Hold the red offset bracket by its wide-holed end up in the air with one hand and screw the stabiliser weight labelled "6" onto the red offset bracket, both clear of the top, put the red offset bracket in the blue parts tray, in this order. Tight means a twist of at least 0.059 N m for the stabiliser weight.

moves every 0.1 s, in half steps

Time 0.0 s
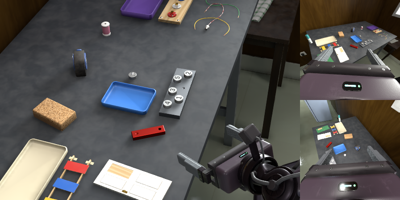C543 R484649573442560445426490567110e597629628 L513684413447533578582500557110e626662376

R503498499500500500497 L502498501
R501506496501502498500
R501518492501506496491
R498538484500510494500
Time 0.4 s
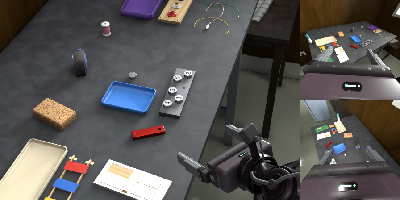C543 R484652572441561447428491569101e597629628 L513684413447533578582500557110e626662376

R495558474502516490488
R492576467503522486500
R489590461502526484491
R490598460502528484500
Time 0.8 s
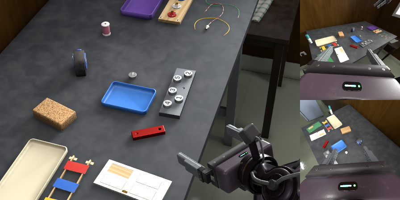C543 R481671564441569459441498581082e591630628 L513684413447533578582500557110e626662376

R490598460504530484490
R492598460504530484500
R493598458503530486491
R490596460503530486500
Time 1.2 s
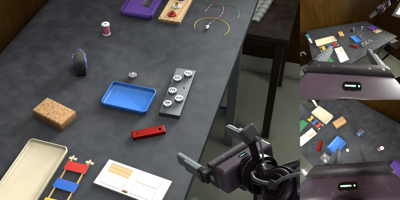C543 R479693555441577474461501592063e576637625 L513684413447533578582500557110e626662376

R490598460503532486492
R491598462504532489500
R490596464506530491495
R491592469505524493500e441552453
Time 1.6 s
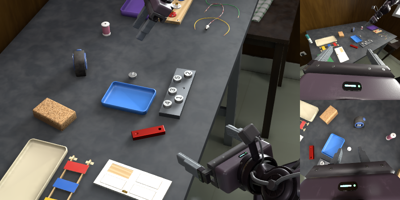C543 R476713547444582488481501598050e559651616 L513684413447533578582500557110e626661376

R491592475502518494500
R489582485501512498500
R491572494501506498500
R494552500
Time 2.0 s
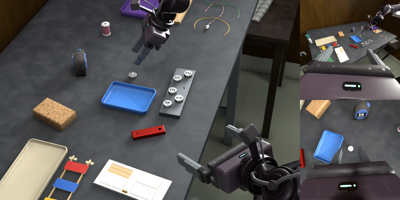C543 R473733543446584495491500600050e553659609 L513684413447533578582500557110e627661376

R496532500
R500518500
R502504501499500502500
R502498501
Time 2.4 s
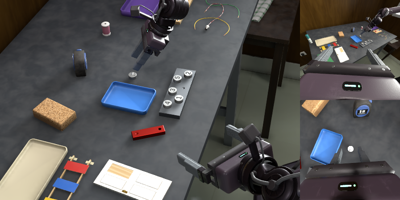C543 R473737543445583495491500600050e553661609 L513684413447533578582500557110e627661376

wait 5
R504496501
hold
R502498501
hold
hold
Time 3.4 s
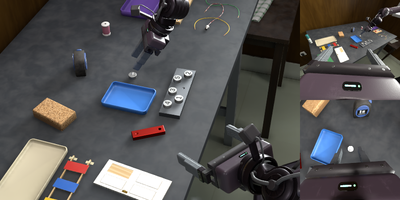C543 R473737543445583495491500600050e553661609 L513684413447533578582500557110e627661376

R497508501
R496520500
R491532501
R487538501500500500493
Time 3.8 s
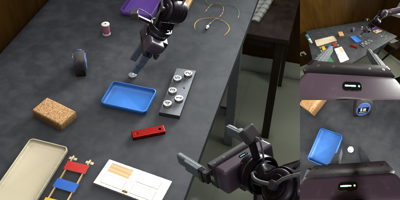C543 R471741543445583495491500600050e552663608 L513684413447533578582500557110e627661376

R491536501
R496530500500500500490
R497520501
R500510500
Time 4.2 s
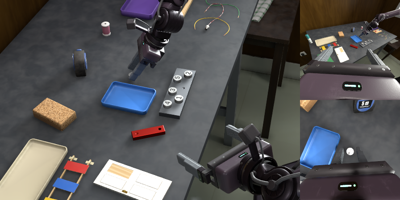C543 R469748543445584495491500600040e552666606 L513684413447533578582500557110e627661376

R502504501
hold
hold
R502498501500500500460
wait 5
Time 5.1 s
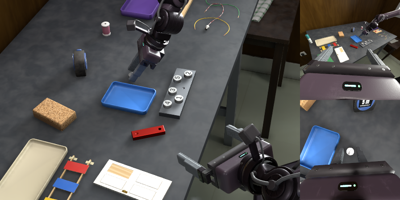C543 R469749543445584495491500600040e551666605 L513684413447533578582500557110e627661376

hold
hold
hold
hold
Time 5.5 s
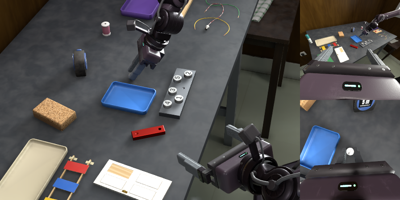C543 R469749543445584495491500600024e551666605 L513684413447533578582500557110e627661376

hold
hold
R502488501 L499502513502500501500
R502478501 L495506528506502500491
R502464501 L487512549511502500500
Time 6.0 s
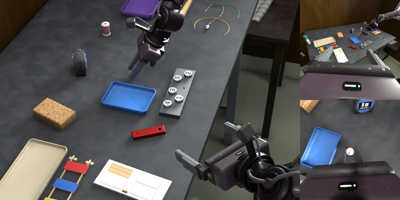C543 R469746543445584495491500600024e552665606 L512685417447531579583498556110e626663376

R503452499496500500500 L482518568513502501483
R504442491487500499500 L477522586516504502500
R505438481479500498500 L474524595519504501475
R508442469465500495500 L472526599519504501500
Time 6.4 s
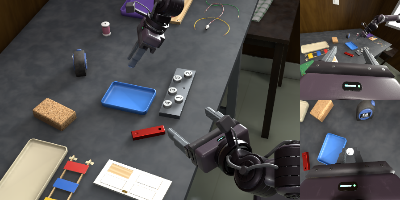C543 R470733539446583485492513599024e553661609 L506690436450520584585491553085e620672381

R512448459454500493500 L471528601519504501491
R514454452447500492500 L470526600522504500500
R517456446442498488500 L472526599522506500491
R517456445442496484500 L473526597519506501500
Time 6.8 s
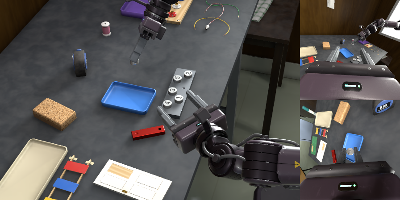C543 R473723528453574452494552585024e558657614 L499697459454506588587483547067e610682390

R517454446441496481500 L473526597519506501492
R519454447442494479500 L473526597519506501500
R520454448444492478500 L473526597519506501494
R518452449446492474500 L472522594517504500500
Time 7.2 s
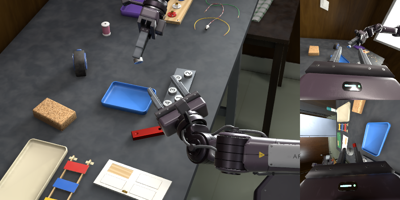C543 R477713517467553422503584555024e560658615 L492703481458492591589477539053e599689404

R520454450448490473500e488520487 L472516588513504499497
R519458458456488476500 L475508574511504500500
R516464465465490480500 L482502557506502500500
R512474475475492486500 L489498539
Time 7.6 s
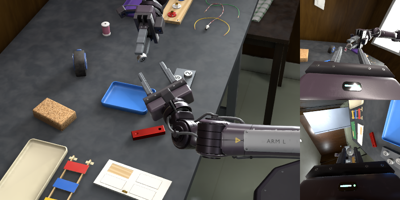C543 R479706509480532407515594529024e558662613 L486705496461486591590475535050e589691417

R511482483484494492500 L493496523
R507492492 L499496508
R503496497498500499500
hold
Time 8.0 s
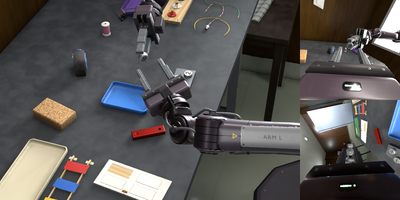C543 R480703507484526405518596523024e558664612 L485705499460486591590475535050e588691419

L503498499
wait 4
R505498498 L505496498
L506496496
R503498497
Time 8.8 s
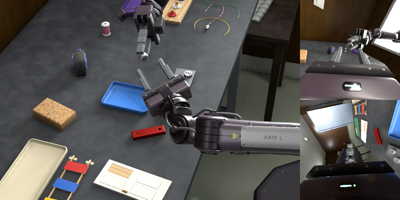C543 R480704507484526405518596523024e558664612 L485704499460487591590475536050e588691418

hold
hold
hold
L500496511
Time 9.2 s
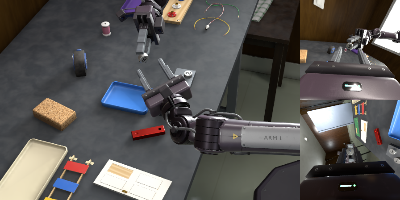C543 R480704507484526405518596523024e558664612 L485704499460487591590475536050e588691418

L493494523502500501496
L488492532
L486492535
L490494526
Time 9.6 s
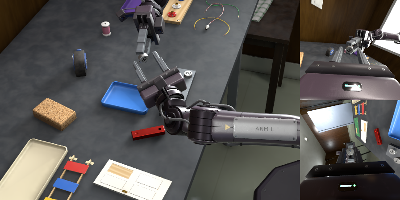C543 R480704507484526405518596523024e558664612 L482703506461486591590474535046e585690423

L497496514498500499496
hold
L504496500
hold
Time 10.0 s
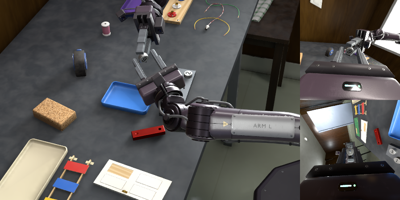C543 R480703507484526405518596523024e558664612 L482703507460487591590474535042e584689424

L503498499502500501496
hold
L504498500500500500496
hold
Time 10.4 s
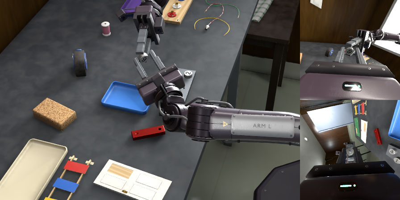C543 R480704507484526405518596523024e558664612 L481703507461486591590474535034e584689425

L503498497500500500496
hold
L503498499500500500496
hold
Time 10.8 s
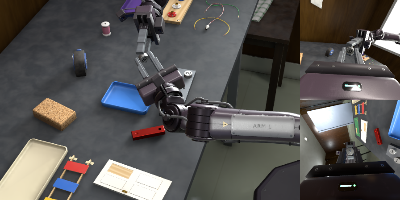C543 R480704507484526405518596523024e558664612 L481703507460486591590474535026e583689425

L504496500500500500496
hold
L506496500500500500496
R503498499
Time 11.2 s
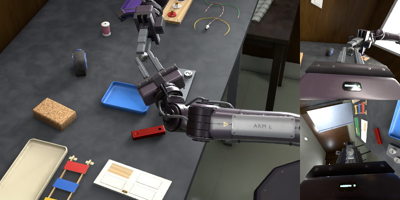C543 R480703507484525405518596522024e558664612 L481703507460487591590474536024e584690424

hold
hold
R501498498500500500518
hold
L504498500
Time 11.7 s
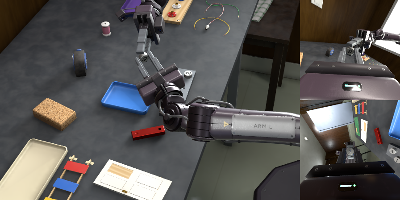C543 R480703507485525405519596522024e558664612 L481703507460487591590474536024e584690424

hold
R503498499
hold
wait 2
R501498503
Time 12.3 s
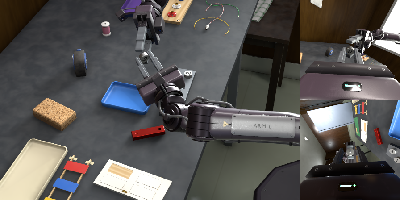C543 R480703507484525405519596522042e558664612 L482703507460486591590474535024e584690424

R498496510
R495496519500502500500 L505498493
R492494527501502498500 L510498487e501502503
R492496527503506493500 L514496475
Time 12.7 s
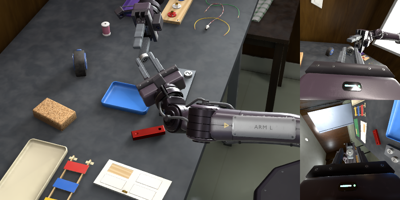C543 R479703511484526405520595522042e558663612 L482703506460487591590474536024e584690424

R494498521505514483500 L521490463
R504504506505522472500 L526478450501500496500
R513510490506530464500 L529466443504500489500
R518512477505536459503 L528454440508502475500
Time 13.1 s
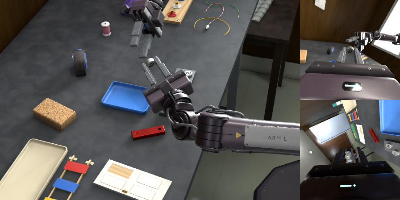C543 R478704513476532408538590522042e561660615 L486700497459487590589471536024e591692416

R522514472505540455500 L526444444512502458500
R522516470503544454500 L523442451517500440500
R522518470500546457500 L520452459520500426500
R522516470497546458504 L515462467523498419500
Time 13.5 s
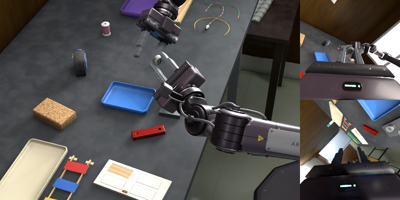C543 R483708506460546421574568502045e562662615 L491688485456495589566431529024e598693409

R522516470496548460500 L509476478526494416500
R522516470496550462500 L505488487529492415500e500512517
R522516470494552466500 L504496495529490415500
R522514470493554467500 L501500498528486417500
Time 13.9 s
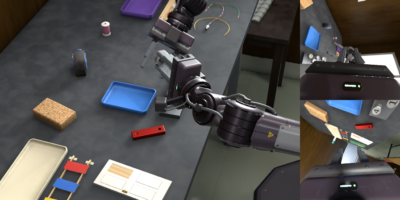C543 R487712500448557437585543469046e560668611 L492685481451508587507401512024e599696412

R524514471490556470500 L501502498530482417500
R524514473489556474503 L503502499532480418500
R526516472489556474500 L503502499531478420500
R524514473487558478500e482560426 L501502496531476420500
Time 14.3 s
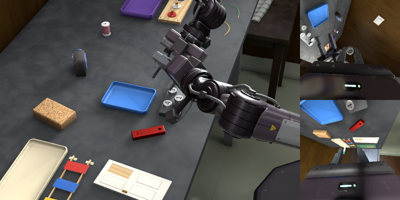C543 R492716493438565456570521432049e556681599 L492686481447520582447417486024e598697416

R524514473486560482500e491564419 L501502496533474421500
R523518475485556483500e502564419 L501502498534470423500
R520524478487550489500e505550431 L503502499534466425500
R512536481490540492500e493520457 L503500499534464425500
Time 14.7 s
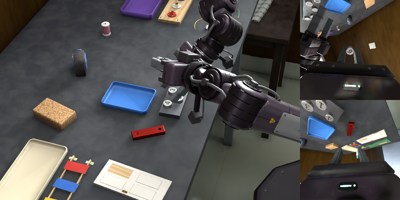C543 R496720488432570477537505407049e555693583 L492687480444532576418467454024e596698420

R506550485491528494500e476490480 L503502499535462426500
R497556490494518498500 L501502498537460428500e484490502
R493556497 L501502498536456430500e486482482
R493546497 L501502496535454432500e486476475
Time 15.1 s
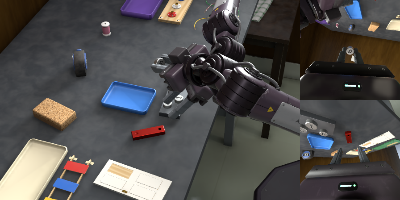C543 R496732485431571484522500403049e549689581 L492688480442544569435527429024e593696421

R496532499500500500500 L503500497536452435500e485476477
R500516500 L503502497538450435500e483474478
R502506501 L503502497537448437500e482472480
L503500497534450445500e482470480
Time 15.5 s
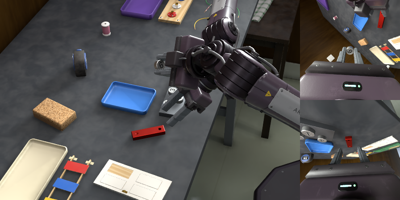C543 R495737485431571484522500402049e547686581 L492688479442555560489568428024e590691416

L503500497530454451500e482470480
L503500497523464464500e484476485
L503500499516476476500
L503500499510486487500
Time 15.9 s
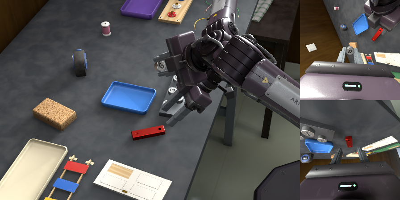C543 R495737485431571484522500403049e547687581 L492689479443561555529577443024e587687413

L503498499504494495500
hold
L504498501500500500500
hold
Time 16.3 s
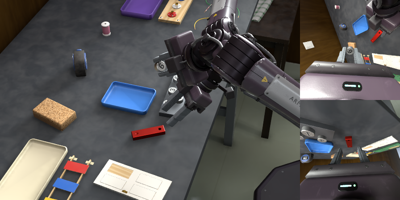C543 R495737485431571484522500403049e547687581 L492689479443562554532578446024e587687414

hold
hold
hold
R501500503 L502498501
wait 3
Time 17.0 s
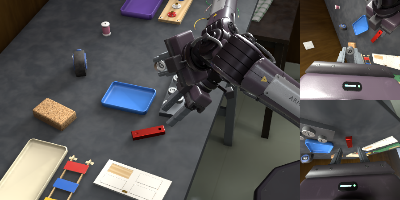C543 R495737485431571484522500403049e547687581 L492689479443562554532578446024e587687414

R498506499
R494518500
R490530498
R487538499500500500494
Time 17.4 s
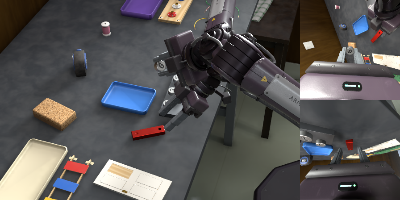C543 R493743485431571484522500403049e546685581 L492689479443562554532578446024e587687414

R490534498
R494526498500498500491
R498518499
R500510500
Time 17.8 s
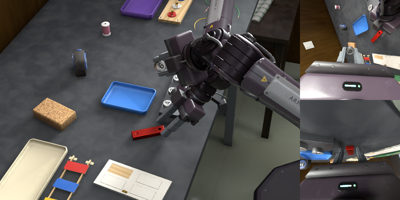C543 R491748485431571484523500403040e545685579 L492689479443562554532578446024e587687414

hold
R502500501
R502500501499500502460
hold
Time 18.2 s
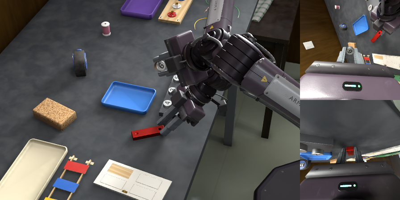C543 R491749485431571484523500403026e544684579 L492689479443562554532578446024e587687414

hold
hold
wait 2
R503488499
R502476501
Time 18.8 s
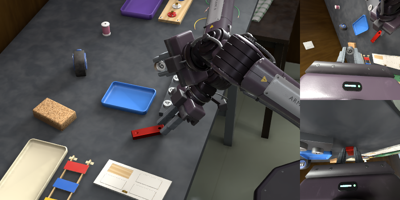C543 R491748485431571484523500403025e544684579 L492689479443562554532578446024e587687414

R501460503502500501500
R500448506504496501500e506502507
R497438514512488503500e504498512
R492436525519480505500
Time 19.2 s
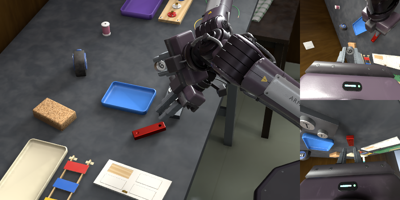C543 R490737486431571484527505404022e546684582 L492689479443562554532578446024e587687414

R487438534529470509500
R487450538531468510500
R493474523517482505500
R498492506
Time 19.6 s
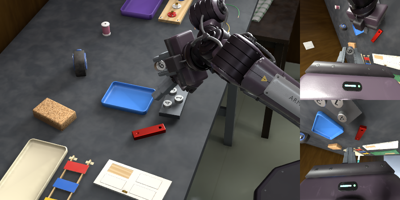C543 R488727493430570483545523414000e546681587 L492689479443562554532578446024e587687414

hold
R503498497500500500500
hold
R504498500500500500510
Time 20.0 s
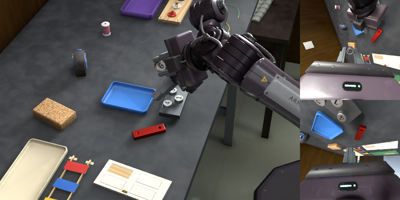C543 R488727493431570483545523414000e546682587 L492689479443562554532578446024e587687414

R510504497494504498500
R518510492488510497531
R527520487484514496500
R531528482479516494540
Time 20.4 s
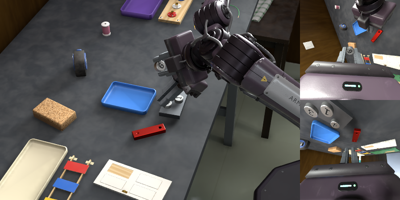C543 R492731491431570482538513408015e547683587 L492689479443562554532578446024e587687414

R527532480479516494539
R522530483481514493528
R510524487487510495500
R501516492
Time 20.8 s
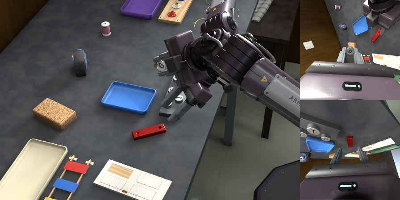C543 R495737487433571480530500404050e548684586 L492689479443562554532578446024e587687414

R499506497497502501500
hold
hold
R503498499
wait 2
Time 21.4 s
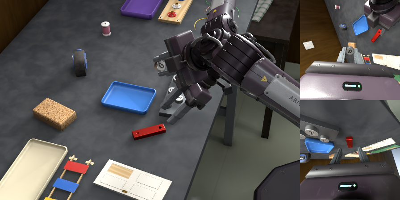C543 R495738487432570479529500404050e547684586 L492689479443562554532578446024e587687414

R498508499
R493518497
R489526496
R487536495500500500493
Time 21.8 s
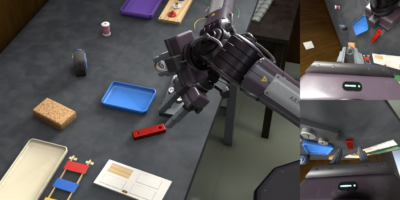C543 R493741487432570479529500404050e546684584 L492689479443562554532578446024e587687414

R489534496
R493526497500500500490e491496486
R498518499
R500510500
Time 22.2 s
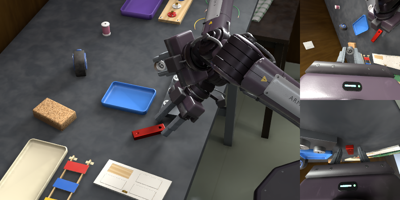C543 R491748486432571479529500404050e545683582 L492689479443562554532578446024e587686414

R503504499
hold
hold
R502498501500500500460
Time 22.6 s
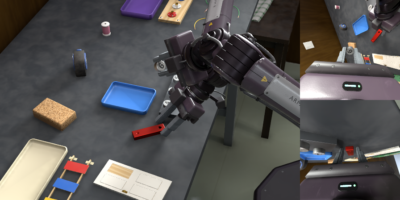C543 R491749486432571479529500404040e545683582 L492689479443562554532578446024e587686414

hold
hold
hold
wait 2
R503490499
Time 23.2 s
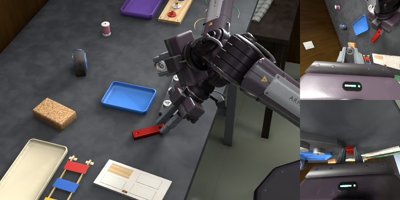C543 R491749486432571479529500404025e545683582 L492689479443562554532578446024e587686414

R502478501
R501462503502498501500
R500448504506494502500
R497440514511490504500
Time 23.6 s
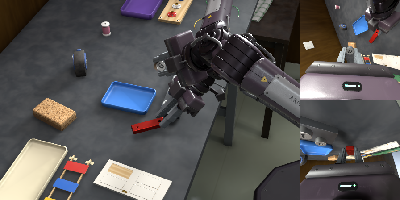C543 R490741486433571479531502405025e546683584 L492689479443562554532578446024e587686414

R493436523517482507500
R487436534526472510500
R484440541534466513500e489464523 L502500501
R482444547539462515500 L498502506504496495500
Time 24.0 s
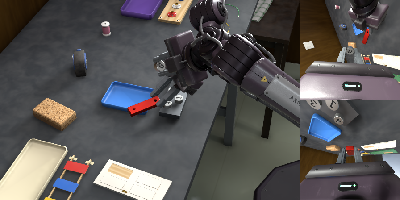C543 R488728494432570479548522415025e546678589 L492689479443562554532578446024e587687414

R480446550544458515500 L492508514510490491500
R480446552544458515500 L485514526517482485500
R481446553541460516500 L478522539523474479500
R481448553541460516500 L473528547527468474500
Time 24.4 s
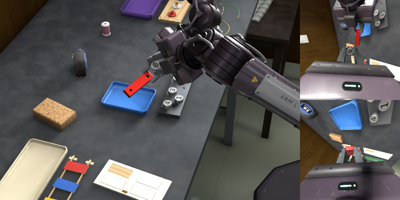C543 R483718504430569479565549442025e545667598 L488692484443562554544579457024e585688420

R480448550542460514500 L467532552530466473500
R483454543538464513500 L466534549527472476500
R489462534530472512500 L468534543520478482500e490508554
R493472523520480508500 L474528533513486490500e494510549
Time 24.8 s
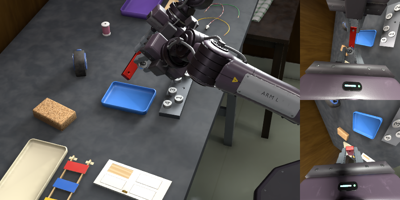C543 R479708515429568479571568480025e548659605 L480700495443562554566573486024e582690432

R497480514513488505500 L480522524506492496500e493504534
R500488506507494503500 L485516516
L493508508
L499502502
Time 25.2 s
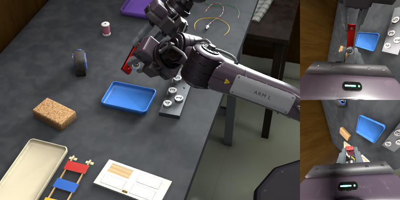C543 R478704518429567479570571493025e548657606 L476705500442562554570571492024e581691436

R503498497
hold
hold
L499500502
L494504504
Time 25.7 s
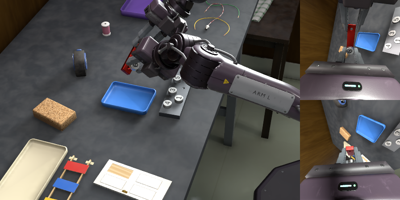C543 R478704517429567479570571493025e548657606 L475705501442562554569572492024e581691437

L493506506
L494508504
L497506503
L499504502
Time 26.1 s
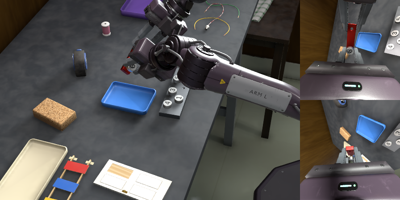C543 R478704517429567479570571493025e548657606 L473707502442562554569572492024e580690438

L501500503
L501500503496504505500
L502498501473530526500
L502498501449556549500
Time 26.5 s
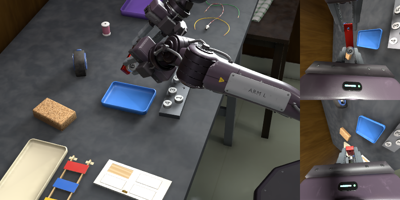C543 R478704518429567480570571492025e548657606 L473708503442562554556578471024e580689436

L502496501438568560500
L503496499436570561500
L502496501436570561500
L502496501436568561500e478450468
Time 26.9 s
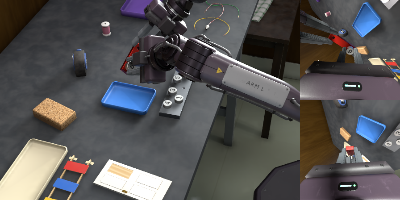C543 R478704518429567480570571492025e548657606 L472707503442561554499566425024e576681427

L504498501436568561500
L504498501436568561500
L504498501436568561500
L504496501436568561500
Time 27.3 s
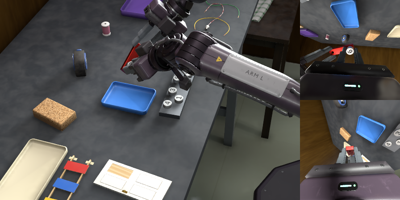C543 R478704518429567480570571492025e548657606 L472708503442561554437509423024e573671420

L503496503436568561500
L503496503436570561500
L506498502436570561500e483442493
L506498502436568561500
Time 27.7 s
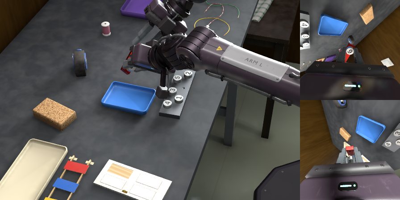C543 R478705518429568480570571492025e548657606 L473708503443562554422440485024e570659416

L504496501436568561500
L504496501436570561500
L503498503436570561500
L506498502436570561500
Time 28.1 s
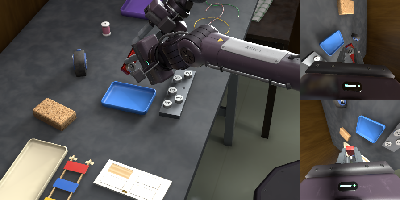C543 R478705518429568480570571492025e548657606 L473708503442562554468422554024e568648416

L504498501436570561500e491444518
L504498501436568561500
L504498501436568561500
L504500501436570561500
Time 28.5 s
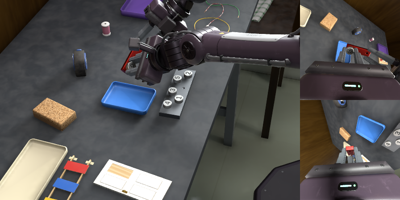C543 R478705518429568480570571493025e548657606 L473708503442561554528453584024e567636419

L502498501436570561500
L502498501436568561500
L502498501436568561500e496482522
L502498501436568561500e496502509
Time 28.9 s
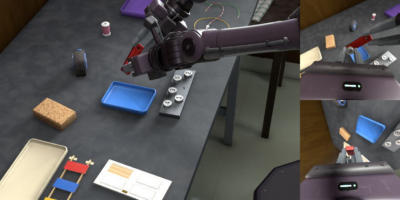C543 R478705518429568480570571493025e548657606 L473708503442561554580527554024e566628424

L503498499436568561500e495508507
L501498498436570561500e496510505
L500498500436570561500e496504509
L502498501436568561500e496494516
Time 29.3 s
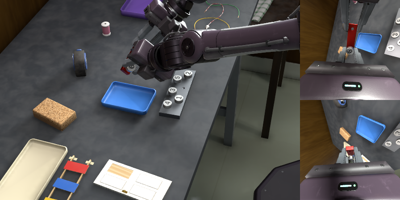C543 R478705517429568480570571492025e548657606 L472708503443561554566574486024e566627424

L502498501436568561500
L501496503439564558500
L502496501463540535500
hold
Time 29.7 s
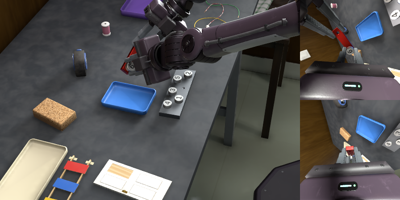C543 R478704518429567480570571492025e548657606 L472708503443561554525576441024e565622430

L503498499497502501500
hold
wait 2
L502498501503498499510
L502498501503498499509
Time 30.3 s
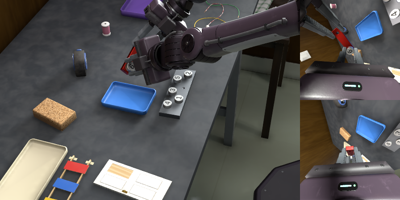C543 R478704518429567480570571492025e548657606 L472708503443562554525576440024e565622430

L502498501500500500500
hold
hold
R502498501499500502500 L503498497
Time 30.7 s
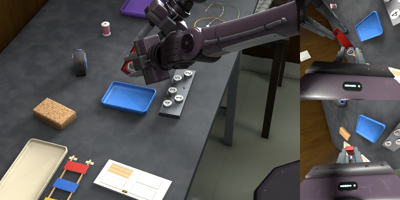C543 R478704517429567479570571493025e548657606 L472708503443562554525576440033e565622431

L503498497517482485500
L503498497544454459500
L505498498560434444500
R503496497 L503496497564428439500
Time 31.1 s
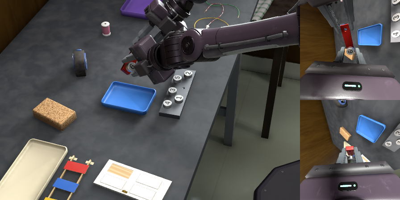C543 R478705518429567479569572492025e549657606 L472708503443561554552578467033e566627425

L505496498567428438500
L505498498567428438500
L504498500567430438500
L503496499566428440500
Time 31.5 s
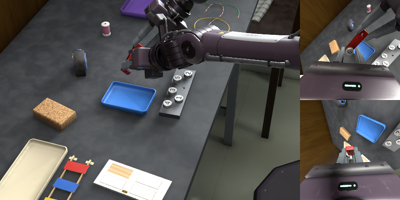C543 R478704517429567479569572493025e549657606 L473707503442562554581534548033e567638418

L505498498566428440500
L505498498566428440500
L504496500567428438500
L503496499567430438500
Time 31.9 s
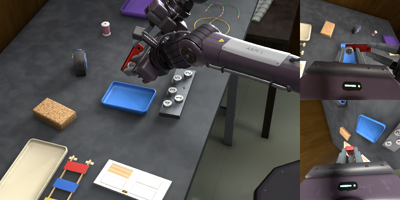C543 R478704517429567479569572493025e549657606 L473707503442562553541466585033e569651415

L504498500566430440500
L505498498566428440500
L503498499566428440500
L503498499566430440500
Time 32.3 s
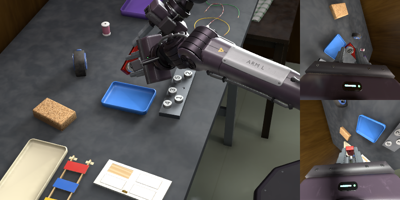C543 R478704517429567479569572493025e549657606 L473707502441562553479426564033e571663417

L503498499567430438500
L503498499567428438500
L504498501566428440500
L503498499566428440500
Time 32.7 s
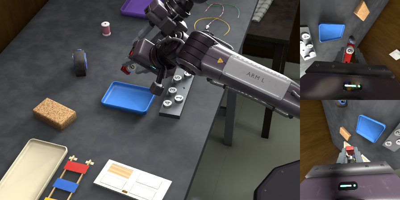C543 R478704517429567479569572493025e549657606 L473707503442562553423438487033e574675422

L503498499569428439500
L503498499568430441500e510536534
L504498500566430440500
L504498501566430440500
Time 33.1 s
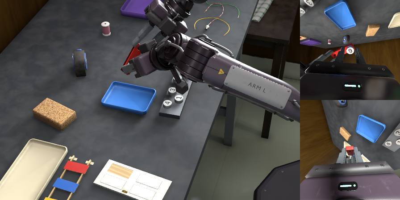C543 R478704517429567479569572493025e549657606 L473707502442562553428490431033e578684429

L502498501567428438500
L503498499567428438500
L503498499566428440500
L503498499566430440500
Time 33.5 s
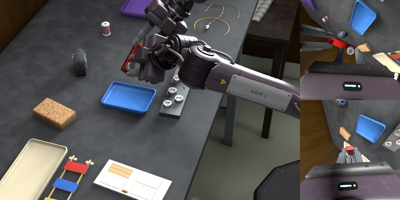C543 R478704517429567479569572493025e549657606 L473707503442562553494561421033e581692441

L503498499552446454497
L504498500523474479500
hold
hold
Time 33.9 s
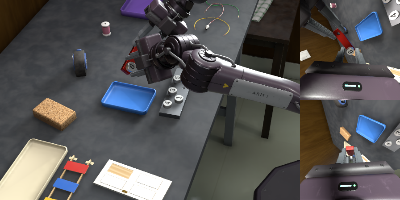C543 R478704517429567479569572493025e548657606 L473707503442562553526576440033e584694447

hold
L503498499502500501497
L503498499
L503498499500500500497
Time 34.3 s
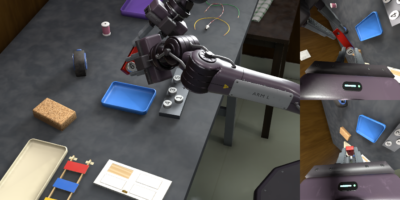C543 R478704517429567479569572493025e548657606 L473707503442562553526576440027e584694447

hold
L503496499499500502497
hold
hold
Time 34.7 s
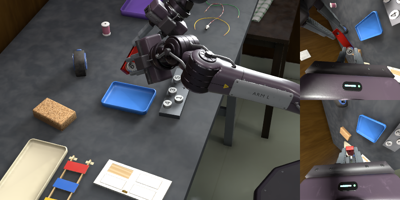C543 R478704517428567479569572492025e549657606 L473707503442562553526576440025e584695447

L503498499484516513500
L503498499457546539500
L503496499439566558500
L503496499433572562500
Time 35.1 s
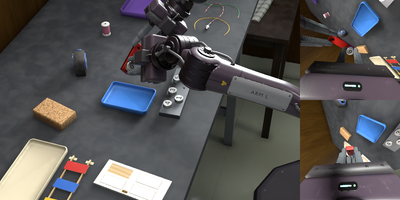C543 R478704518429567479569572492025e549657606 L473708503442562553486557419024e581691440

L504496500433572562500
L504496501434570560500
L504496501434570560500
L504496501433572562500
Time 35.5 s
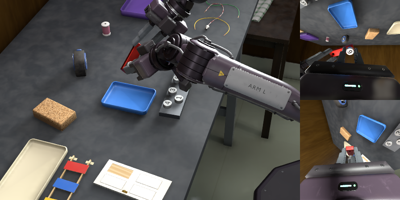C543 R478704518428567479569572492025e549657606 L473708502442562552434502425025e577683428

L504496501433572562500
L504494501433572562500
L504494501433572562500
L505494504434572560500
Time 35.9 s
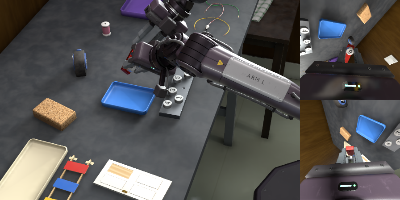C543 R478704518429567479569571492025e549657606 L473708502441562552425434494025e574673421

L505496504434572560500
L505496504433572562500
L506496502433572562500
L506496502434572560500
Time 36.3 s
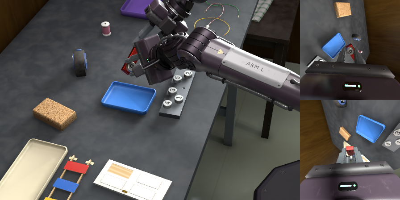C543 R478705518429567479570571493025e549657606 L473708502441562552477425563024e571662416

L506496502434572560500e483440500
L506496502433572562500
L504496501433572562500
L504498501434572560500
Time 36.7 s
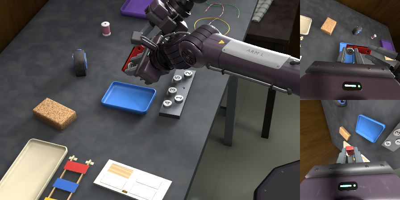C543 R478705517429567479570571493025e549657606 L473708502441561553547473584024e569649415

L504498501434572560500
L504498501431572561500
L504498500431572561500
L504498500433570562500
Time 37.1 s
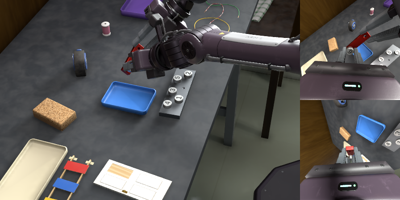C543 R478705517429567479570571493025e549657606 L473708503442562553580533550024e567637418

L504498500433570562500
L503498499434572560500
L503498499434572560500
L503498499431570561500
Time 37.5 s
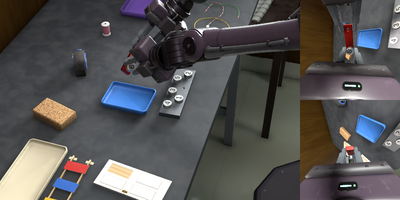C543 R478704517429567479570571492025e549657606 L473708503442561553554578469024e566626425

L504496500448554546500
L504496500477526521500
hold
hold
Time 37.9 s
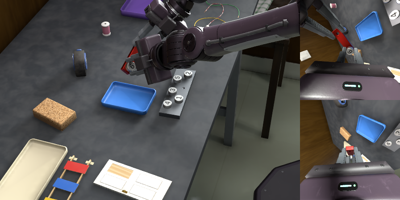C543 R478704517429567479569572492025e549657606 L473708503442562553525576440024e566622429

hold
L503498499500498500509
hold
L503496499500500500500
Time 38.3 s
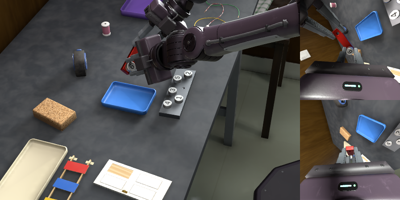C543 R478704517429567479569572492025e549657606 L473708503441562553526576440024e566622429

hold
hold
hold
L504498500516484487500
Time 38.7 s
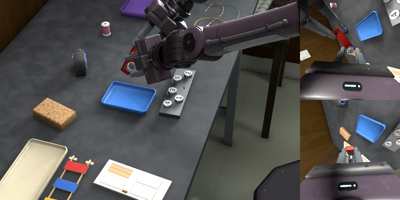C543 R478704517429567479569572493025e549657606 L473707503442562553528576442033e566622429

L504498500543454461500
L503500497561434442500e498544471
L501500496566430440500
L503498499568428441500
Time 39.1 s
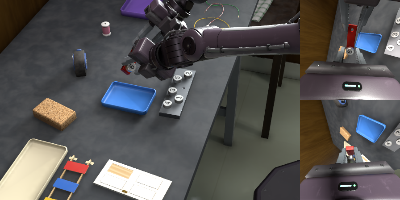C543 R478704517429567479569572493025e549657606 L473708503442562553574567504033e566629423

L503498499569428439500
L503498499567430438500
L503498499566430440500
L504498500566428440500
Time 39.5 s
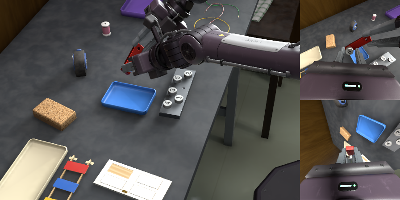C543 R478704517429567479569572493025e549657606 L473708503442562553572509569033e567642417

L503498497567428438500
L503498499567428438500
L503498499566428440500
L503498499566430440500
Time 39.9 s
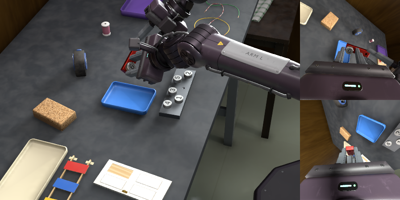C543 R478704517429567479569572493025e549657606 L473707503442562553515445582033e569654416

L503498499568430441500e507548509
L504498500568428441500
L504496500566428440500
L504498501567430438500
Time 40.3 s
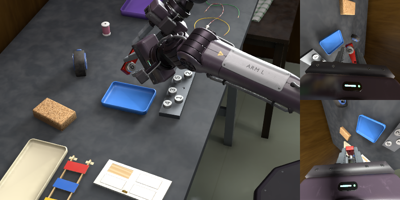C543 R478704517429567479569572493025e549657606 L473707503442562553447422533033e572666417

L502498501567430438500
L503498499566430440500
L503498499566428440500
L503498499567428438500
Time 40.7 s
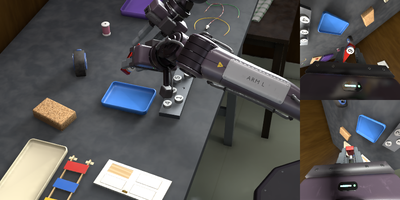C543 R478704517429567479569572493025e549657606 L473707503442562553419451468033e575677423

L503498499567430438500
L504498500566430440500
L504498500566428440500
L503498499566428440500
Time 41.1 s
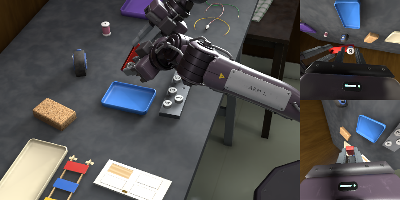C543 R478704517429567479569572493025e549657606 L473707503442562553444517419033e579687432

L502498501566430440500
L502498501569428439500
L503498499569428439500
L503498497550446453497
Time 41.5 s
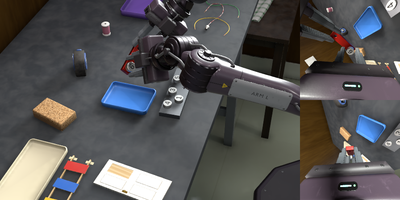C543 R478704517429567479569572493025e549657606 L473708503442562553518574435033e583694445

L503496499523476479500
L503498499
hold
L503496499499500502497
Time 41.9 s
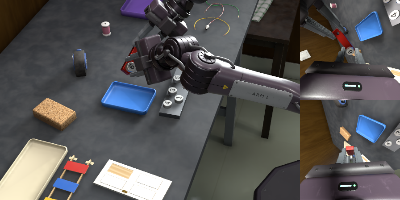C543 R478704517429567479569572493025e548657606 L473708503442562553526576440030e584694448

hold
L504498500500500500497
hold
L503496499500500500497
hold
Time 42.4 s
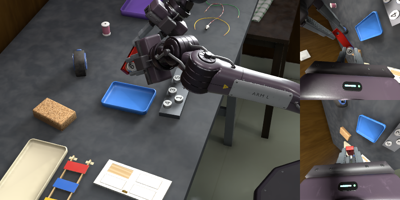C543 R478704517429567479569572492025e549657606 L473708503442562553526576440025e584694448

L503496499483516515500
L504496500456546541500
L504496500439566558497
L503496499434572560500
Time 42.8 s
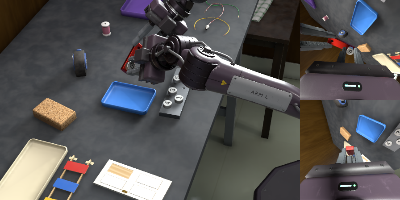C543 R478704518429567479569572492025e549657606 L473708503442562553477550417024e581692440

L503496499433572562500
L504496501433570562500
L504496501433570562500
L504496501433572562500
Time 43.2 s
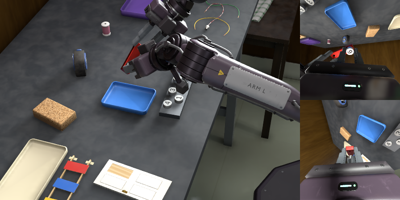C543 R478704518429567479569572492025e549657607 L473708503442562553425484436024e577684429

L504496501433572562500e479448462
L504496501434570560500
L504496501434572560500
L506496502433572562500
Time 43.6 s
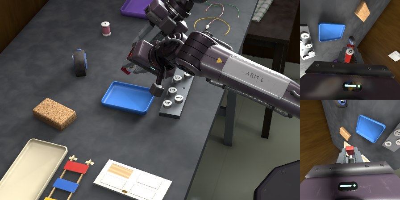C543 R478704518429567479570571492025e549657606 L472708502442562553429430504024e574673421

L506494502433572562500
L506494502434572560500
L503496503434572560500
L503496503433572562500
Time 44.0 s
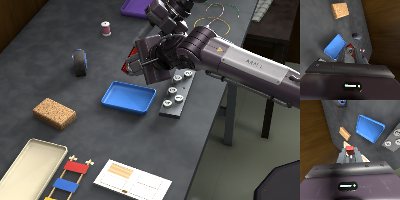C543 R478704518429567479570571493025e549657606 L472708503442562552486429569024e571662417

L504496501433572562500
L506496502434572560500
L506496502434572560500
L504496501433572562500
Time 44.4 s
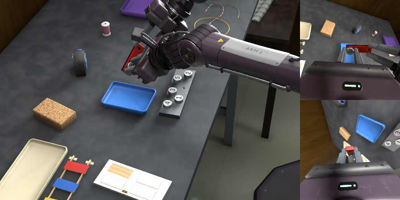C543 R478705517429567479570571493025e549657606 L473708503442562553547473584024e568650416

L504498501433570562500
L504498501434570560500
L504498501434572560500e490442526
L504496500433572562500
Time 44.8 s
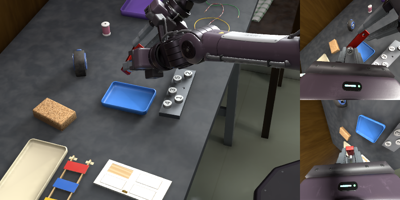C543 R478704517429567479570571493025e549657606 L473708503442562553581548533024e567637419

L504496500433572562500
L504498500434570560500
L503498499433570562500
L503498499433572562500
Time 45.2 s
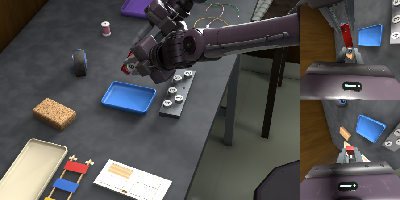C543 R478704517429567479570571493025e549657606 L473708503441561553554578469024e566626426

L503498499448554546500
L503496499475524520500
hold
L503498499500500500500
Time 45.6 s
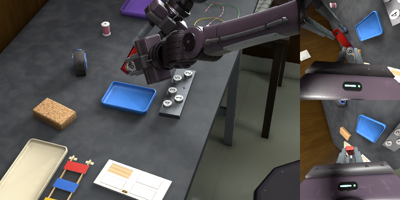C543 R478704517429567479569572492025e549657606 L473708503442562553526576440024e566621430

L503498499
L503498499500500500509
hold
hold
hold
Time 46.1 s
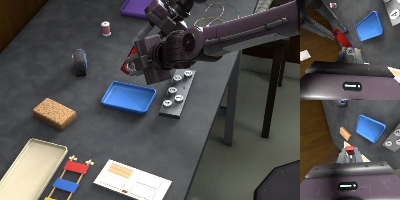C543 R478704517429567479569571492025e549657606 L473708503442561553525576440033e565621430

hold
hold
L503498497517484485500
L504498500543454461500
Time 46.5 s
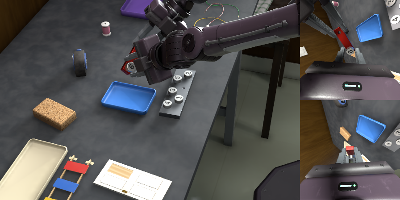C543 R478704517429567479569572493025e549657606 L473708503442562553538578451033e566622429

L503498499560434444500
L503498497567428438500
L503498497569428439500
L503498499566430440500
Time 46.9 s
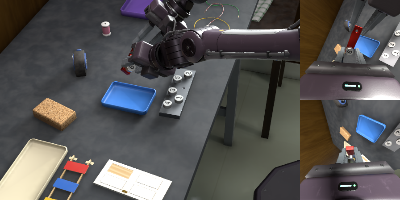C543 R478704517429567479569572493025e549657606 L473708503442562553580556523033e566633421

L503498499566430440500
L504498500566428440500
L504498500567428438500
L503496499569428439500
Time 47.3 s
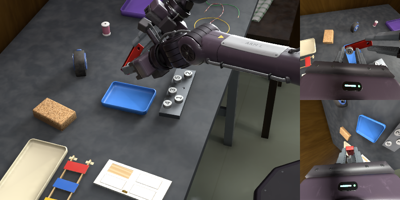C543 R478704517429567479569572493025e549657606 L473708503442562553562491578033e568645417

L503498499568430441500
L503498499566430440500e504550506
L503498499567428438500
L503498499566428440500
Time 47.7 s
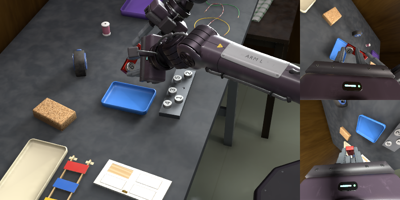C543 R478704517429567479569572493025e549657606 L473708503442562553497433575033e570657416

L504500500566430440500
L504498500567430438500
L503498499567428438500
L502496501566428440500
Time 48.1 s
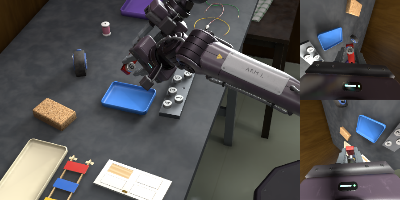C543 R478704517429567479569572493025e549657606 L473708503442562553435426515033e573669419

L502498501566430440500
L503498499566430440500
L504498500567428438500
L503498499569428439500
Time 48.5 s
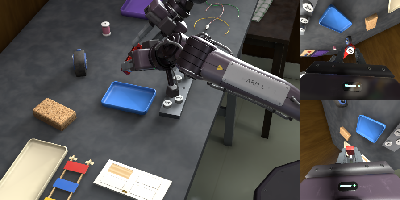C543 R478704517429567479569572493025e549657606 L473708503442562553419466452033e576680426

L503498499566430440500
L503498499566430440500e510530540
L503498499567428438500
L504498500567428438500
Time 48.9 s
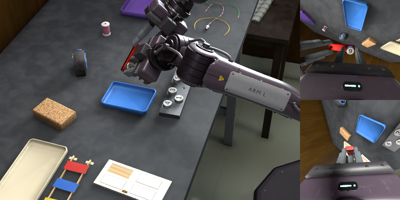C543 R478704517429567479569572493025e549657606 L473708503442562553467542415033e579688435

L504498501566430440500
L503496499566430440500
L503498499552446454497
L503498499523474479500
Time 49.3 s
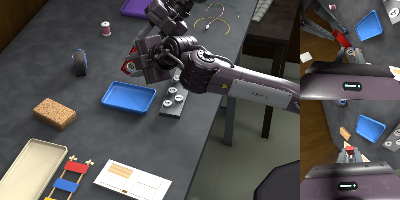C543 R478704517429567479569572492025e549657606 L473708503442562554525576440033e583694447

hold
L503498497500500500497
hold
L503498499499500502497
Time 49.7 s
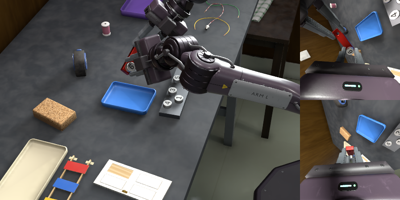C543 R478704517429567479569572492025e548657606 L473708503442562553526576440025e583694447

hold
L504496500500500500497
hold
hold
L503496499485516516500
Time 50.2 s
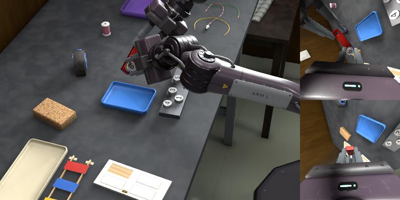C543 R478704517429567479569572492025e549657606 L473708503442562553526576440024e583694447

L502496501458546542500
L503496499440566556500
L503496499434572560500
L503496499433572562500
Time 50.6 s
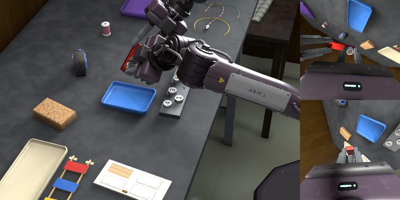C543 R478704518428567479569572492025e549657606 L472708503442562553460536415024e580689437

L504496501433570562500
L504496501433570562500
L504496501433572562500
L504496501435572563500
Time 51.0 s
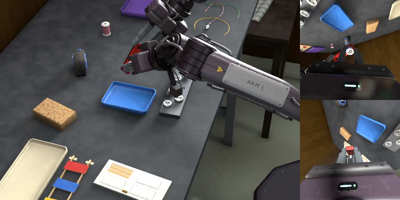C543 R478704518429567479569572492025e549657606 L472708503442562553420467450024e576681427

L504496501435572563500
L504496501433572562500
L506494502433572562500
L506494502433570562500
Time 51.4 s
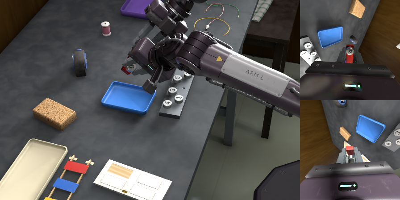C543 R478704518429567479570571492025e549657606 L472708503441562553440424522024e573671420

L505496504434570560500
L505496504434572560500
L504496501433572562500e483438493
L504496501433572562500
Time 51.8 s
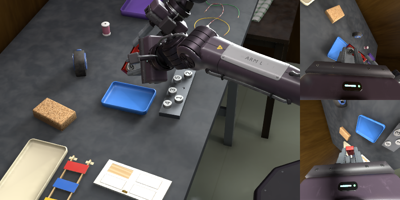C543 R478705517429567479570571493025e549657606 L472708503441562553504438578024e570658416

L506496502434572560500
L506498502434572560500
L504496501433572562500
L504496501433572562500
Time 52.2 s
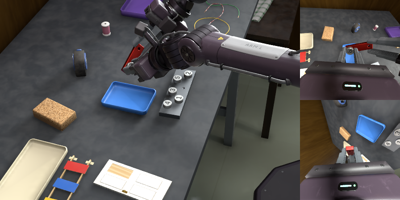C543 R478704517429567479570571493025e549657606 L472708503442562553566498575024e568646416

L504498501433572562500
L504498501433572562500
L504498500433570562500
L504498500434570560500
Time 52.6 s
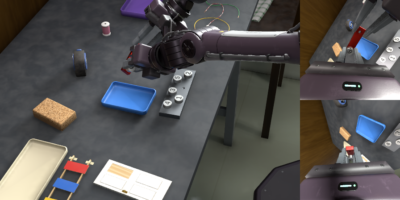C543 R478704517429567479570571493025e549657606 L473708503442561553578561516024e566634420

L503498499433572562500
L503496499433572562500
L503498499433570562500
L503498499448554546500
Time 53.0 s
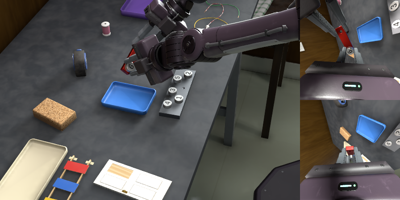C543 R478704517429567479570571492025e549657606 L472708503442561553533578447024e565624428

L503498499475524520500
hold
hold
hold
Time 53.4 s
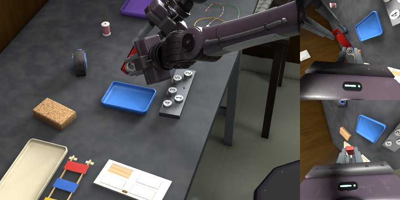C543 R478704517429567479569572492025e549657606 L472708503442562553526576440024e565622430

hold
L504496500500500500509
hold
hold
L503498499
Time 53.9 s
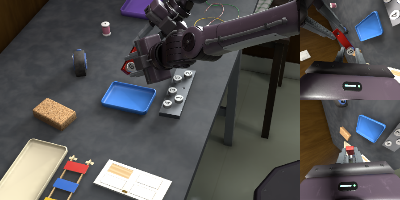C543 R478704517429567479569572493025e549657606 L473708503442562553526576440033e565621430

hold
hold
L503498499516484487500
L503498499543454461500
L503498497562434445500
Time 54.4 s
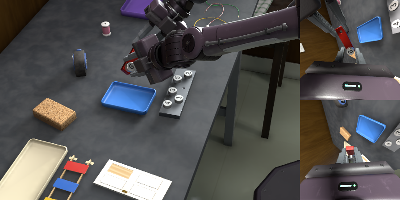C543 R478704517429567479569572493025e549657606 L472708503442562553538578451033e565625427

L503498497566430440500
L503498499567430438500
L503498499567428438500e501550481
L504498500567428438500
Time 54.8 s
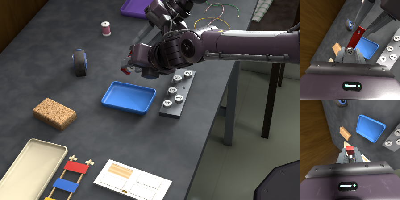C543 R478704517429567479569572493025e549657606 L472708503442562553580556522033e566635420

L504498500568430441500
L503498499566430440500
L503498499567430438500
L503498499567428438500
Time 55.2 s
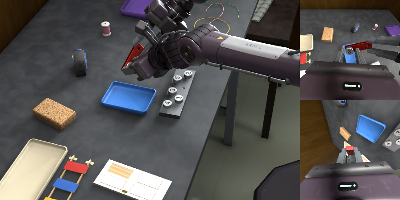C543 R478704517429567479569572493025e549657606 L472708503442562553563491578033e568648416

L503498499567428438500
L503496499566430440500
L504498500566430440500
L504498500567428438500
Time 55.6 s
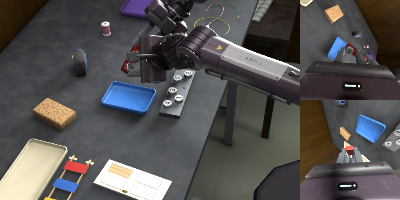C543 R478704517429567479569572493025e549657606 L472708503442561554498433574033e570660417

L503498499567430438500
L503498499566430440500
L504498501567428438500e508542524
L504498501567430438500
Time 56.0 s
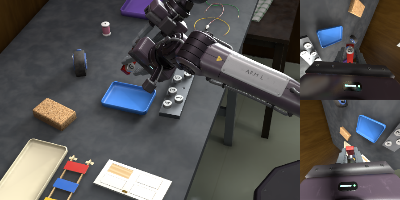C543 R478704517429567479569572493025e549657606 L473708503442561553435425515033e573672420

L503498499566430440500
L503498499567430438500
L503498499567430438500
L503498499565428437500
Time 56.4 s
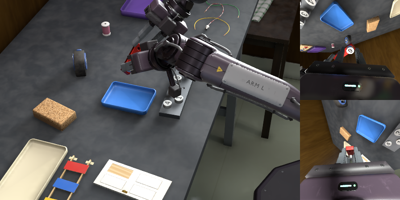C543 R478704517429567479569572493025e549657606 L472708503442561554424483438033e576682427

L503498499565428437500
L504498500566430440500
L504498500566430440500
L503498499567428438500
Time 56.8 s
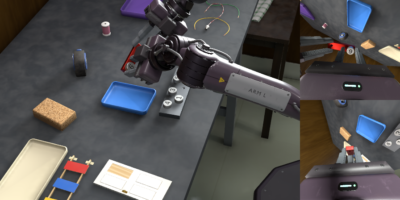C543 R478704517429567479569572493025e549657606 L473708503442562553467542416033e580690438

L502498501567428438500
L503498499550446453497
L503498499523476479500
hold
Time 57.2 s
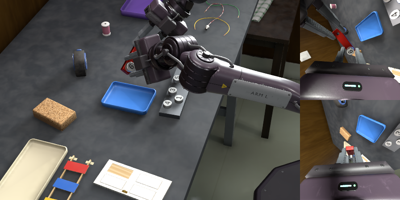C543 R478704518429567479569572492025e549657606 L472708503442562554525576440033e583694448

hold
L503498497499500502497
hold
L504498500499500502497
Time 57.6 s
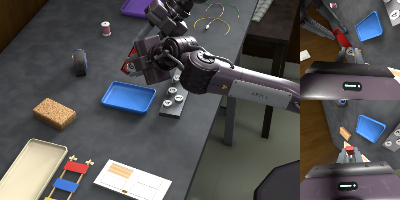C543 R478704517429567479569572493025e548657606 L472708503442562553526576440027e583694448

hold
L503496499500500500497
L503496499
L503496499485516516500
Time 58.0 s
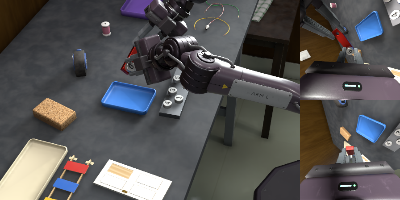C543 R478704517429567479569572492025e549657606 L472708503442562553526576440025e583694448

L502496501456546541500
L503496499440566556497
L504496500434570560500
L504496500433572562500
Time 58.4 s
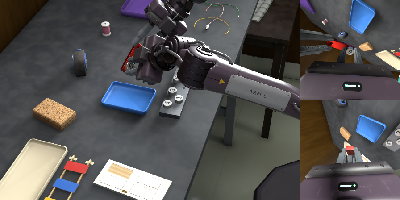C543 R478704518429567479569572492025e549657606 L472708503442562553477551417024e580689437

L504496501435572563500
L504496501435572563500
L504496501433570562500
L504494501433570562500
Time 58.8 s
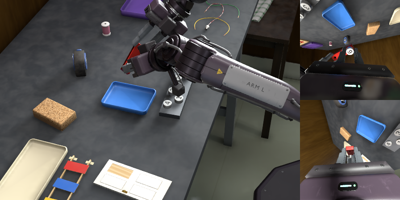C543 R478704518429567479569572492025e549657606 L472708503442562553422476443024e576681427

L504494501433572562500
L506496502435572563500
L506496502435572563500
L504496501433572562500
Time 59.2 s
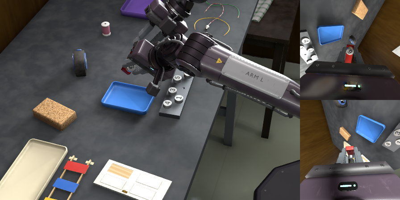C543 R478704518429567479570571493025e549657606 L472708503442561553434426513024e573671420

L503494503433572562500
L505496504434572560500e485442490
L506496502434572560500
L506496502435572563500
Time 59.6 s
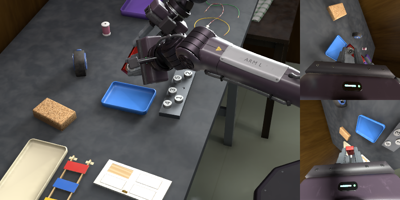C543 R478705517429567479570571493025e549657606 L472708503442562553496433574024e570658417

L506496502435570563500
L504496501433572562500
L503496503433572562500
L504496501433570562500
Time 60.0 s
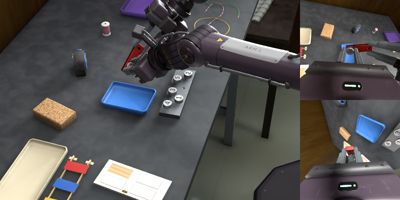C543 R478704517429567479570571493025e549657606 L472708503442562553554481582024e568647417

L504498501433572562500
L504498501433572562500e490444526
L504498500433570562500
L504498500433570562500
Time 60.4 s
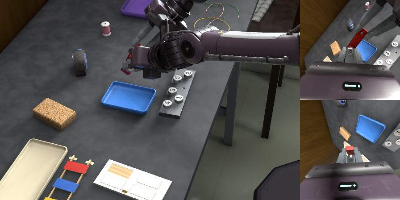C543 R478704517429567479570571493025e549657606 L472708503442561553581548533024e566634421

L504498500433572562500
L503496499434572560500
L503496499434570560500
L503496499450554547500
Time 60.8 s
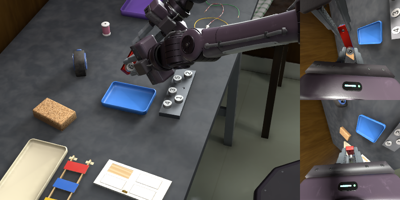C543 R478704517429567479570571492025e549657606 L472708503442562554547579460024e565623429

L504498500476526523500
L503498499
hold
hold
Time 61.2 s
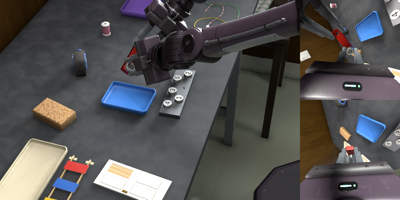C543 R478704517429567479569572492025e549657606 L472708503442561554525576440024e565622431

hold
L504496500500500500509
hold
hold
L503498499
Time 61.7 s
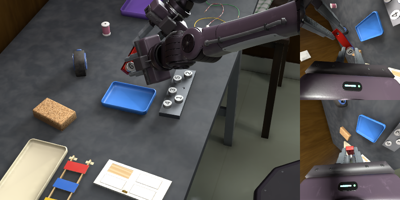C543 R478704517429567479570571492025e549657606 L472708503442561554525576440033e565622431

hold
hold
L503498499504494495500
L503498499530468473500
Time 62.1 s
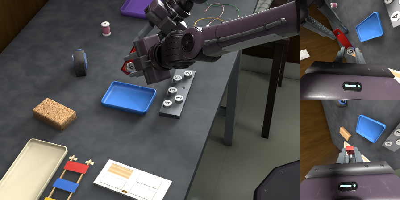C543 R478704517429567479569572493025e549657606 L472708504442562553532577445033e565622431

L503498497554442450500
L503498497564432441500
L503498499567430438500
L503498499567428438500
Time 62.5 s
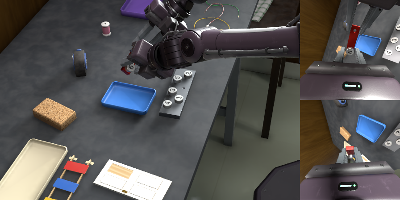C543 R478704517429567479569572493025e549657606 L472708503442562554574567503033e566631423

L504498500567428438500
L504498500567430438500
L503498499566430440500
L503498499566430440500e505550493
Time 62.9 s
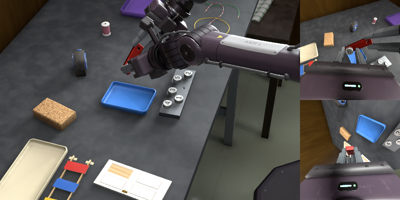C543 R478704517429567479569572493025e549657606 L472708504442561554568500573033e567644417

L503498497567430438500
L503498499567428438500
L503498499567428438500
L504498500567430438500
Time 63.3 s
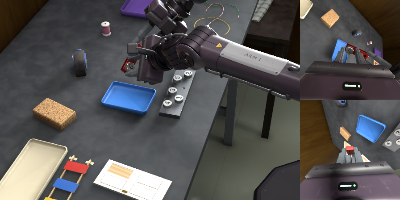C543 R478704517429567479569572493025e549657606 L472708503442561554516444581033e569655416

L504498500567430438500
L503498499565430437500
L503498499565430437500
L504498501566430440500
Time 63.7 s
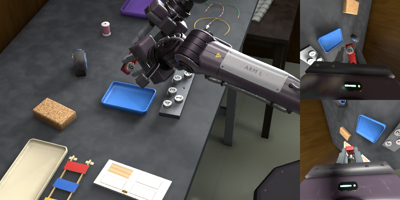C543 R478704517429567479569572493025e549657606 L472708503442561554441423524033e572667419

L504498501566428440500
L503498499567428438500
L503498499567430438500
L503498499567430438500
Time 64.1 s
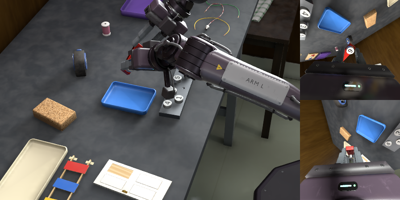C543 R478704517429567479569572493025e549657606 L472708503442561554419466452033e575679425

L503498499567430438500
L503498499567430438500
L503498499565430437500e509526542
L504498501565430437500
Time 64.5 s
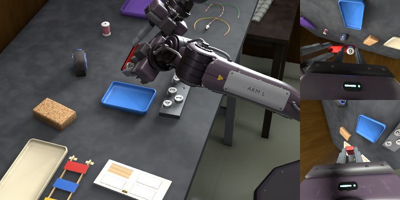C543 R478704517429567479569572493025e549657606 L472708503442561554451526417033e579687434

L504498500567430438500
L503498499567428438500
L503496499561434442493
L503498499537460465500
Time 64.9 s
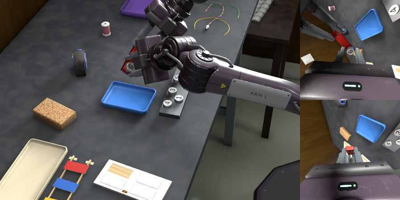C543 R478704517429567479569572493025e549657606 L472708503443561554518574435033e582693446

L503498499513486490500
hold
hold
L503498499499502502493
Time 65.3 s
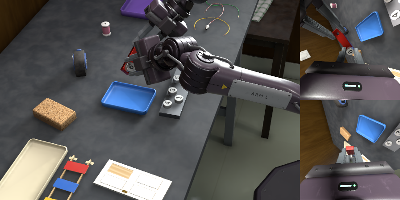C543 R478704517429567479569572492025e549657606 L472708503442561554526576441026e583694447

hold
hold
L504496500494504504500
L504496500470530527493
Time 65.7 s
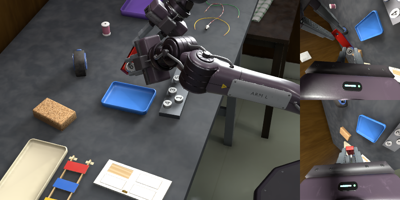C543 R478704518429567479569572492025e549657606 L472708503442562553519574436024e583694447

L502496501445558552504
L503496499436570561500
L503496499435572563500
L504496501435570563500
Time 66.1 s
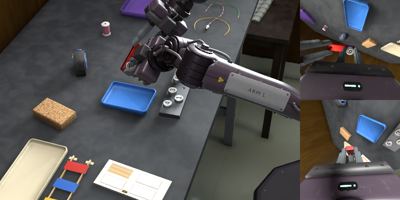C543 R478704518428567479569572492025e549657606 L472708503442561554452528417024e579688435

L504496501433570562500
L504496501433570562500
L504496501433570562500
L504496501435572563500
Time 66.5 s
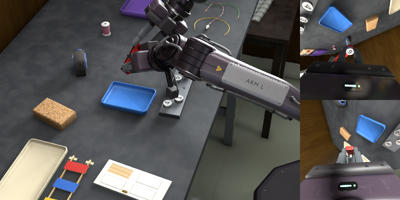C543 R478704518429567479569572492025e549657606 L472709503442562553419460458024e576679426

L503494503435572563500
L503494503435570563500
L505494504433572562500
L506496502433572562500
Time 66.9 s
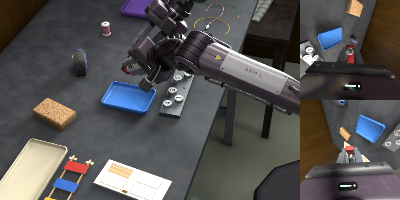C543 R478704518429567479570571492025e549657606 L472708503442562553446422531024e572669420

L505496504435572563500
L506496502435572563500
L506496502433572562500
L505496504433572562500e484438502
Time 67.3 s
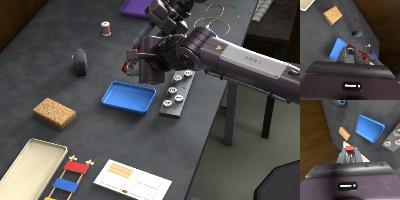C543 R478705517429567479570571493025e549657606 L472708503442561554505437577024e570658416

L505496504433572562500
L504496501433570562500
L504496501435570563500
L504498501433570562500
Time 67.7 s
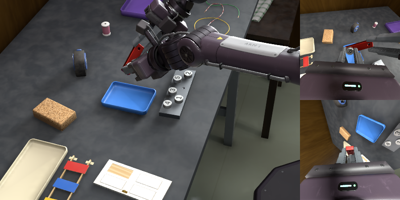C543 R478705517429567479570571493025e549657606 L472708503442561554567497575024e567645417

L504498501432572564500
L504498501433572562500
L504498500433570562500
L504498500435570563500
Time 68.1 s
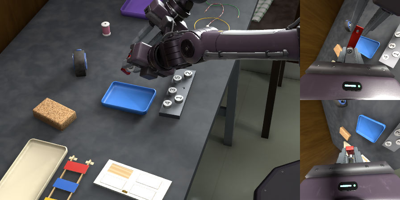C543 R478704517429567479570571493025e549657606 L472708503442561554575566506024e566633422

L504498500433570562500
L503498499433570562500
L503498499436566559500
L503498499462542537500
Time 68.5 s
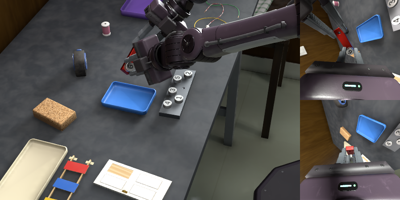C543 R478704517428567479569572492025e549657606 L472708504442561553529577443025e565623430

L503496499487514512500
L501498496
hold
L501498498500500500516
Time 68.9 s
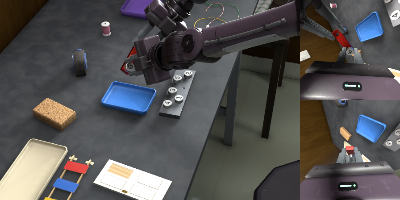C543 R478704517428567479569572492025e549657606 L472708504442561554526576441024e565622431

hold
L503496499
hold
L505498498
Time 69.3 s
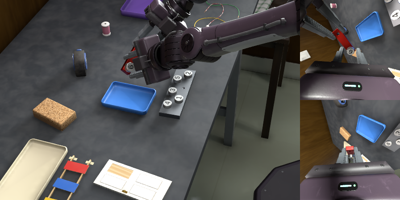C543 R478704517429567479570572493025e549657606 L472708504442562554526576441040e565622431

L509492493
L514486486
L522476476503498499500
L535472466506494496504e518470471
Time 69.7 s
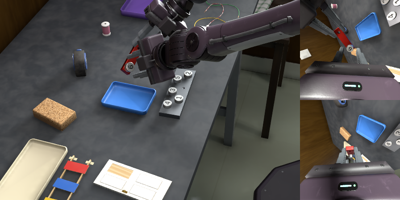C543 R478704517429567479569572493025e549657606 L476705500442561554527577442040e567619428

R503500499496506499500 L542466452513486488500
R503504499491514496500 L547464441520480482510
R501510496483522495500 L548464433527474476500
R499516497477530493500 L550470427531466469505e551504408
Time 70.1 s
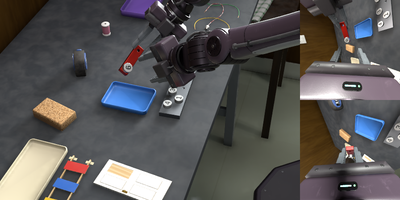C543 R478706517429567481570569480025e548659605 L484698488442561554544579458050e575611414

R497522497471540491500e485516477 L551472425535464466500e557518404
R497524497467546491500 L548474426536464469504e561526410
R497526497466548493500 L543476435531468471500e559524426
R499528497464550492500 L536480445525474475500
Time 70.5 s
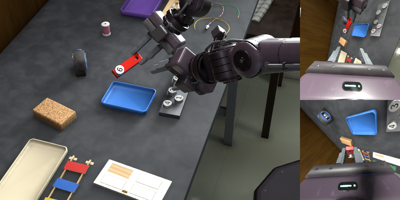C543 R476712517428569489561555442025e545663600 L494693473442561554569572493059e589615394

R499528497464550494500 L525484463517482483500
R499528497463550496500 L518490477513488490500e521514478
R498526499465550497500 L509496488507494494500e509514488
R496526499465550497500
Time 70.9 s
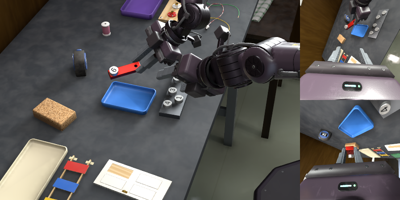C543 R475720516429570499529528409025e544672594 L498690467442561554576565508059e596618388

R497528497464550499500
R499530497467548502500
R501536498471540502500
R501542498478532502500e502510490
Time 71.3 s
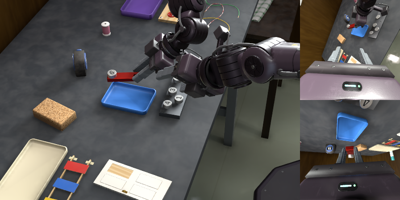C543 R474728516430571507496505400025e546680589 L498690467442561554576565508059e596618388

R503544499486520503500e498496495
R503540499492512503500e494492500
R502532501e494492500
R503520499498500499500e494492500
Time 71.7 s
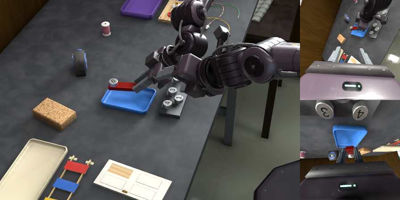C543 R474736515429570509487500401025e546680589 L498690467442561554576565507059e596618388

R504510500e496494499
Re497498497
hold
hold
hold
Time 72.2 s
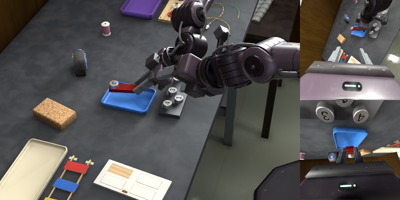C543 R474738515430571508488500401025e546679589 L498690467442561554576565507059e596618388

hold
R502512501
R500526500
R500534500
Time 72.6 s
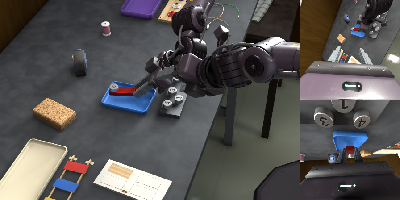C543 R474742515430571509488500401025e545678589 L498690467442561554576565507059e596618388

R502536501
R502526501
R502514501499500502510
R504506500
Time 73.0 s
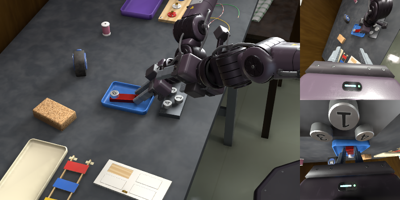C543 R474748516430571508488499401025e544678588 L498690467442561554576565507059e596617388

hold
hold
hold
hold
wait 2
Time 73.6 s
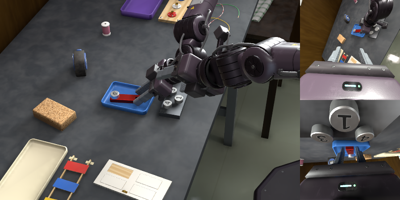C543 R474748516430571508488499401035e544678588 L498690467442561554576565507059e596618388

R503490499
R504478500
R511462500
R516446498500500500511
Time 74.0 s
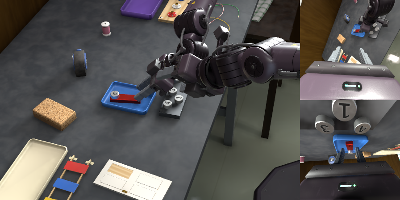C543 R475741515430570508488499401035e545678589 L498690467442561554576565507059e596618388

R525430497e512520496
R530422495500500500521
R530424495
R528430494
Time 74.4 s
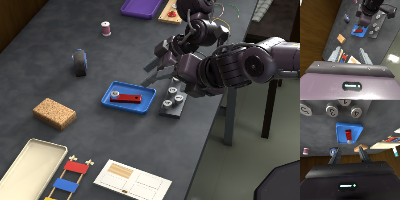C543 R481725514429571507488499401056e551687587 L498690467442561554576565507059e596618388

R525440497502500501505e557588432
R520458499e556570440
R514474501e535540460
Re511510483
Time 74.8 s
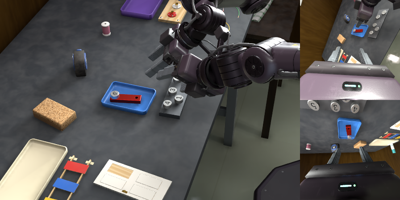C543 R485717514429571508489499401061e562702575 L498690467442561554576565507059e596618388

R502496501500502500500
hold
hold
hold
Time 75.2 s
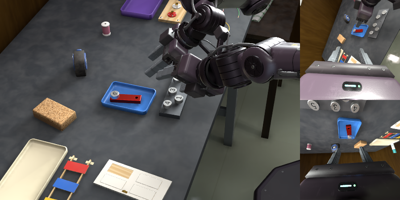C543 R484717514430571508488499401061e563703574 L498690467442561554576565507059e596618388

hold
hold
hold
hold
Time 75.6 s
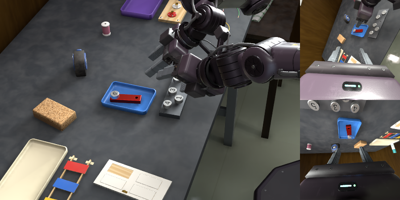C543 R485717514430571508488499401061e563703574 L498690467442561554576565507059e596618388

hold
hold
hold
hold
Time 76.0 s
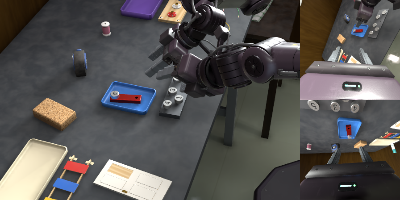C543 R485717514430571508488499401061e563703574 L498690467442561554576565507059e596618388

done
